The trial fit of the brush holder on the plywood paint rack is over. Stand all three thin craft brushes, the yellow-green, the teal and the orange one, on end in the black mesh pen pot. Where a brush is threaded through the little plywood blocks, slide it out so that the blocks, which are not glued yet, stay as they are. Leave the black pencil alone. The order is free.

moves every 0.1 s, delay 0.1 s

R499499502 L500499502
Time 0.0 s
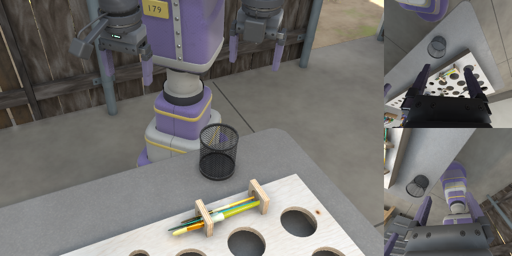C541 R469592389500600500408500538068e423549421 L526587393500600500593500462068e576542417

R499502502e501507498 L500502502
R500510501e501519496 L500510501e500515495
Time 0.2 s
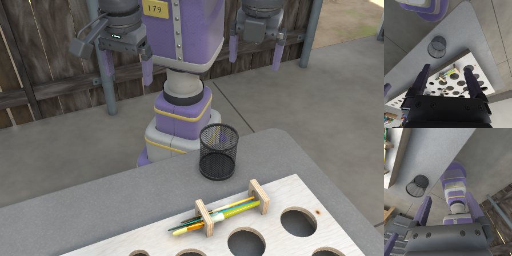C541 R469592389500600500408500538068e422549421 L526587393500600500593500462068e576542417

R500519501e500528495 L500518501e500526493
R499522501e500530495 L500522501e500529494
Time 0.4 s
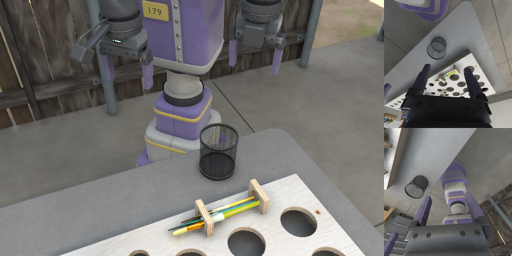C541 R469595389500600500408500538068e422552420 L526590393500600500593500462068e576545416

R499521501e500529496 L500521502e500527495
R499517502e500525496 L500517503e500523496
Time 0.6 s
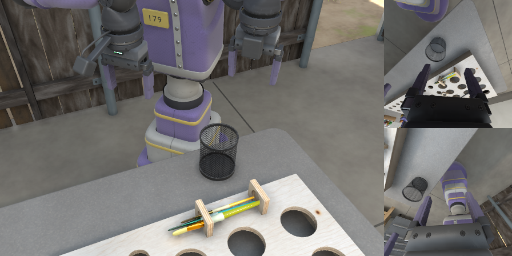C541 R468600389500600500408500538068e422559419 L526595393500600500593500462068e577551415

R500511503e501519497 L500511503e499518498
R500504503e501513497 Le499511499
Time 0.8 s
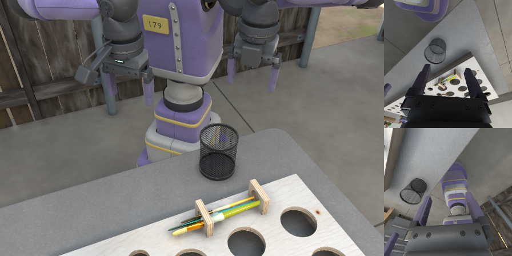C541 R468604389500600500408500538068e422564418 L526599393500600500593500462068e577557414

L501499502
hold
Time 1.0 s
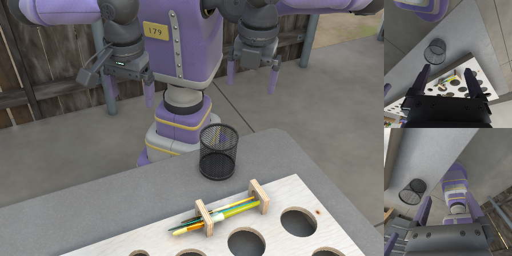C541 R469604389500600500408500538068e422568418 L526599393500600500593500462068e577560414

hold
hold
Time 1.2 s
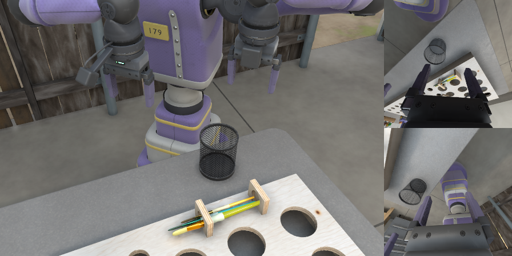C541 R469604389500600500408500538068e422567418 L526599393500600500593500462068e577561414

L500500501
L500499497499496502500
L499498488498486506500
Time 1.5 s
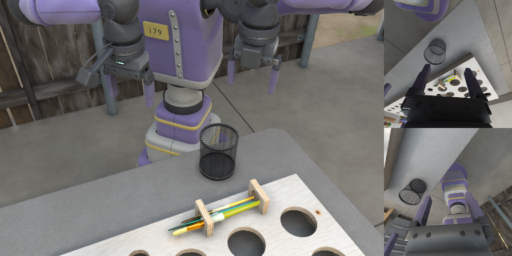C541 R469604389500600500408500538068e422568418 L526599393500600500593500462068e577560414

L500497476497475510500
L501497466497465514500
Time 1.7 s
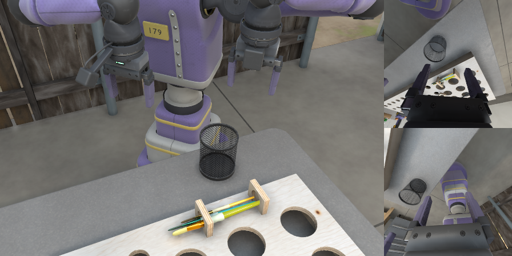C541 R469604389500600500408500538068e422568418 L525599390496600498596503471068e577563414

L501499458499456517500e498530491
L500504451504449519500e492533486
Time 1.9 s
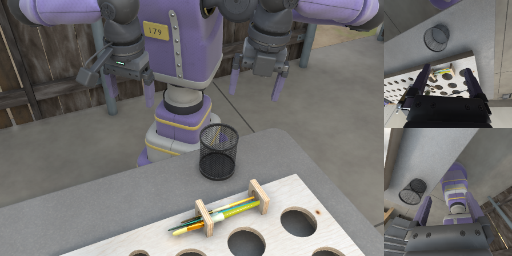C541 R469604389500600500408500538068e422568418 L526598382486599494599513496068e577570412

L497509448509446520500e484540479
L490515448514445518500e474539471
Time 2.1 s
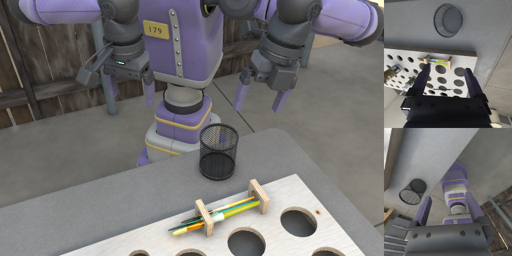C541 R469604389500600500408500538068e422567418 L526599371475596490590527533068e576576410

L480519451518447514500e464532466
L469520455520450509500
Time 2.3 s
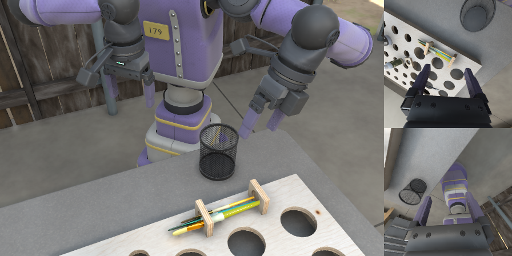C541 R469604389500600500408500538068e422568418 L524602360466593489565532569068e571585404

L461517463520455504500
L458511470517461499500
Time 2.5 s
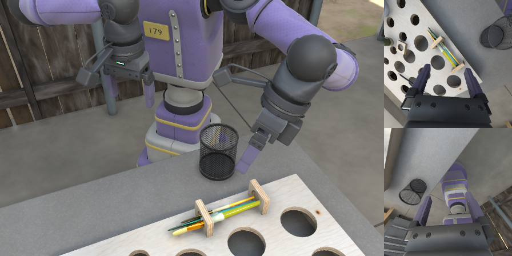C541 R469604389500600500408500538068e422567418 L518607349463592491532522592068e561590396

L459505477513466495500
L463499484509470492500
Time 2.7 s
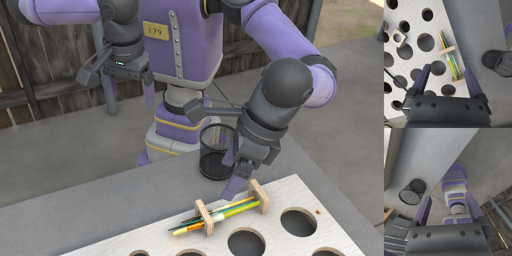C541 R468604389500600500408500538068e422567418 L506610341467594494497505600068e545590386

L470496490506476492500
L479494494502482493500
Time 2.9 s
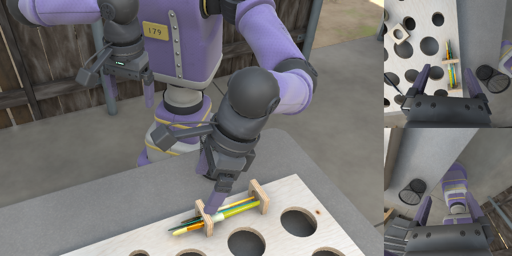C541 R468604389500600500408500538068e422567418 L500610338472596494480500598068e540589384

L488495497500489495500
L495497500
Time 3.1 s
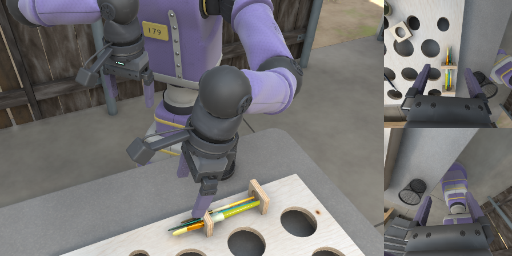C541 R468604389500600500408500538068e422567418 L495609336480598493465499594068e533586382

hold
hold
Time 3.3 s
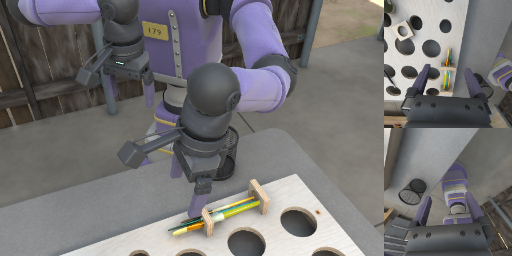C541 R469604389500600500408500538068e422567418 L494608336481598493464499593068e532586382

hold
hold
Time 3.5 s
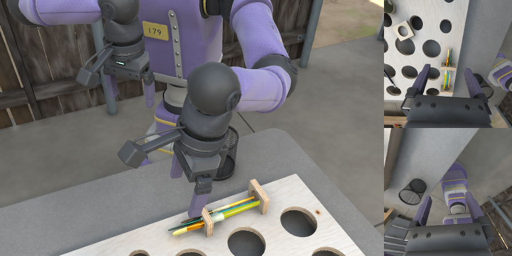C541 R469604389500600500408500538068e422567418 L494608336481598493464500593068e532586382

hold
L499499503
L499499504
hold
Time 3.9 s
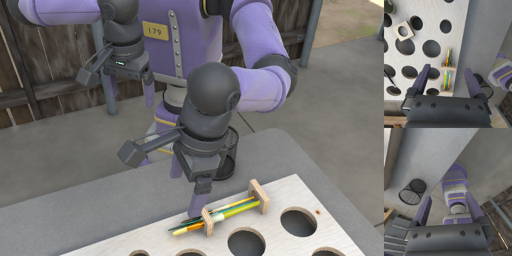C541 R469604389500600500408500538068e422567418 L494608336481598493464500593068e532586382

L500499503
hold
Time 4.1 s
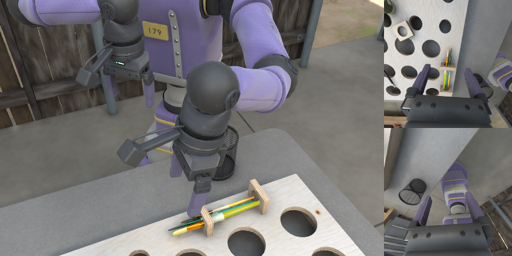C541 R469604389500600500408500538068e422567418 L494608336480598492464500593068e533586382

hold
L499508502500499500460e502498500
L498516502500499500460e505500501
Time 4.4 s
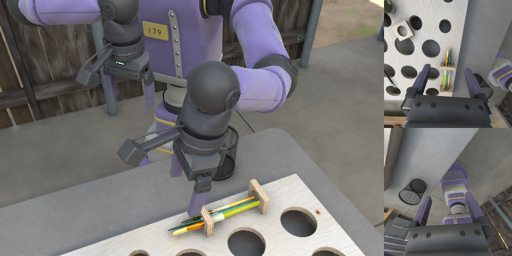C541 R469604389500600500408500538068e422567418 L494608336480598493464500593068e533586382

L498520502500500500460
L498520501500500500460
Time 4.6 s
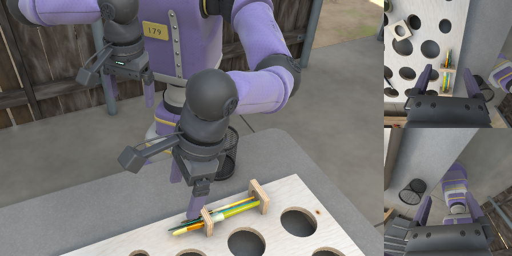C541 R469604389500600500408500538068e422567418 L494612336481598492463500593055e535586382

L498520501500500500469
L499520502
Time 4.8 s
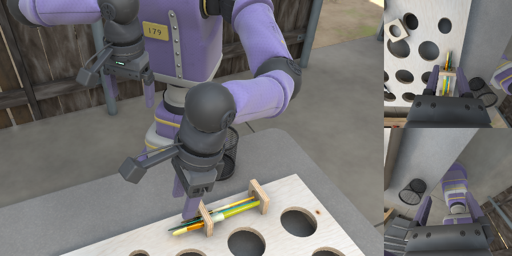C541 R469604389500600500408500538068e422567418 L493618336481598493463500593019e535589383

L499518502
L499514502
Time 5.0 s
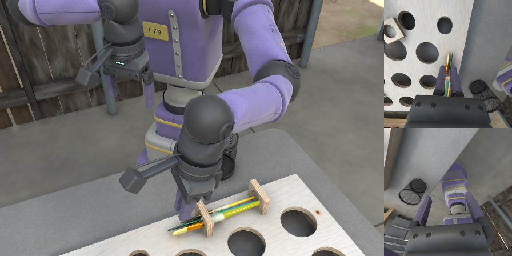C541 R469604389500600500408500538068e422567418 L493622336481598493463499593010e535590383

L499507502
L499501502
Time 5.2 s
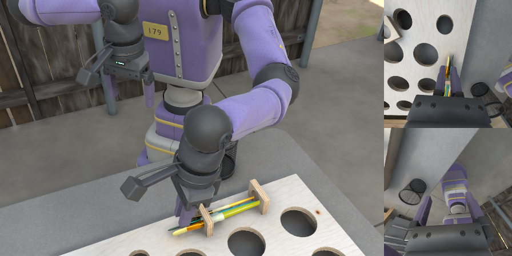C541 R469604389500600500408500538068e422567418 L493625336481598493463499593010e535591384

hold
hold
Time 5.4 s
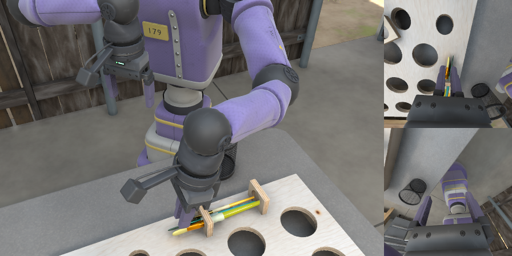C541 R469604389500600500408500538068e422567418 L493626336481598493463500593010e535592384

L500499502
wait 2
L497508502
L495517502499500500500
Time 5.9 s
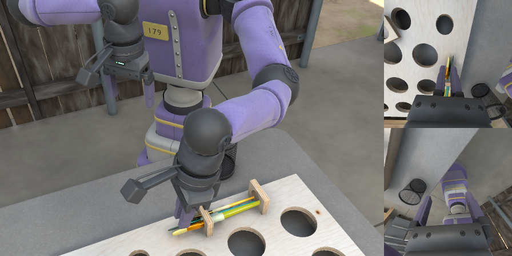C541 R469604389500600500408500538068e422567418 L493626336481598493463500593010e535592384

L496516502
L498511501
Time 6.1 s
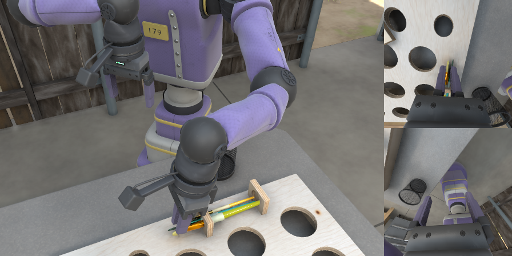C541 R469604389500600500408500538068e422567418 L492631336481598492463500593010e534593384

L499509502
L499508502
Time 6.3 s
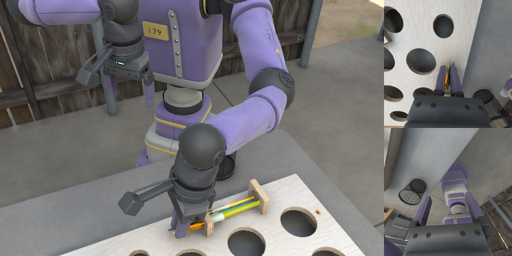C541 R469604389500600500408500538068e422567418 L491633335481598492463500593010e534594385

L499504502
hold
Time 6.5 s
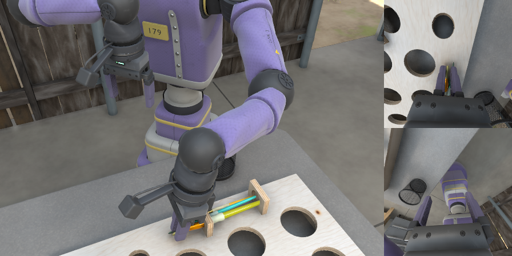C541 R469604389500600500408500538068e422567418 L491634335481598492463500593009e533595385

L500501502500500499497
hold
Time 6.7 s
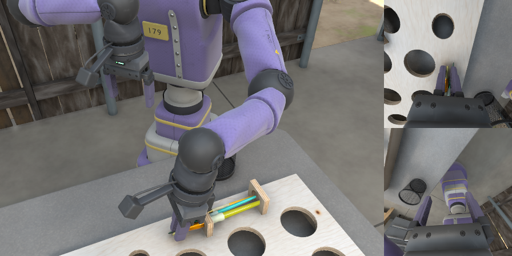C541 R469604389500600500408500538068e422567418 L491635335481598492463500593009e534595385

L500500502500500500497
hold
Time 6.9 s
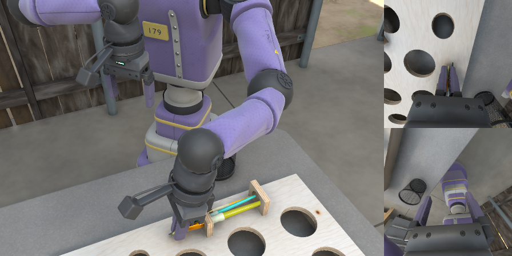C541 R469604389500600500408500538068e422567418 L491635335481598492463500593004e533595385

hold
L500500502500500500505
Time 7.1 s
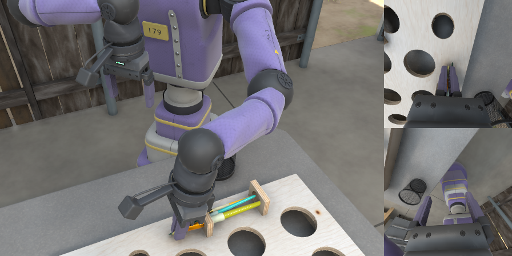C541 R469604389500600500408500538068e422567418 L491635335481598492463500593004e533595385

hold
hold
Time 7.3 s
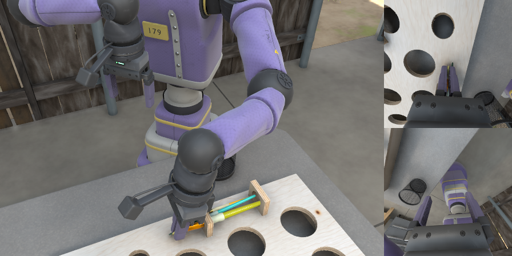C541 R469604389500600500408500538068e422567418 L491635335481598492463500593004e533595385

hold
hold
L499496504499500502500
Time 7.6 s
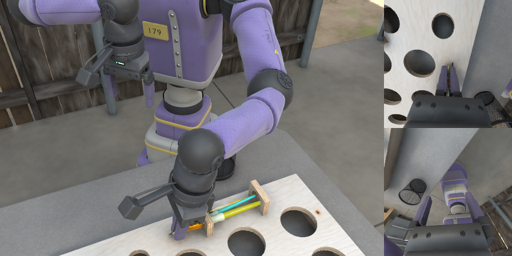C541 R469604389500600500408500538068e422567418 L491635335481598492463500593004e533595385

L496492505498500504500
L490492502497501503500
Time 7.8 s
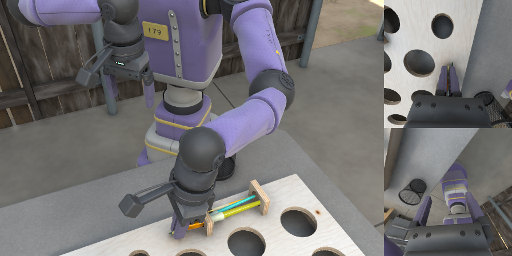C541 R469604389500600500408500538068e422567418 L490633336478597491463500593004e535595385

L484494499497502501500
L474496497497504500500
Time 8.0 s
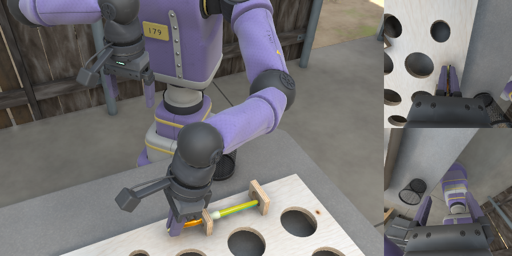C541 R469604389500600500408500538068e422567418 L488633336477597490464502593004e534595385

L466498496496507499500
L462499498495508499500
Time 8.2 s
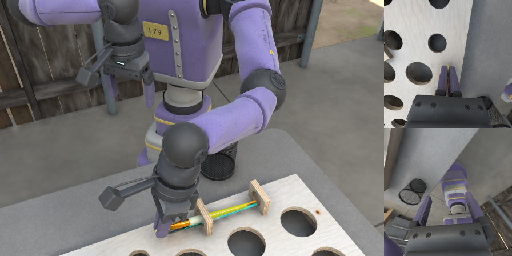C541 R469604389500600500408500538068e422567418 L482632334477597489468504595004e530594384

L462498501494508499500
L462498503495509499500
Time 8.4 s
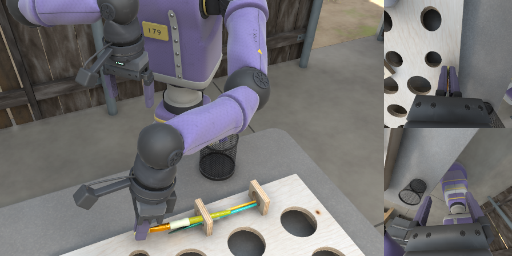C541 R468604389500600500408500538068e422567418 L473632334477596487474507596004e522593383

L463497505495508500500
L470489510497508504500
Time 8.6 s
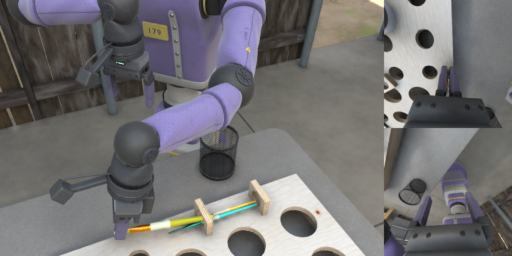C541 R469604389500600500408500538068e422567418 L465632334477596485480511598004e515591384

L478479514499507508500
L487470518502507513500
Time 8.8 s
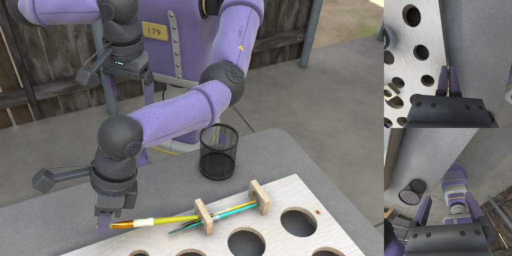C541 R468604389500600500408500538068e422567418 L459629336472595485486512598004e511590384

L494463520505507516500
L498459519506507517500
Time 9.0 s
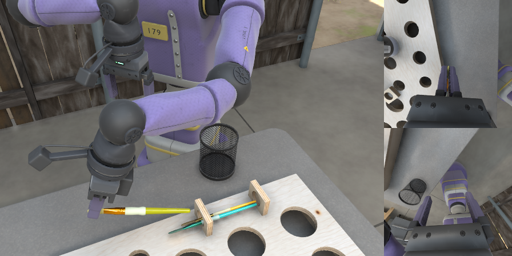C541 R468604389500600500408500538068e422567418 L456622340462592488490509599004e514590383

L500460519506507517500e511501499
L504463521506506517500
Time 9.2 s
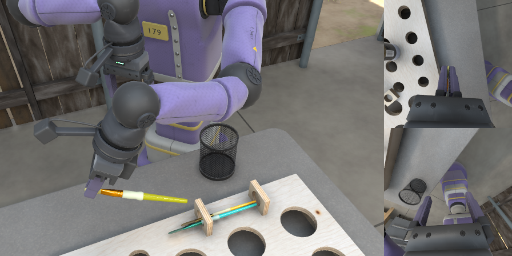C541 R469604389500600500408500538068e422567418 L456613343450586494494504600004e518590383

L508466523506506517500
L513472526506507516500
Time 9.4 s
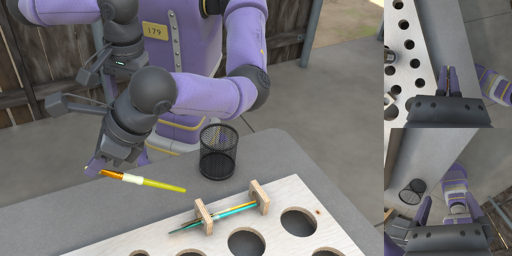C541 R468604389500600500408500538068e422567418 L457605348439579499498499600004e522592383

L518477528506507516500
L521480530506507517500
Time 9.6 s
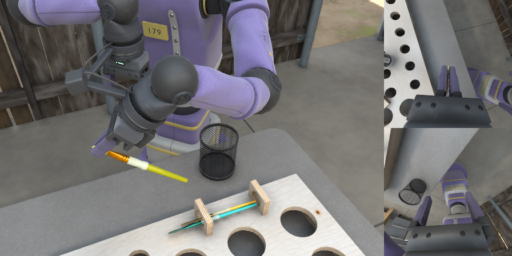C541 R469604389500600500408500538068e422567418 L462599355428569507505494600004e530595385

L522481530506507517500
L524481529506507517500
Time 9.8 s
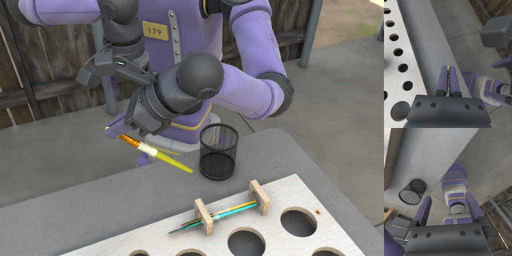C541 R469604389500600500408500538068e422567418 L467594361420559513510492599004e537599387

L525482528506508517500
L526484527506508517500e517517516
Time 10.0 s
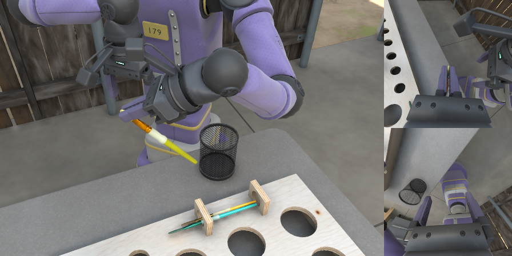C541 R469604389500600500408500538068e422567418 L471591365416550518515490598004e540601389

L527485526506507517500
L528486525506507517500
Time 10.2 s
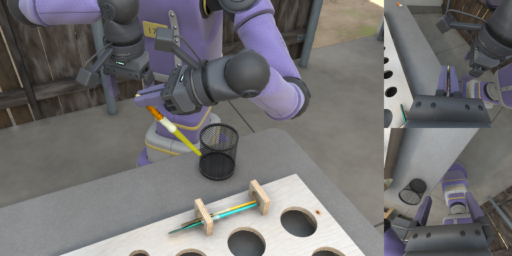C541 R469604389500600500408500538068e422567418 L477588371411538525522488597004e544604393

L529488525506507517500
L530489524506508517500
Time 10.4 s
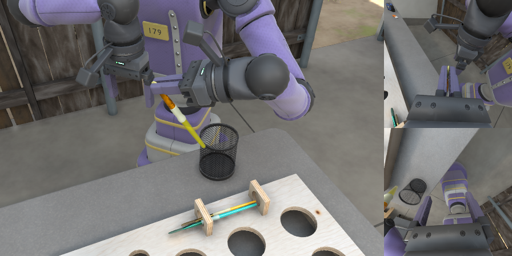C541 R469604389500600500408500538068e422567418 L483585376408526530528487595004e548608397

L530490523506508516500
L528492522505507516500
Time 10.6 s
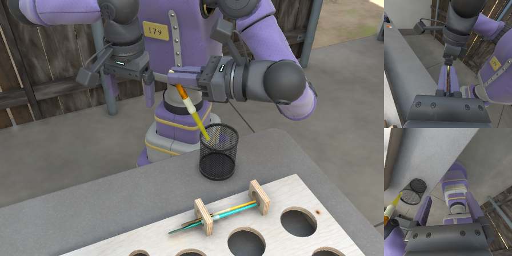C541 R469604389500600500408500538068e422567418 L490583381408513536534487593004e552611402

L526494519505506515500
L520495515504505511500
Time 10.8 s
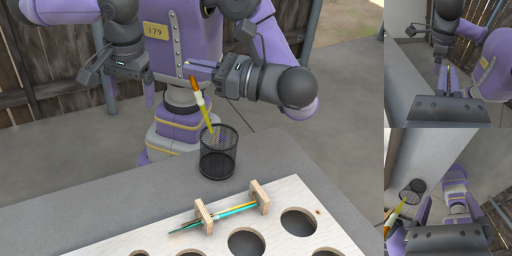C541 R469604389500600500408500538068e422567418 L496582385408500540540488591004e553615407

L513497510502504507500
L506499506501502504500
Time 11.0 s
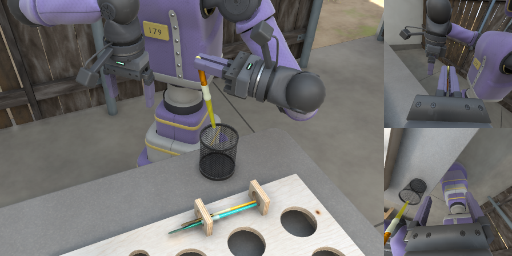C541 R469604389500600500408500538068e422568418 L500581387410493543543489589004e554617411

L502499503
hold
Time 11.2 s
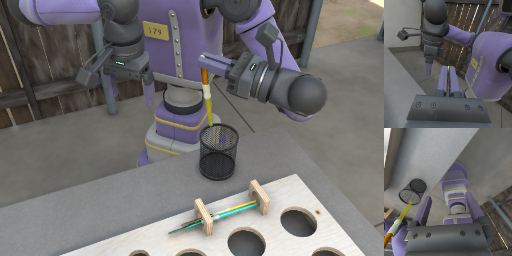C541 R469604389500600500408500538068e422568418 L501581388411490544545489589004e553618412

hold
hold
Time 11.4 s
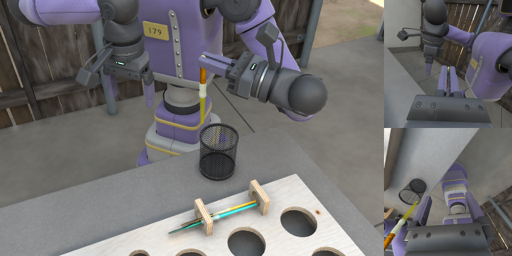C541 R469604389500600500408500538068e422568418 L501581388411490544545489589004e553618412

hold
hold
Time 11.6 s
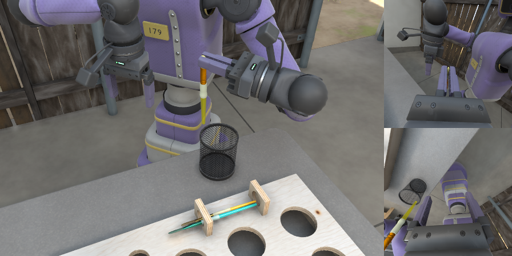C541 R469604389500600500408500538068e422567418 L501581388411490544545489589004e553618412

hold
hold
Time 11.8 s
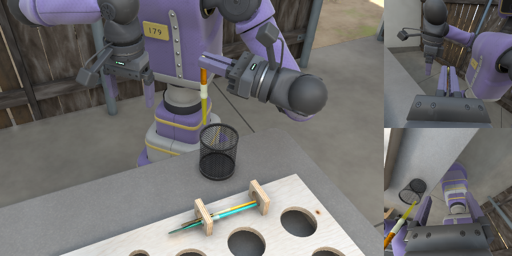C541 R469604389500600500408500538068e422567418 L501581388411490544545489589004e553618412

hold
hold
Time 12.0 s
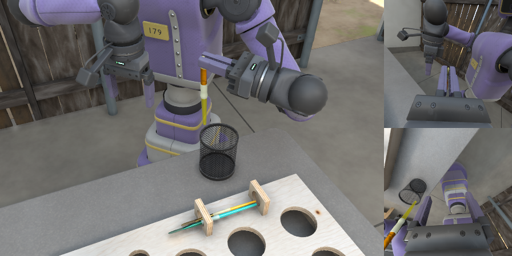C541 R469604389500600500408500538068e422567418 L501581388411490544545489589004e553618412

hold
hold
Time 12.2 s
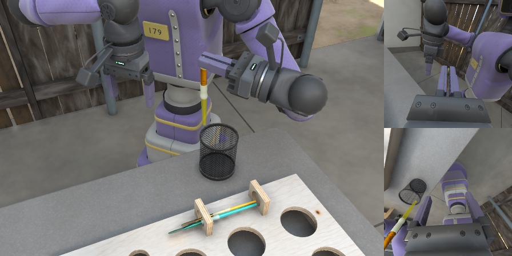C541 R469604389500600500408500538068e422567418 L501581388411490544545489589004e553618412

L499502501498501496500
L498506501497501492500
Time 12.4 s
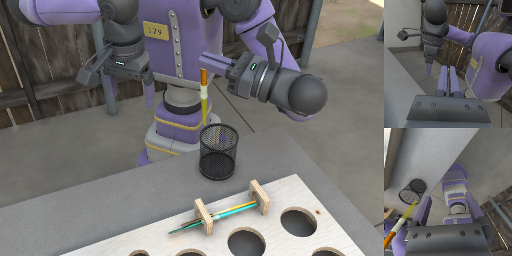C541 R469604389500600500408500538068e422567418 L501581388411491544545489589004e553618412

L498514501496501491500
L499521501496502491500
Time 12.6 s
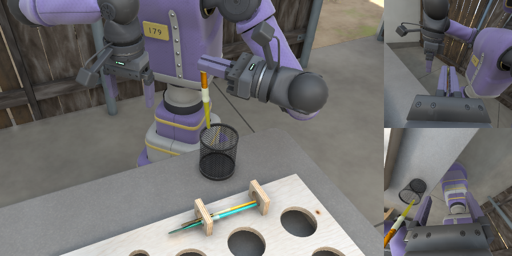C541 R469604389500600500408500538068e422567418 L501584388411500545545488589004e555616411

L500529501497501494500
L499535502
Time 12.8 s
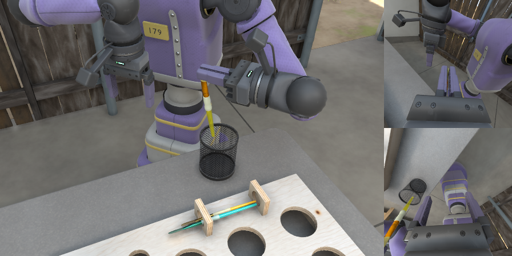C541 R469604389500600500408500538068e422567418 L501588388411505546545488588004e555616411

L499536502e500508513
L500534502e502504510
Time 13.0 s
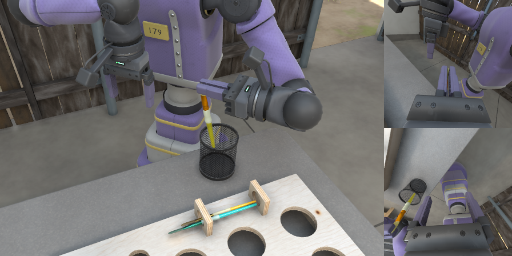C541 R469604389500600500408500538068e422568418 L501599388411505546545488588004e555619416

L500527502e501502507
L499519501e502500503
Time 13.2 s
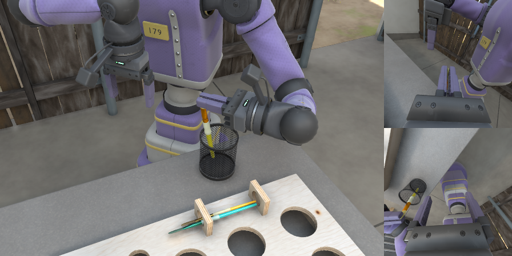C541 R469604389500600500408500538068e422568418 L501604388411505546545488588004e555620417

L499513501e504498500
L500509501500500500516e504497500
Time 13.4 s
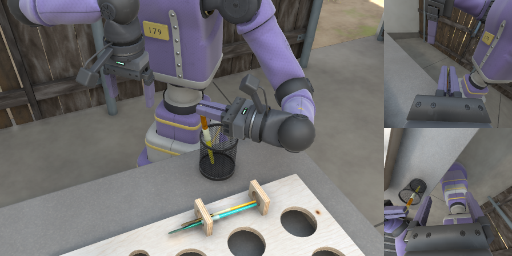C541 R469604389500600500408500538068e422567418 L501608388411506546545488588004e556620419

L500504502
hold
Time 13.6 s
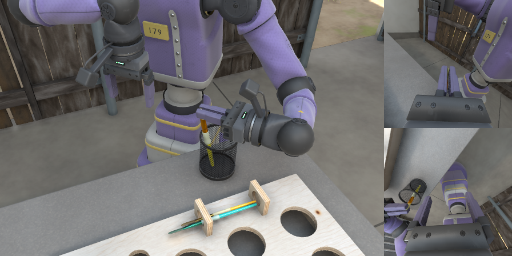C541 R469604389500600500408500538068e422567418 L501610388412505546545488588011e557619419

hold
hold
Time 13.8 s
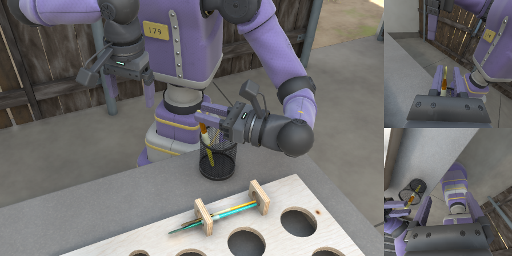C541 R469604389500600500408500538068e422567418 L501610388412505546545488588020e557619419

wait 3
L499499501
hold
L500499501
hold
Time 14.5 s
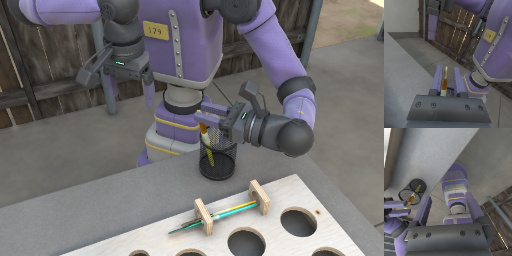C541 R469604389500600500408500538068e422567418 L501610388412505546545488588020e557619419

hold
L509489496500500499500
L517481490500499498500
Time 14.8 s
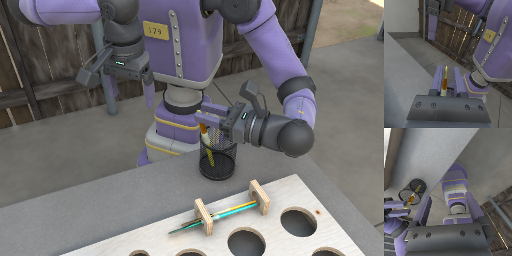C541 R469604389500600500408500538068e422567418 L501610388411505546545488588020e557619419

L510485485499496492500
L499493483498493486500
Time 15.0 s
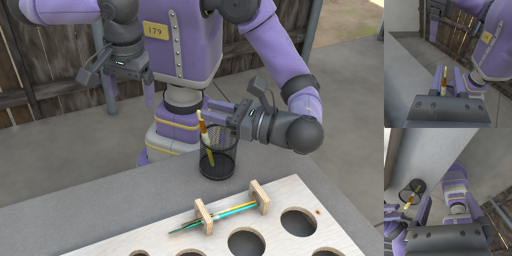C541 R469604389500600500408500538068e422567418 L505606385411507546545487589020e559616417

L494498482497492484500
L493500482498492483497
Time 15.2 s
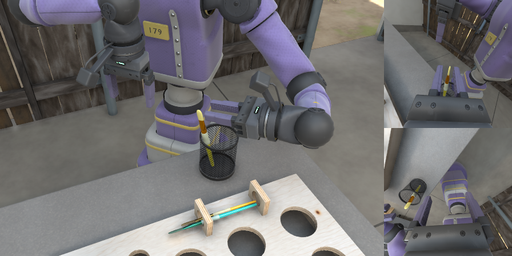C541 R469604389500600500408500538068e422567418 L505604381410517541539484591020e561613414

L493501482498491483500
L493501482497491483500
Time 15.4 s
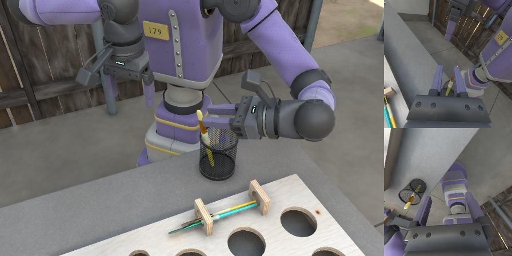C541 R469604389500600500408500538068e422567418 L503604376411529536531481593017e561610410

L493500483497492483500
L493500482498491483500
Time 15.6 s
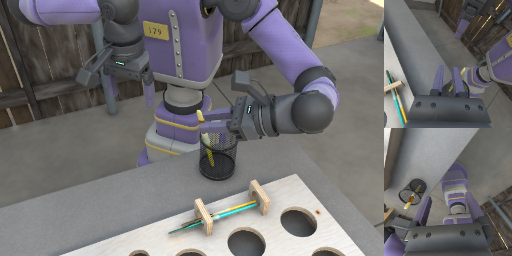C541 R469604389500600500408500538068e422567418 L502605372413541529523480595017e562606407

L493502482498491483500
L494503482497491483500
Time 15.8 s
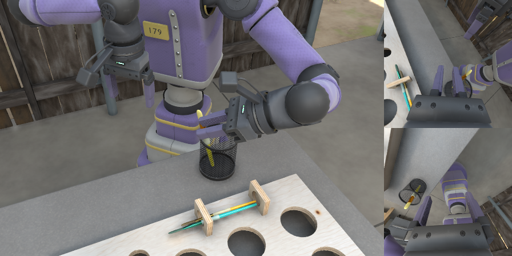C541 R469604389500600500408500538068e422567418 L500605367419555522512478597017e561601402

L494506481497492483500
L493509481498492483500
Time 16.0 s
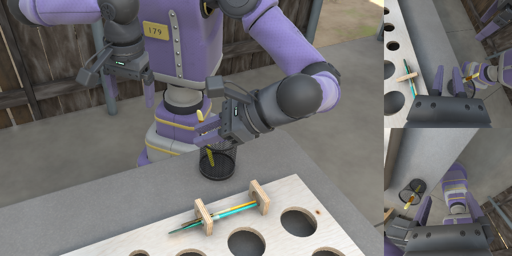C541 R469604389500600500408500538068e422567418 L499605364424563517505479598017e560600400

L493513480497491483500
L493517480497491483500
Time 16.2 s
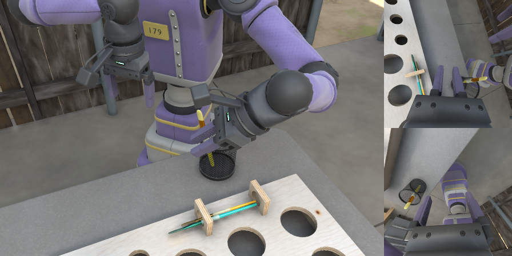C541 R469604389500600500408500538068e422567418 L498607359432572513497480598017e557598396

L493519479497492483500
L493520479497492483500
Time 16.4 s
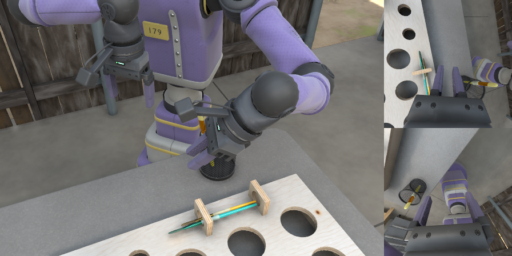C541 R469604389500600500408500538068e422567418 L496611354441580507488483598017e553597393

L494521479497491483500
L494521479497491483500
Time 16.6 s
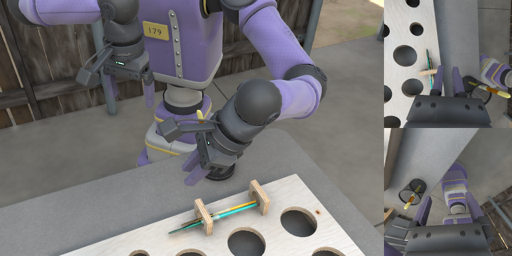C541 R469604389500600500408500538068e422567418 L495616349451587502481486597017e549596390

L494520481497492484500
L494518483497493485500
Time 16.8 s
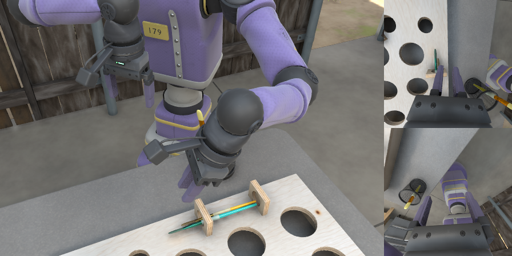C541 R469604389500600500408500538068e422567418 L494620344462593498473491596017e544595388

L495513487498495488500
L497508492498497492500
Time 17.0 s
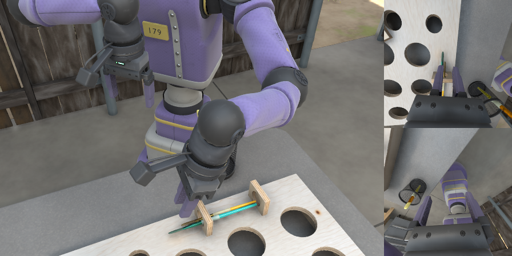C541 R469604389500600500408500538068e422567418 L492625339475597494466497594017e536594385

hold
L499500501499499498500
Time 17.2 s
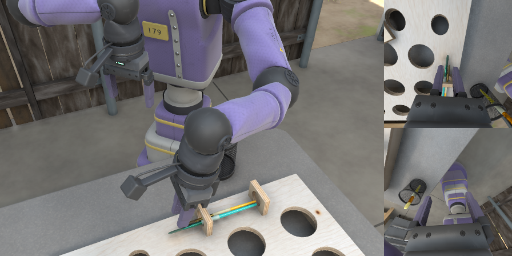C541 R468604389500600500408500538068e422567418 L492627337479598493464499593017e535593385

hold
L499500502500500500500
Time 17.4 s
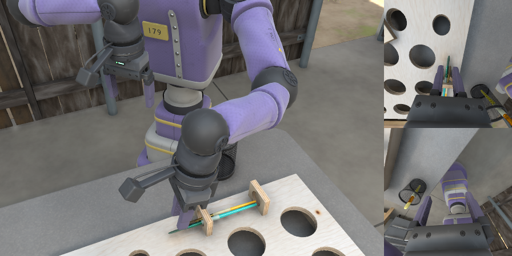C541 R469604389500600500408500538068e422567418 L492627337481598493463500593017e535593385

hold
hold
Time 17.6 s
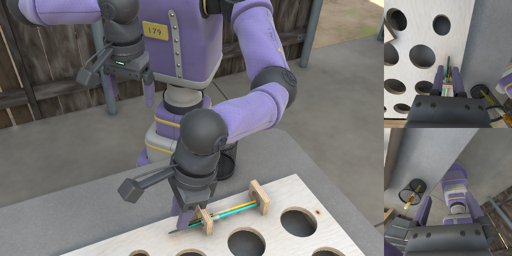C541 R469604389500600500408500538068e422567418 L492627337481598493463500593017e534593385

hold
L497508502
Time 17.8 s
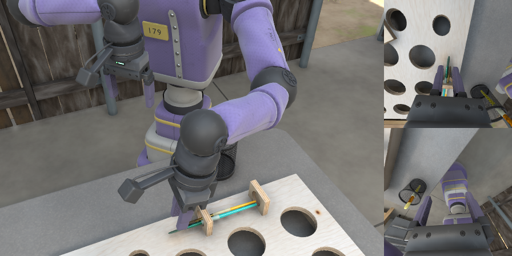C541 R469604389500600500408500538068e422567418 L492627337481598493463500593017e534593385

L495517501
L496516501
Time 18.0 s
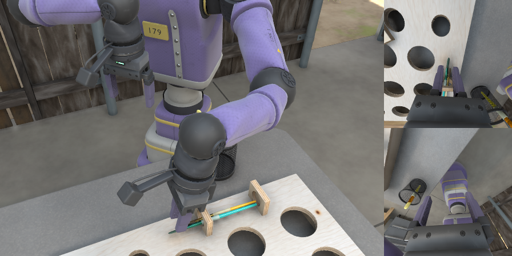C541 R469604389500600500408500538068e422567418 L491630337481598493463500593017e534594385

L497511502499501500500
L499509502
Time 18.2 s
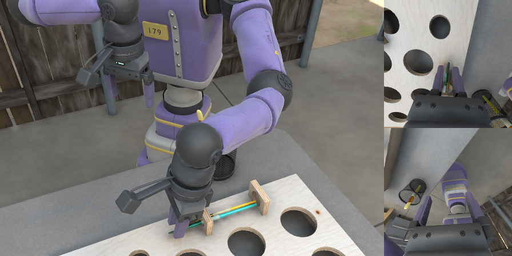C541 R469604389500600500408500538068e422567418 L490633337481598493464500593017e533595385

L500508502
L500504502
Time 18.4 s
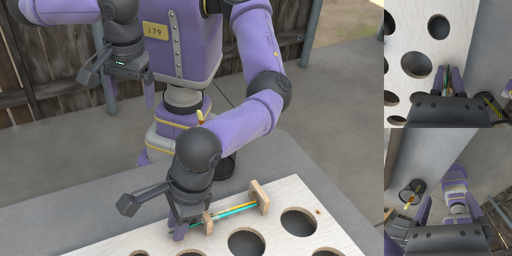C541 R469604389500600500408500538068e422567418 L490635337481598493464500593017e533596385

hold
hold
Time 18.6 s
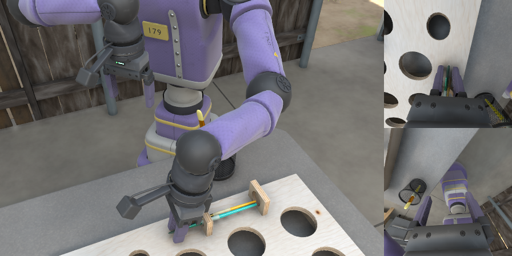C541 R469604389500600500408500538068e422567418 L490636337481598493464500593017e533597386

L499499502500500500495
hold
L500499502
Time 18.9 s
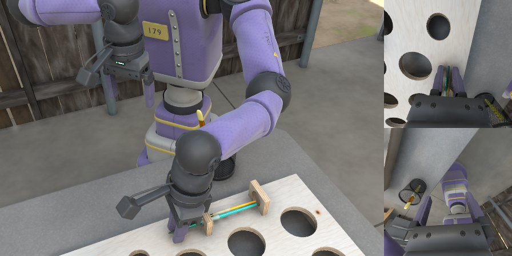C541 R469604389500600500408500538068e422567418 L490636337481598493464500593015e533597386

L500499502500500500497
hold
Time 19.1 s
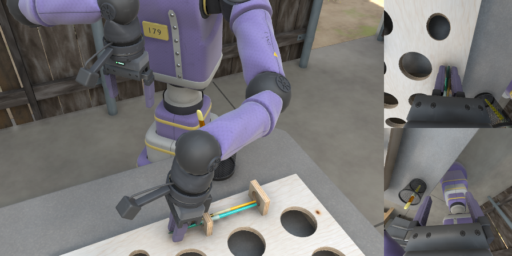C541 R469604389500600500408500538068e422567418 L490636336481598493464500593009e533597386

L500499502500500500497
hold
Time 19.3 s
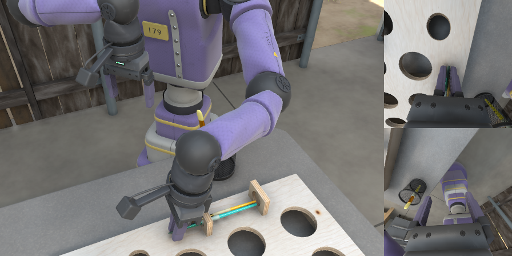C541 R469604389500600500408500538068e422567418 L490636336481598493464500593003e533597385

L500499502500500500497
hold
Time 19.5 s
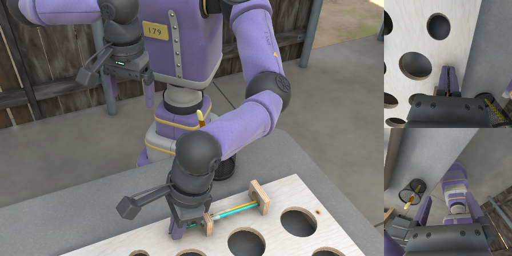C541 R469604389500600500408500538068e422567418 L490636336481598493464500593002e533597385

hold
L499499503499500500505
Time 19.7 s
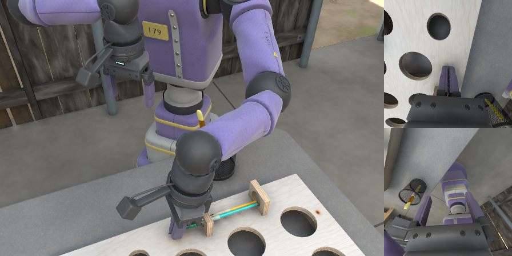C541 R469604389500600500408500538068e422567418 L490636336481598493464500593002e533597385

hold
L500499502
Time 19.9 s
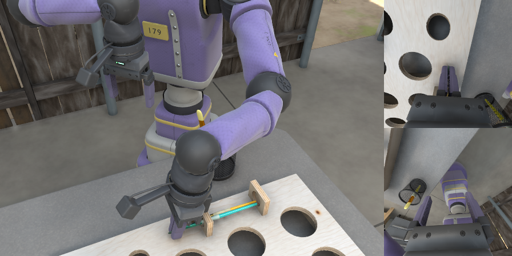C541 R469604389500600500408500538068e422567418 L490636337480598492464500593002e533597386

hold
hold
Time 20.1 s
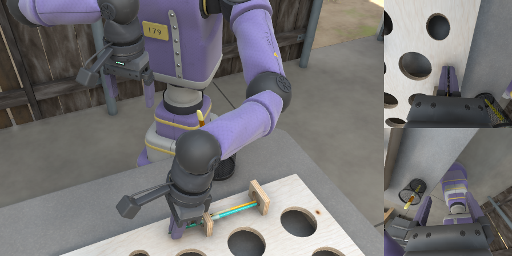C541 R469604389500600500408500538068e422567418 L490636337480598492464500593002e533597386

hold
L499495502500498500500
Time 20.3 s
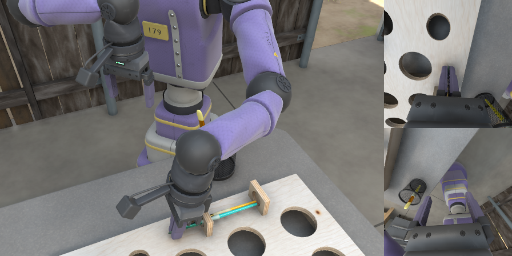C541 R469604389500600500408500538068e422567418 L490636337481598492464500593002e533597386

L497491501500497500500
L491492498499498500500
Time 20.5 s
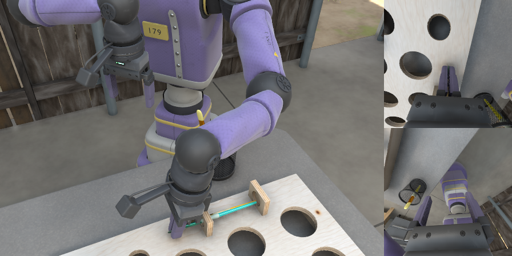C541 R469604389500600500408500538068e422567418 L490635336481598492463500593002e533597386

L484495496498501500500
L474497496496504499500
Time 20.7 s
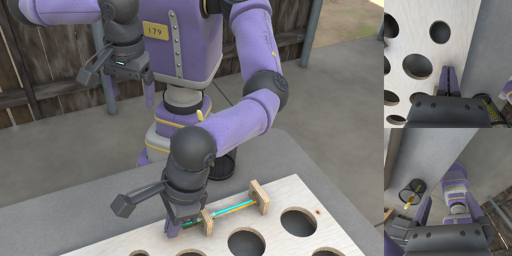C541 R469604389500600500408500538068e422567418 L487634335481598491462501592002e531596385

L466498496495507498500
L463498497495508498500
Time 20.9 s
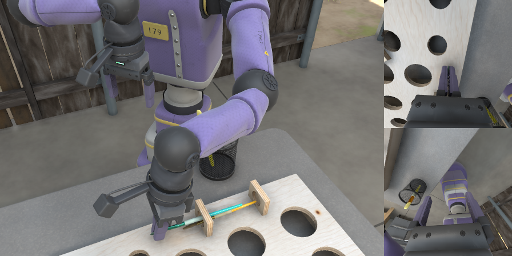C541 R469604389500600500408500538068e422567418 L481634334481598489466504594002e526594384

L463498500494509499500
L463498503494509499500
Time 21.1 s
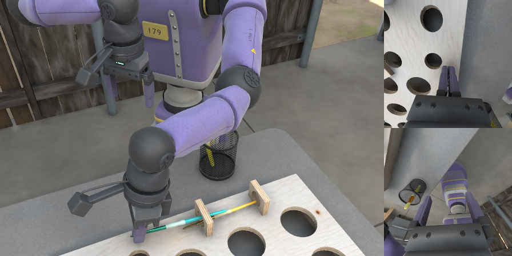C541 R468604389500600500408500538068e422567418 L473634333482598487472507596002e518592383

L464496505495509500500
L472487510496508505500
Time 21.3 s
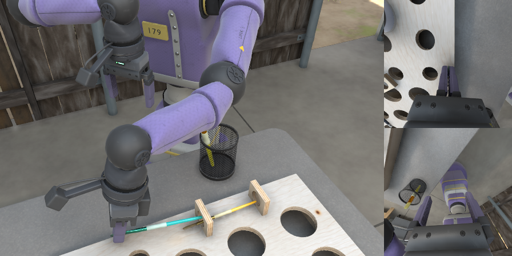C541 R469604389500600500408500538068e422567418 L465633333482597485479511597002e511590384

L482476515497507511500
L491467518499506515500e519509498
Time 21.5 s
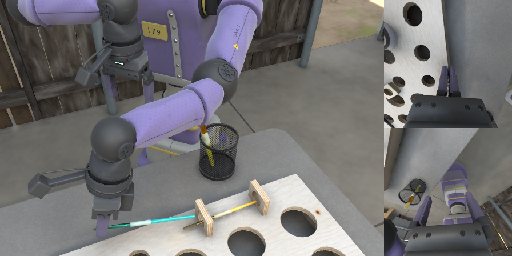C541 R468604389500600500408500538068e422567418 L459630335476596483484513598002e508589385

L496462520500506517500
L499460520500506517500
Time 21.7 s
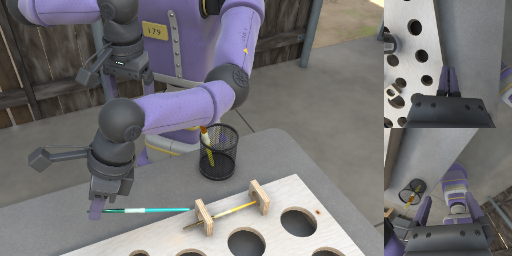C541 R469604389500600500408500538068e422567418 L457622339464592483486512598002e513592384

L501460520500507517500
L503462521500507517500
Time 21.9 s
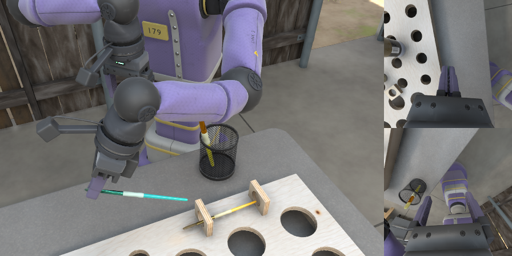C541 R469604389500600500408500538068e422567418 L457613343452586485490512599002e519593384

L506465522501506517500
L513471526501507518500
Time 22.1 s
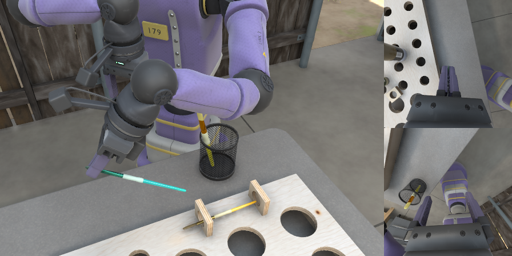C541 R469604389500600500408500538068e422567418 L458605347441579487493511599002e524594384

L519476530500507518500
L522479532500507517500
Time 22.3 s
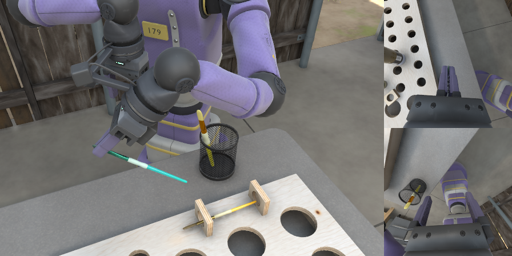C541 R469604389500600500408500538068e422567418 L461600353430570490496510599002e530596385

L524481532500507517500e529519517
L525482532500507517500
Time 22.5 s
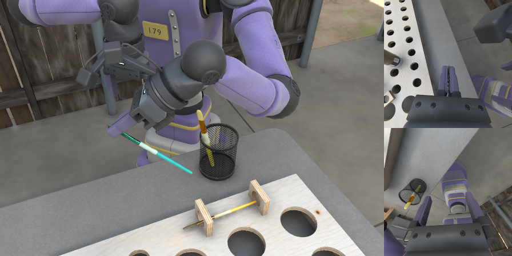C541 R469604389500600500408500538068e422567418 L466595359421561494500510599002e537600388

L526484532500507517500
L528485531500507517500
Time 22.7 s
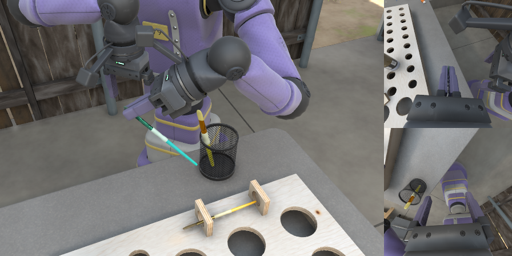C541 R469604389500600500408500538068e422568418 L472591366413550497503511599002e544604392

L530486531500507517500e522518529
L530487531500507517500e515520531
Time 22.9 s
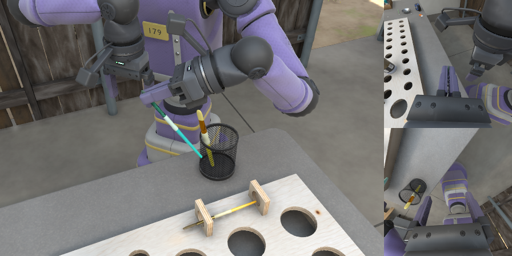C541 R469604389500600500408500538068e422567418 L480588374406535502507512599002e553610402

L530488531500507518500e510521533
L531490530500507517500e504522533
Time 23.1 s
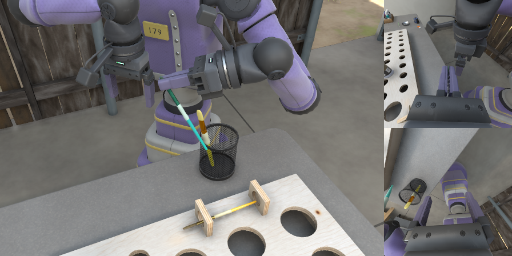C541 R469604389500600500408500538068e422567418 L486586378403525506509513599002e555612406

L532492529500507517500
L533493529499507517500
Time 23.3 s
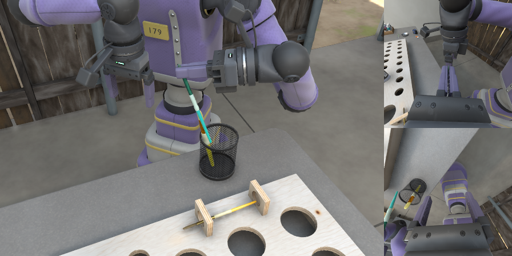C541 R469604389500600500408500538068e422567418 L495583386401509511512515598002e556619417

L533494528499507517500
L531496526499507517500
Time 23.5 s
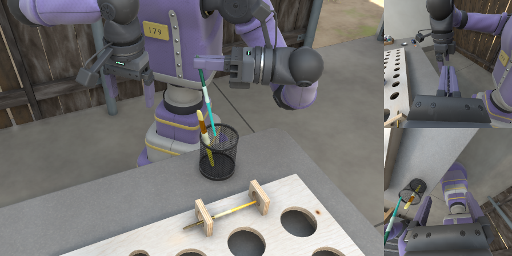C541 R469604389500600500408500538068e422567418 L500583390401500514514516598002e555621421

L528498523500507515500
L522498518500506511500
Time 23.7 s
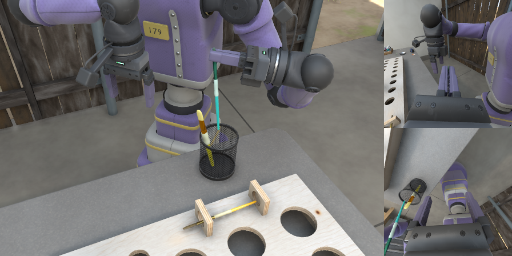C541 R469604389500600500408500538068e422568418 L508582396403485519517519597002e552626430

L514499513499504507500
L507500507
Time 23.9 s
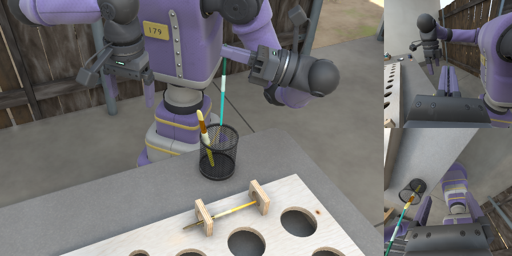C541 R469604389500600500408500538068e422568418 L512582399405480522518520596002e551626432

L502499504
hold
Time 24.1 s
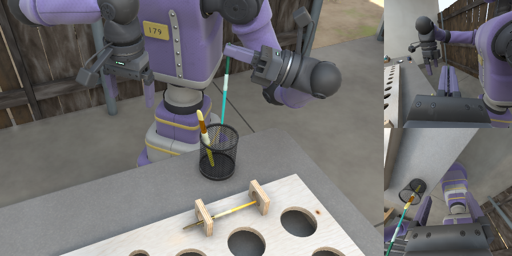C541 R469604389500600500408500538068e422568418 L513582399405479523518520596002e551627432

hold
L499512502
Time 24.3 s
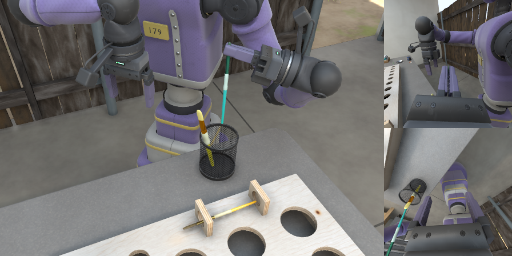C541 R469604389500600500408500538068e422568418 L513582399405479523519521596002e551626432

L499525501500500501500
L499533501e492505515
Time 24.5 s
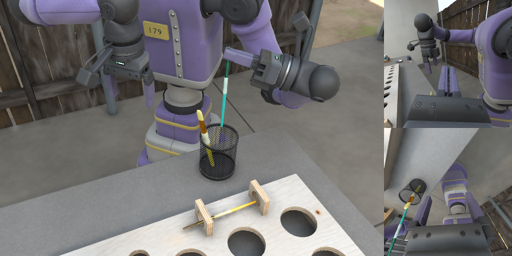C541 R469604389500600500408500538068e422567418 L512586399405479523518521596002e551627433

L499537502e501501517
L499537502e508497517
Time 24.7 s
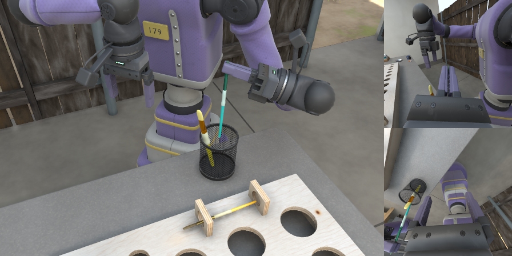C541 R469604389500600500408500538068e422567418 L512593399405478523518521596002e548629437

L499535502e511494513
L499529502e511494508
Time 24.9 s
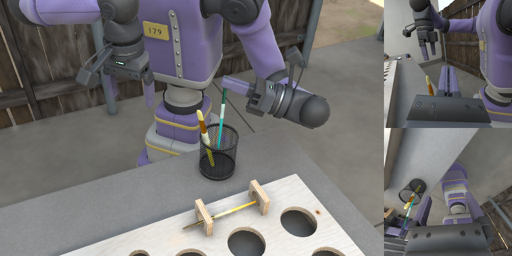C541 R469604389500600500408500538068e422568418 L512602399405477523518521596002e550628441

L499521502500500499500e510495503
L499514501e508496500
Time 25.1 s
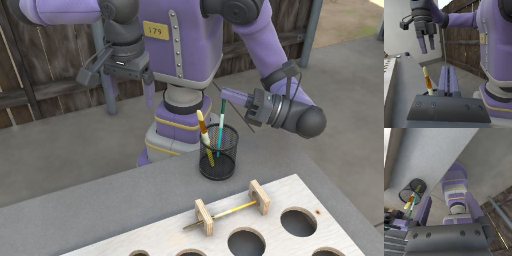C541 R469604389500600500408500538068e422568418 L512609400405478523519520596002e553626444

L499509501500500499518e506497499
L499504501
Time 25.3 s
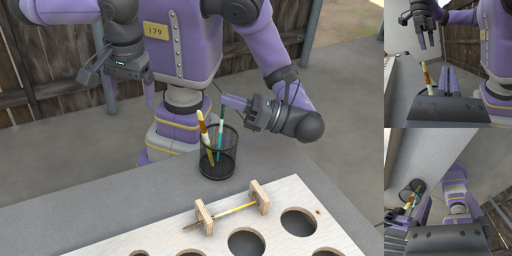C541 R469604389500600500408500538068e422568418 L512611400405478523519520596002e554626445

hold
hold
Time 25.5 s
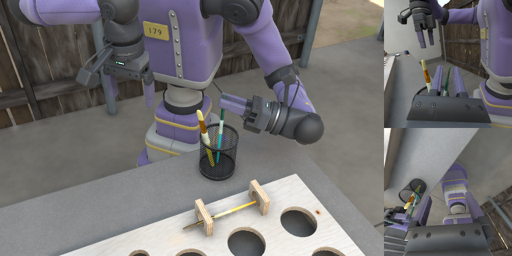C541 R469604389500600500408500538068e422568418 L512611400405478523519520596020e554626445

hold
hold
L511492498500500499500
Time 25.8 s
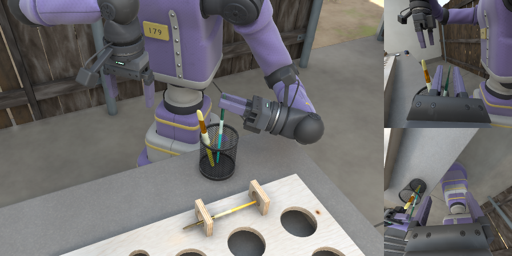C541 R469604389500600500408500538068e422568418 L512611400405478523519520596020e554626445

L519485494501499498500
L511487488502497493500
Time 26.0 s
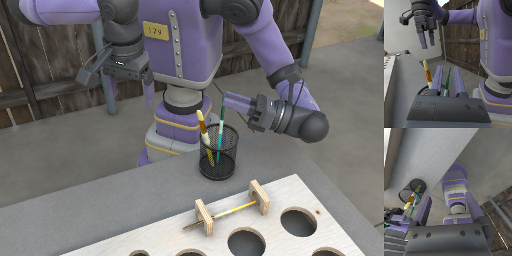C541 R469604389500600500408500538068e422568418 L515609398405479523519520596020e556625444

L498492484503495487500
L492494483503494484500
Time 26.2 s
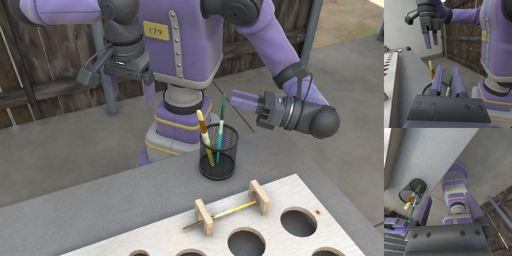C541 R469604389500600500408500538068e422568418 L517607395403486520518517597020e559623442

L491495483503494484497
L492495482503493484500
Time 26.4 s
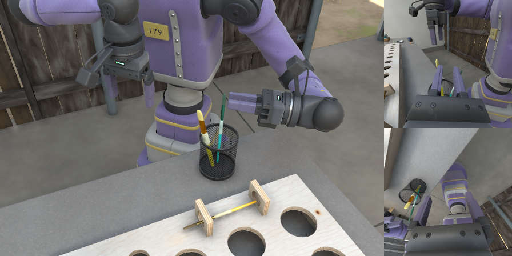C541 R469604389500600500408500538068e422568418 L515606391401498516515512598020e561621439

L492495482503493484500
L492495483503493484500
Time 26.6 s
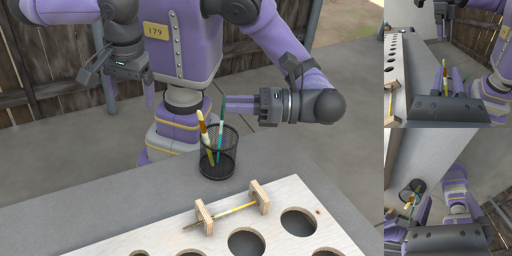C541 R469604389500600500408500538068e422568418 L513605387401510511512508599017e564618436

L492496483504493483500
L492496483504493483500
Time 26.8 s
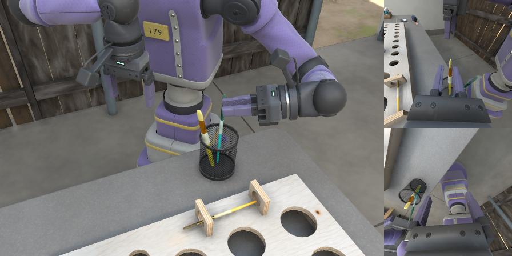C541 R469604389500600500408500538068e422568418 L511604383403522507508505600017e567615432

L493495483503493484500
L493495483503494484500
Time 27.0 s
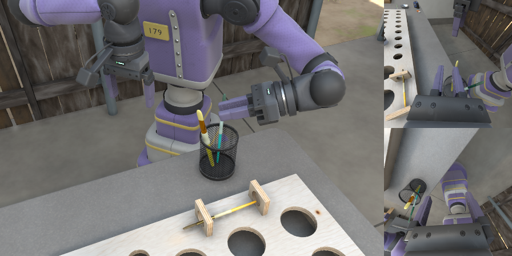C541 R469604389500600500408500538068e422568418 L509603377407536502502500600017e571608425

L493496483503494484500
L493499482503493483500
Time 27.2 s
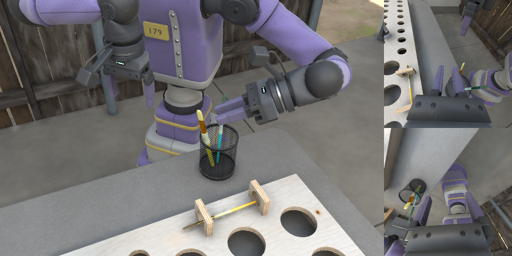C541 R469604389500600500408500538068e422568418 L508603374411545500499498600017e572605423

L493501483503493484500
L493504484503494485500
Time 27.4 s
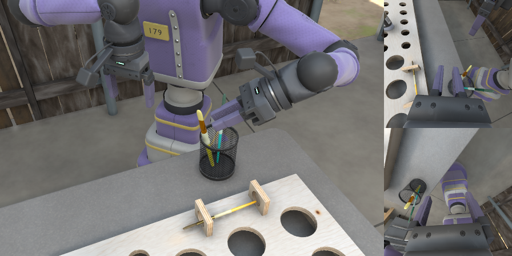C541 R469604389500600500408500538068e422568418 L506603370417556497494496600017e574598417

L495507484503494486497
L497511483503493486497
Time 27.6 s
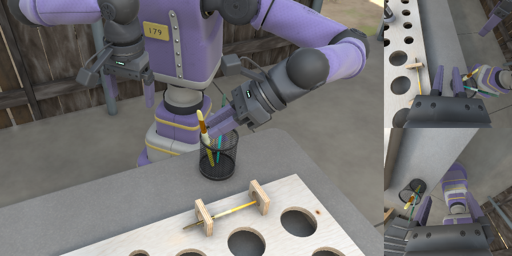C541 R469604389500600500408500538068e422568418 L505604366424565496490495599017e575589412

L496514481503493485500
L493517480503494483500
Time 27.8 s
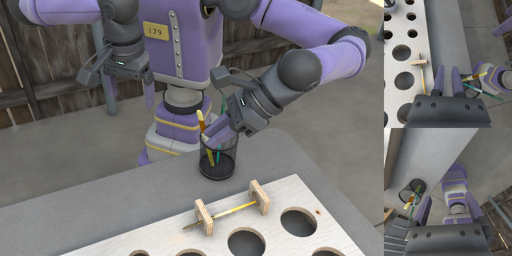C541 R469604389500600500408500538068e422568418 L504608361434575493483493598014e571588405

L492519480502494483500
L492519481502493483500
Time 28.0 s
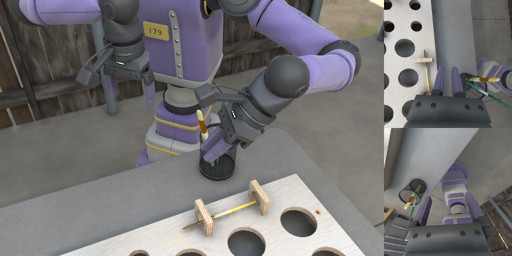C541 R469604389500600500408500538068e422568418 L503611357441581493479493598014e568590402

L492519481503493483500
L492519480503494483500
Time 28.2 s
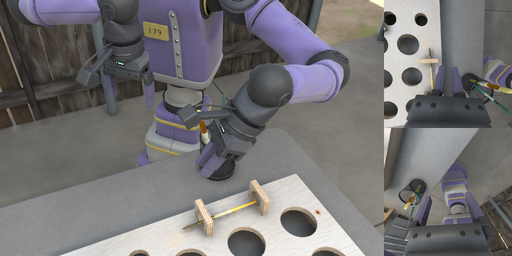C541 R469604389500600500408500538068e422568418 L501615352452588492473494596014e561592397

L492519480503494483500
L493518482502494484500
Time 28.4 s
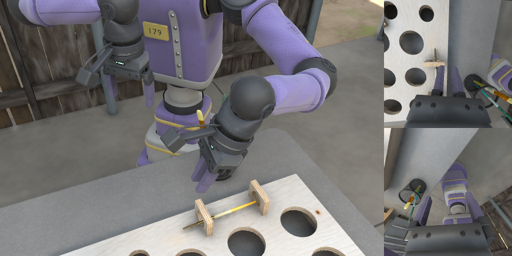C541 R469604389500600500408500538068e422568418 L500620348464593493468495595014e554593392

L494516483502494485500
L495512487502495487500
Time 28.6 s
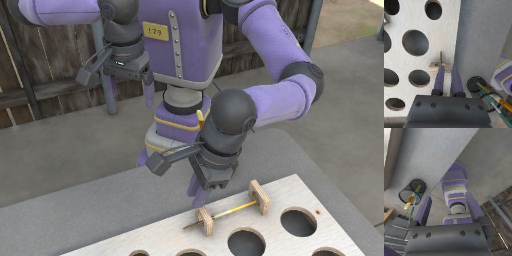C541 R469604389500600500408500538068e422568418 L498624343475597494464497593014e547593388

L496508492501497491500
L497504496500499495500
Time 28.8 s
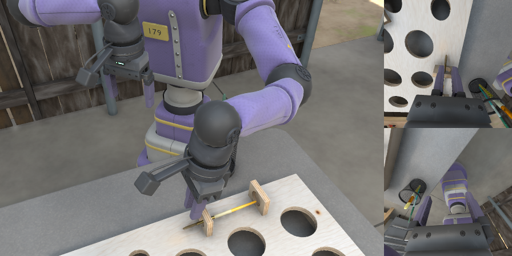C541 R469604389500600500408500538068e422567418 L497626340484599495460498592014e541592386

hold
hold
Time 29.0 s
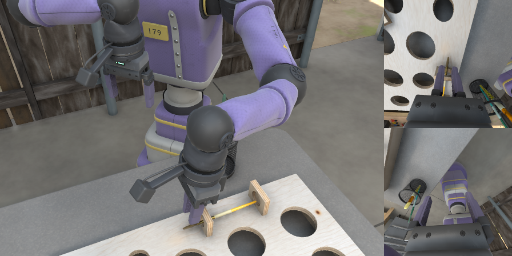C541 R469604389500600500408500538068e422567418 L497627339487599495460499592014e538592385

hold
hold
L499509502
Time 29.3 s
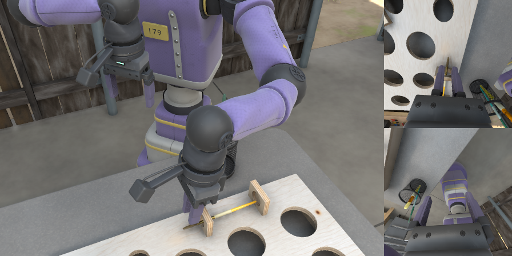C541 R469604389500600500408500538068e422567418 L497627339487599495460500592014e538592385

L498518501499499499500
L498516501
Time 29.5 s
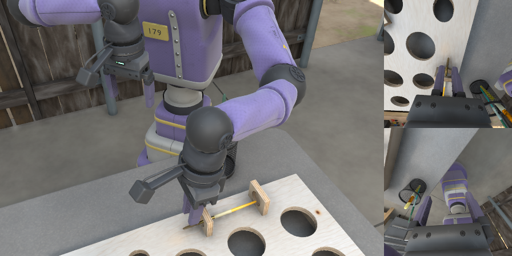C541 R469604389500600500408500538068e422567418 L497629339487599495460500592014e538593385

L499511502500500500500
L500509502
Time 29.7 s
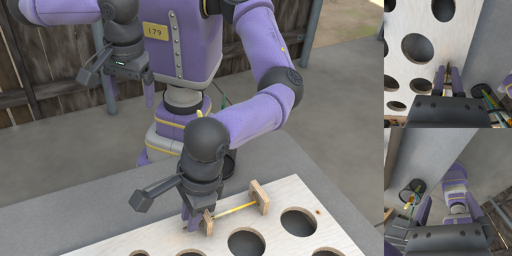C541 R469604389500600500408500538068e422568418 L496633339488599494459500591014e538594385

L499508502
L499504502
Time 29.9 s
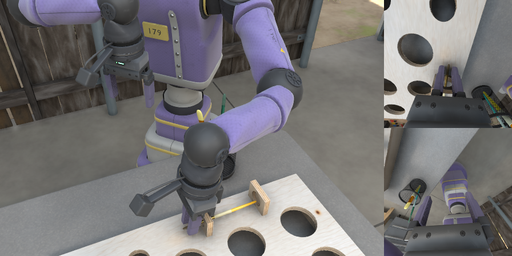C541 R469604389500600500408500538068e422567418 L496635339487599494459500591014e538595386

hold
L500499502500500500496
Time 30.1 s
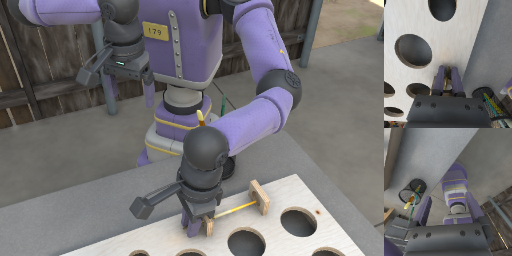C541 R469604389500600500408500538068e422567418 L496636339487599494459500591014e537595386

hold
L500500502500500500497
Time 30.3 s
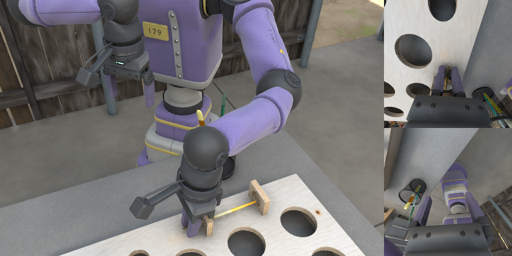C541 R469604389500600500408500538068e422568418 L496636339487599494459500591010e537595386

L500500502500500500497
L500500502500500500497
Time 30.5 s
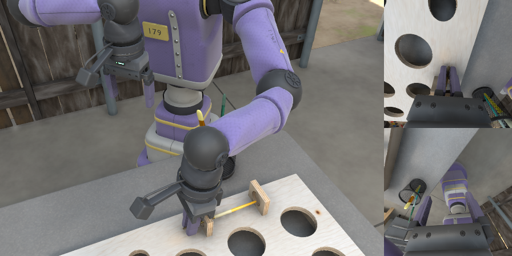C541 R469604389500600500408500538068e422568418 L496636339487599494459500591007e537595386

hold
hold
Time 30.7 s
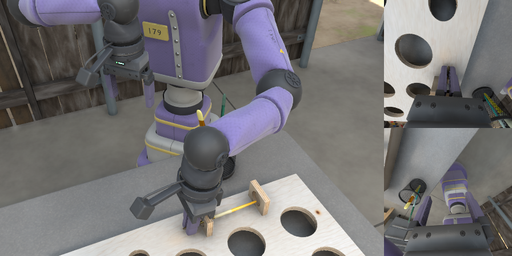C541 R469604389500600500408500538068e422568418 L496636339487599494459500591004e537595386

hold
hold
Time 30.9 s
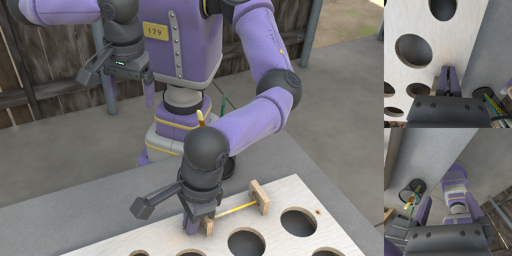C541 R469604389500600500408500538068e422568418 L496636339487599494459500591001e537595386

hold
L499500502500500500497
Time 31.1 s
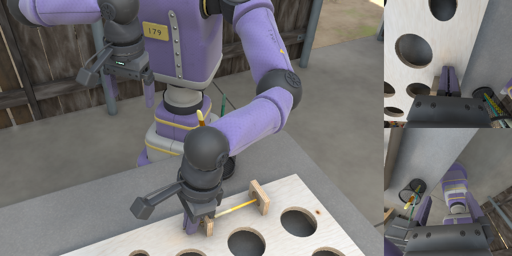C541 R469604389500600500408500538068e422568418 L496636339487599494459500591001e537595386

hold
hold
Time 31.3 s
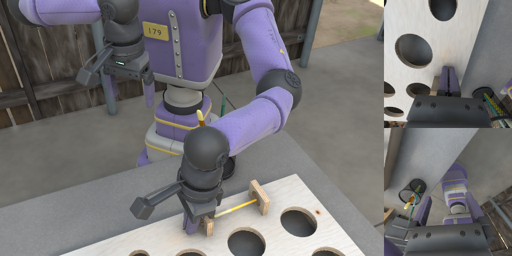C541 R469604389500600500408500538068e422568418 L496636339487599494459500591001e537595386

hold
hold
L499496502499501502500
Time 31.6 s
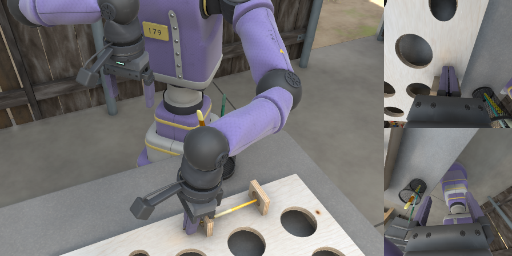C541 R469604389500600500408500538068e422568418 L496636339488599494459500591001e537595386

L497492501498501503500
L493491499497501502500
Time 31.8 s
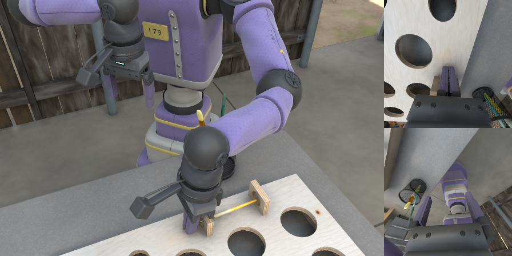C541 R469604389500600500408500538068e422568418 L496636339486599494460500592001e538595386

L487493496496501500500
L477496492494500498500
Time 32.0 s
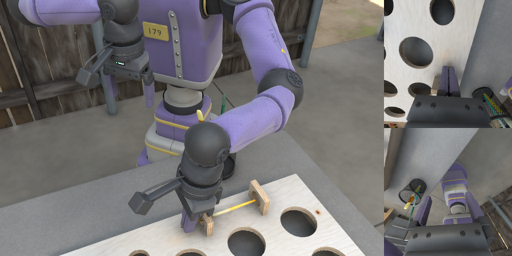C541 R469604389500600500408500538068e422567418 L494634338485598491461502592001e536595385

L469498489492500497500
L466499487491500497500
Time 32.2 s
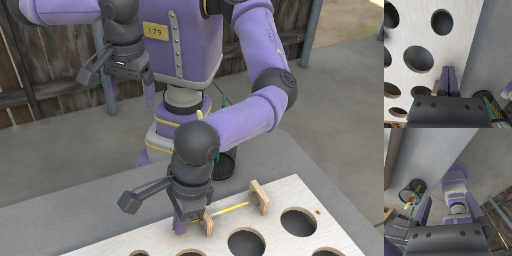C541 R469604389500600500408500538068e422567418 L488634336486598487461507592001e530594384

L466499487491500496500
L466498487490500496500
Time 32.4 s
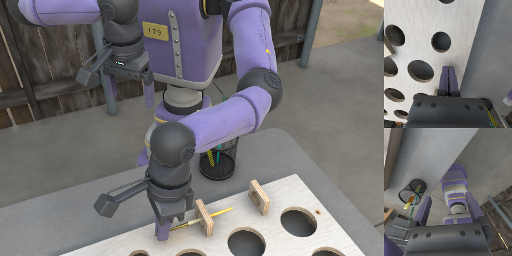C541 R468604389500600500408500538068e422567418 L483634333488598482461512591001e526593383

L467496488490500497500
L473489494492501502500
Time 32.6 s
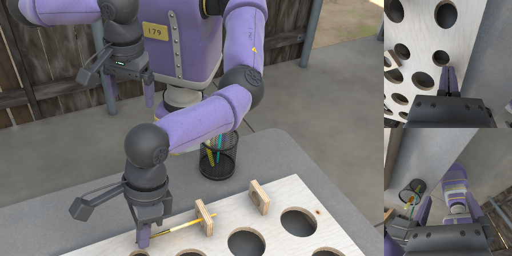C541 R469604389500600500408500538068e422567418 L475634330491597476462519590001e518591383

L480480501494501507500
L488471507497502513500
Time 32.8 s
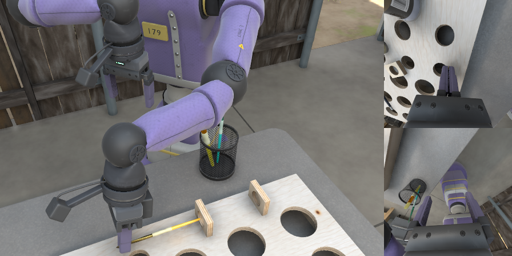C541 R468604389500600500408500538068e422567418 L469632328491595470462524589001e512589384

L494465511499503517500
L498463513499503518500
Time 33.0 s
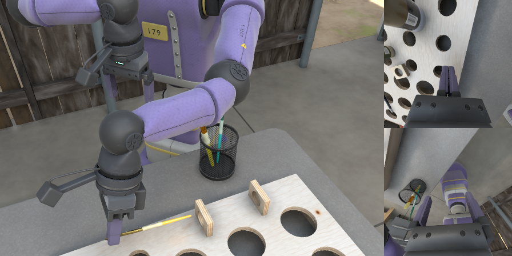C541 R468604389500600500408500538068e422567418 L466626328482593468461523589001e515589383

L500463514499503518500
L502464515500503518500
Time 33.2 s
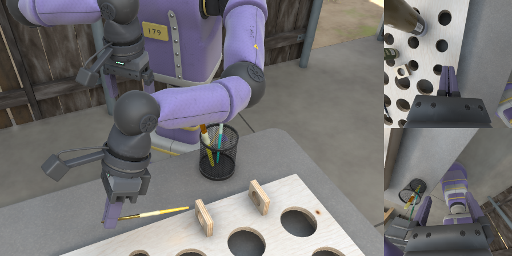C541 R469604389500600500408500538068e422567418 L465618331469589468460519590001e521590382

L504467516500503518500e520507503
L509472520500503519500
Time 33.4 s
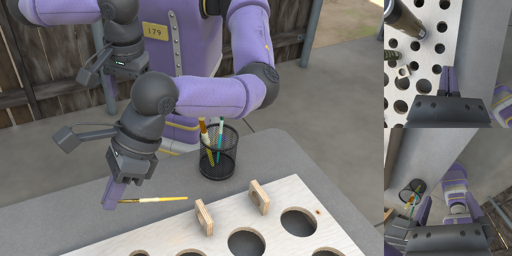C541 R469604389500600500408500538068e422567418 L466610334456584468460514591001e527590382

L515478523500503519500
L520482525500503518500
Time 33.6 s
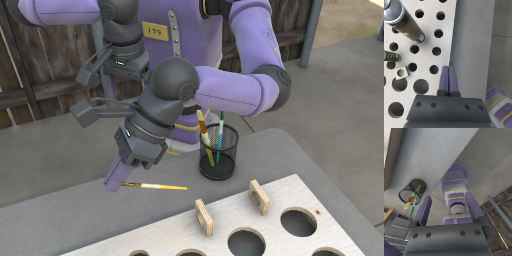C541 R469604389500600500408500538068e422568418 L467604338444577469460509591001e533593384

L522484526500503518500
L523485527500503518500
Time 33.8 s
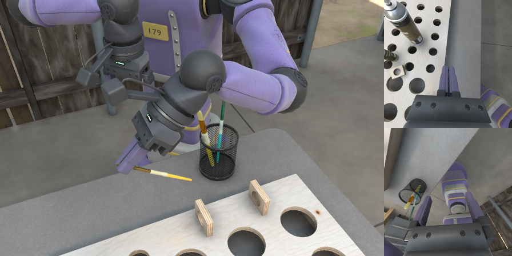C541 R469604389500600500408500538068e422568418 L472600343434568469461504592001e542596387

L523486527500504518500
L525487526500504518500
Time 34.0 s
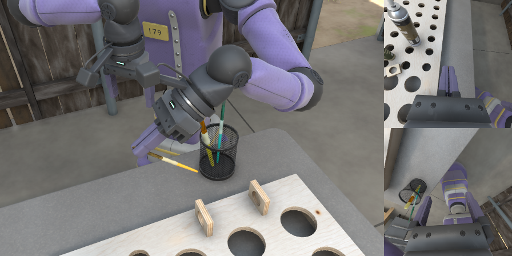C541 R469604389500600500408500538068e422568418 L477596348424558470463499593001e551598392

L526488526500503518500e531509533
L526489526500503518500e525512535
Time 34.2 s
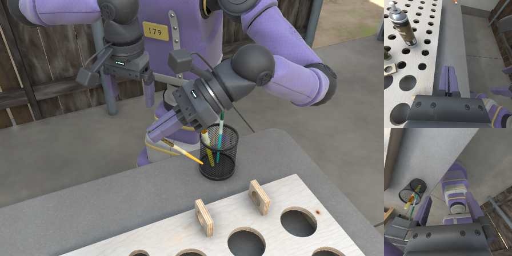C541 R469604389500600500408500538068e422567418 L484593355415545473467493594001e563600403

L527490525500504519500e517517536
L527491525500504519500e507525537
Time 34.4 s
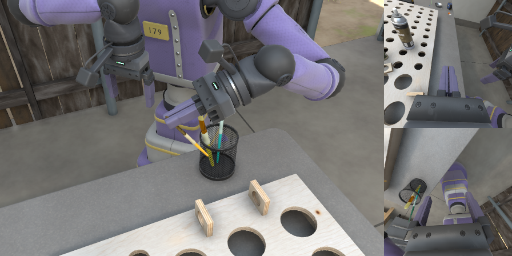C541 R469604389500600500408500538068e422567418 L489591359410535474469490595001e565602407

L528492525500503518500e497530536
L530494525500503518500e491530535
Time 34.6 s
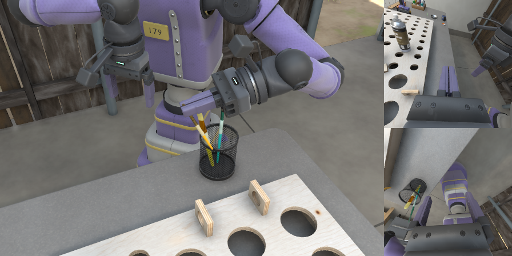C541 R469604389500600500408500538068e422568418 L496589366405519477474485595001e567610420

L530495525500503518500
L528497523499503517500
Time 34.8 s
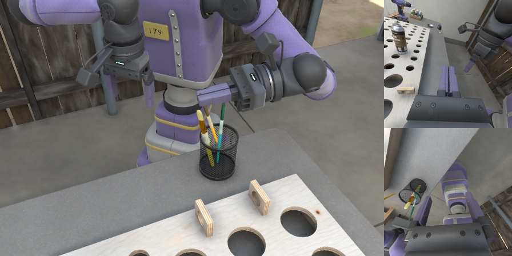C541 R469604389500600500408500538068e422568418 L502588370403509479477483596001e566614424

L526498520499503516500
L520499516500503512500
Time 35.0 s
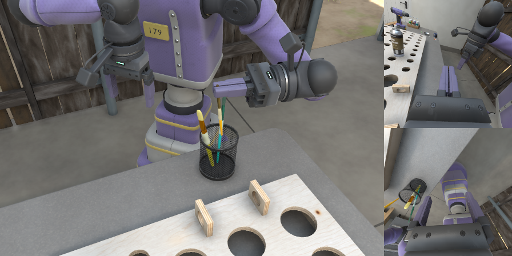C541 R469604389500600500408500538068e422568418 L508587375402497480481481596001e563619431

L513499511500502508500
L506499506
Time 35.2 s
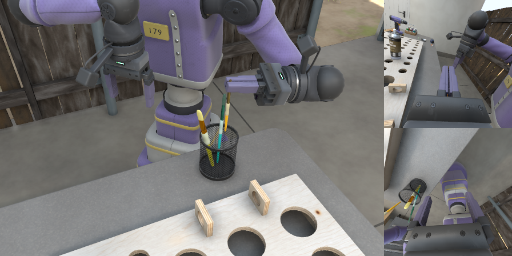C541 R469604389500600500408500538068e422568418 L513587379403486482485479597001e560622436

L501499503500500502500
hold
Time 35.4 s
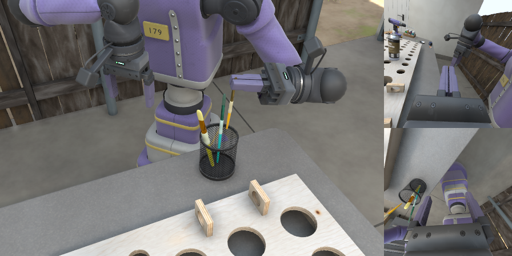C541 R469604389500600500408500538068e422568418 L514587379403484483486479597001e560622437

hold
L500512501
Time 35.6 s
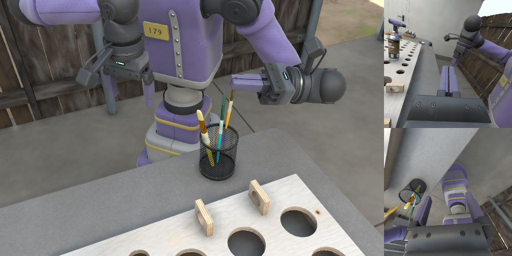C541 R469604389500600500408500538068e422568418 L514587379403484482486479597001e559622437

L499525501
L499533501500501499500
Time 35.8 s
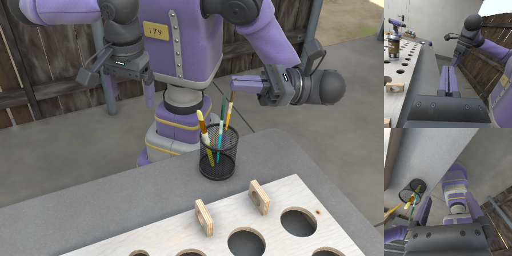C541 R469604389500600500408500538068e422568418 L514589379403484482486479597001e559623438

L499537501
L499537501
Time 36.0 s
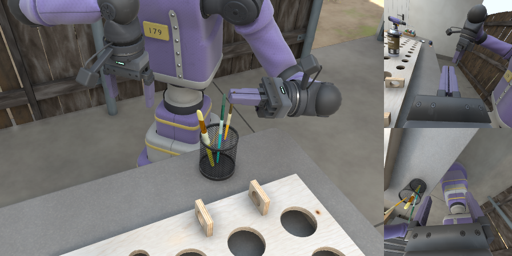C541 R469604389500600500408500538068e422568418 L514597379403484483487479597001e556625440

L498535501
L498528501
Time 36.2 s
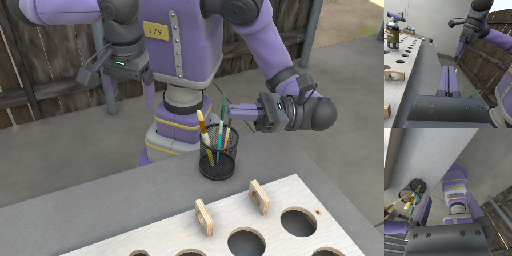C541 R469604389500600500408500538068e422568418 L514605379403484483487479597001e554626442

L499520501
L499514501
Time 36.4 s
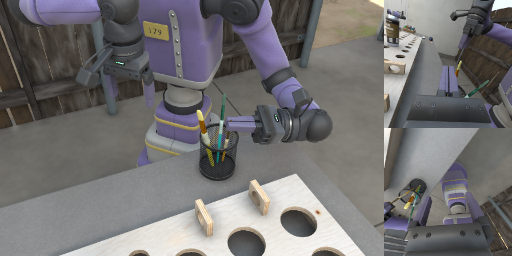C541 R469604389500600500408500538068e422568418 L514612379403484483487479597001e552627442

L499509501500500500519
L500504502
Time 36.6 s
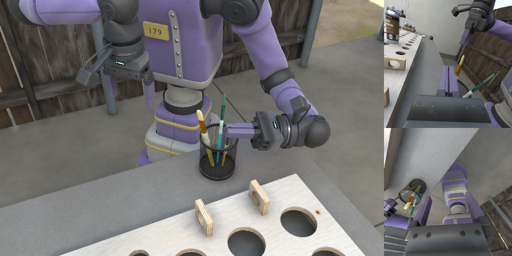C541 R469604389500600500408500538068e422568418 L514616379403484483487479597001e551627443

L500501502
hold
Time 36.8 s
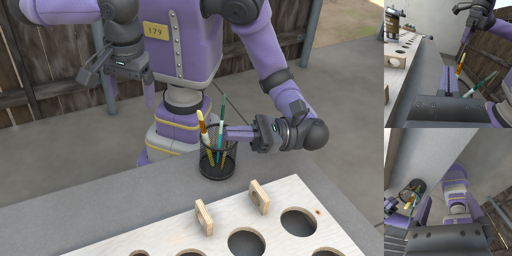C541 R469604389500600500408500538068e422568418 L514616379403484484487479597008e551627443

hold
hold
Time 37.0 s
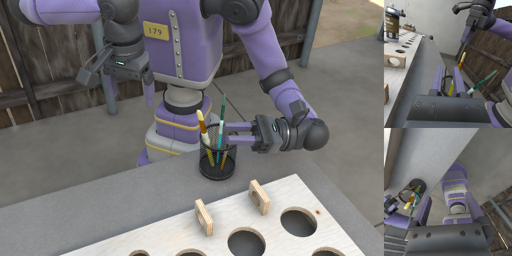C541 R469604389500600500408500538068e422568418 L514617379403484484487479597020e551627443

L510491503
L520482505499500500521
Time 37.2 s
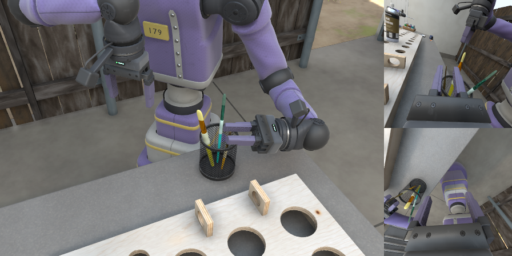C541 R469604389500600500408500538068e422568418 L514616379403484483487479597020e551627443

L525471505
L525462506500500500539
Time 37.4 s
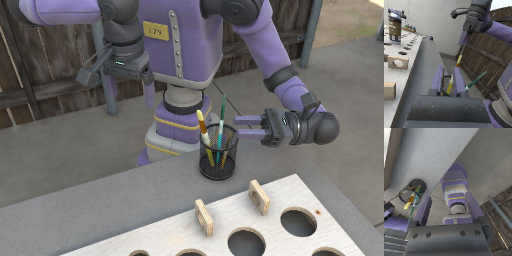C541 R469604389500600500408500538068e422568418 L520612380403484483487479597028e554626443

L522461506
L519464505500501500518
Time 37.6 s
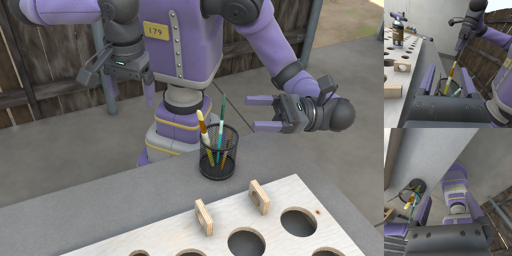C541 R469604389500600500408500538068e422568418 L526601381403484483487479597060e560622442

L514472504
L509482503
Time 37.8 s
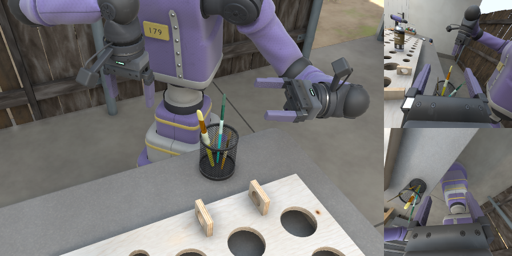C541 R469604389500600500408500538068e422568418 L529596382402485484487479597068e561621442

L504490502
hold
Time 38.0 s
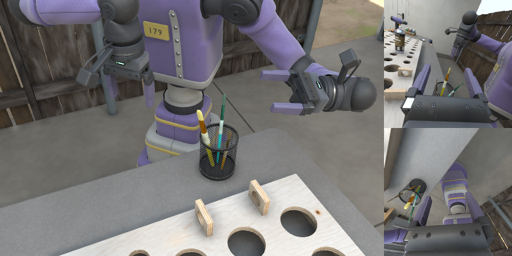C541 R469604389500600500408500538068e422568418 L531593382402485484487479597068e563619441

hold
hold
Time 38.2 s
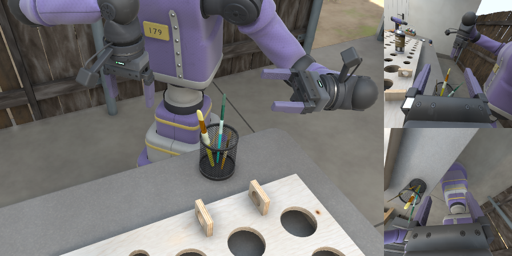C541 R469604389500600500408500538068e422568418 L531593382403484484487479597068e563619441

hold
hold
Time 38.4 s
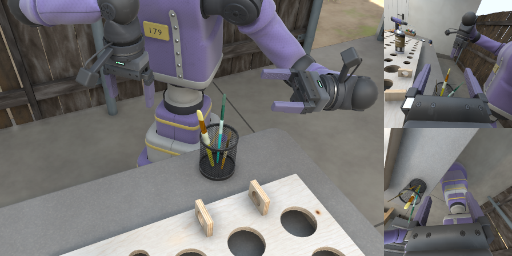C541 R469604389500600500408500538068e422568418 L531593382403484484488479597068e563619441

hold
hold
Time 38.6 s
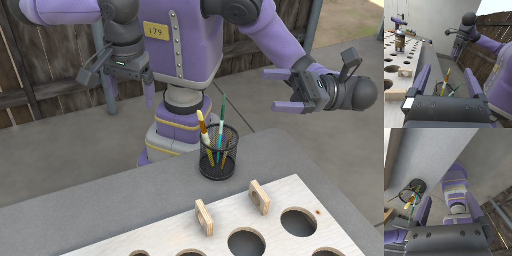C541 R469604389500600500408500538068e422568418 L531593382403484484488479597068e563619441

hold
hold
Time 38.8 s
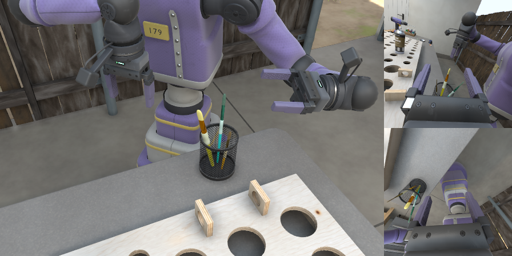C541 R469604389500600500408500538068e422568418 L531593382403484484488479597068e563619441

done
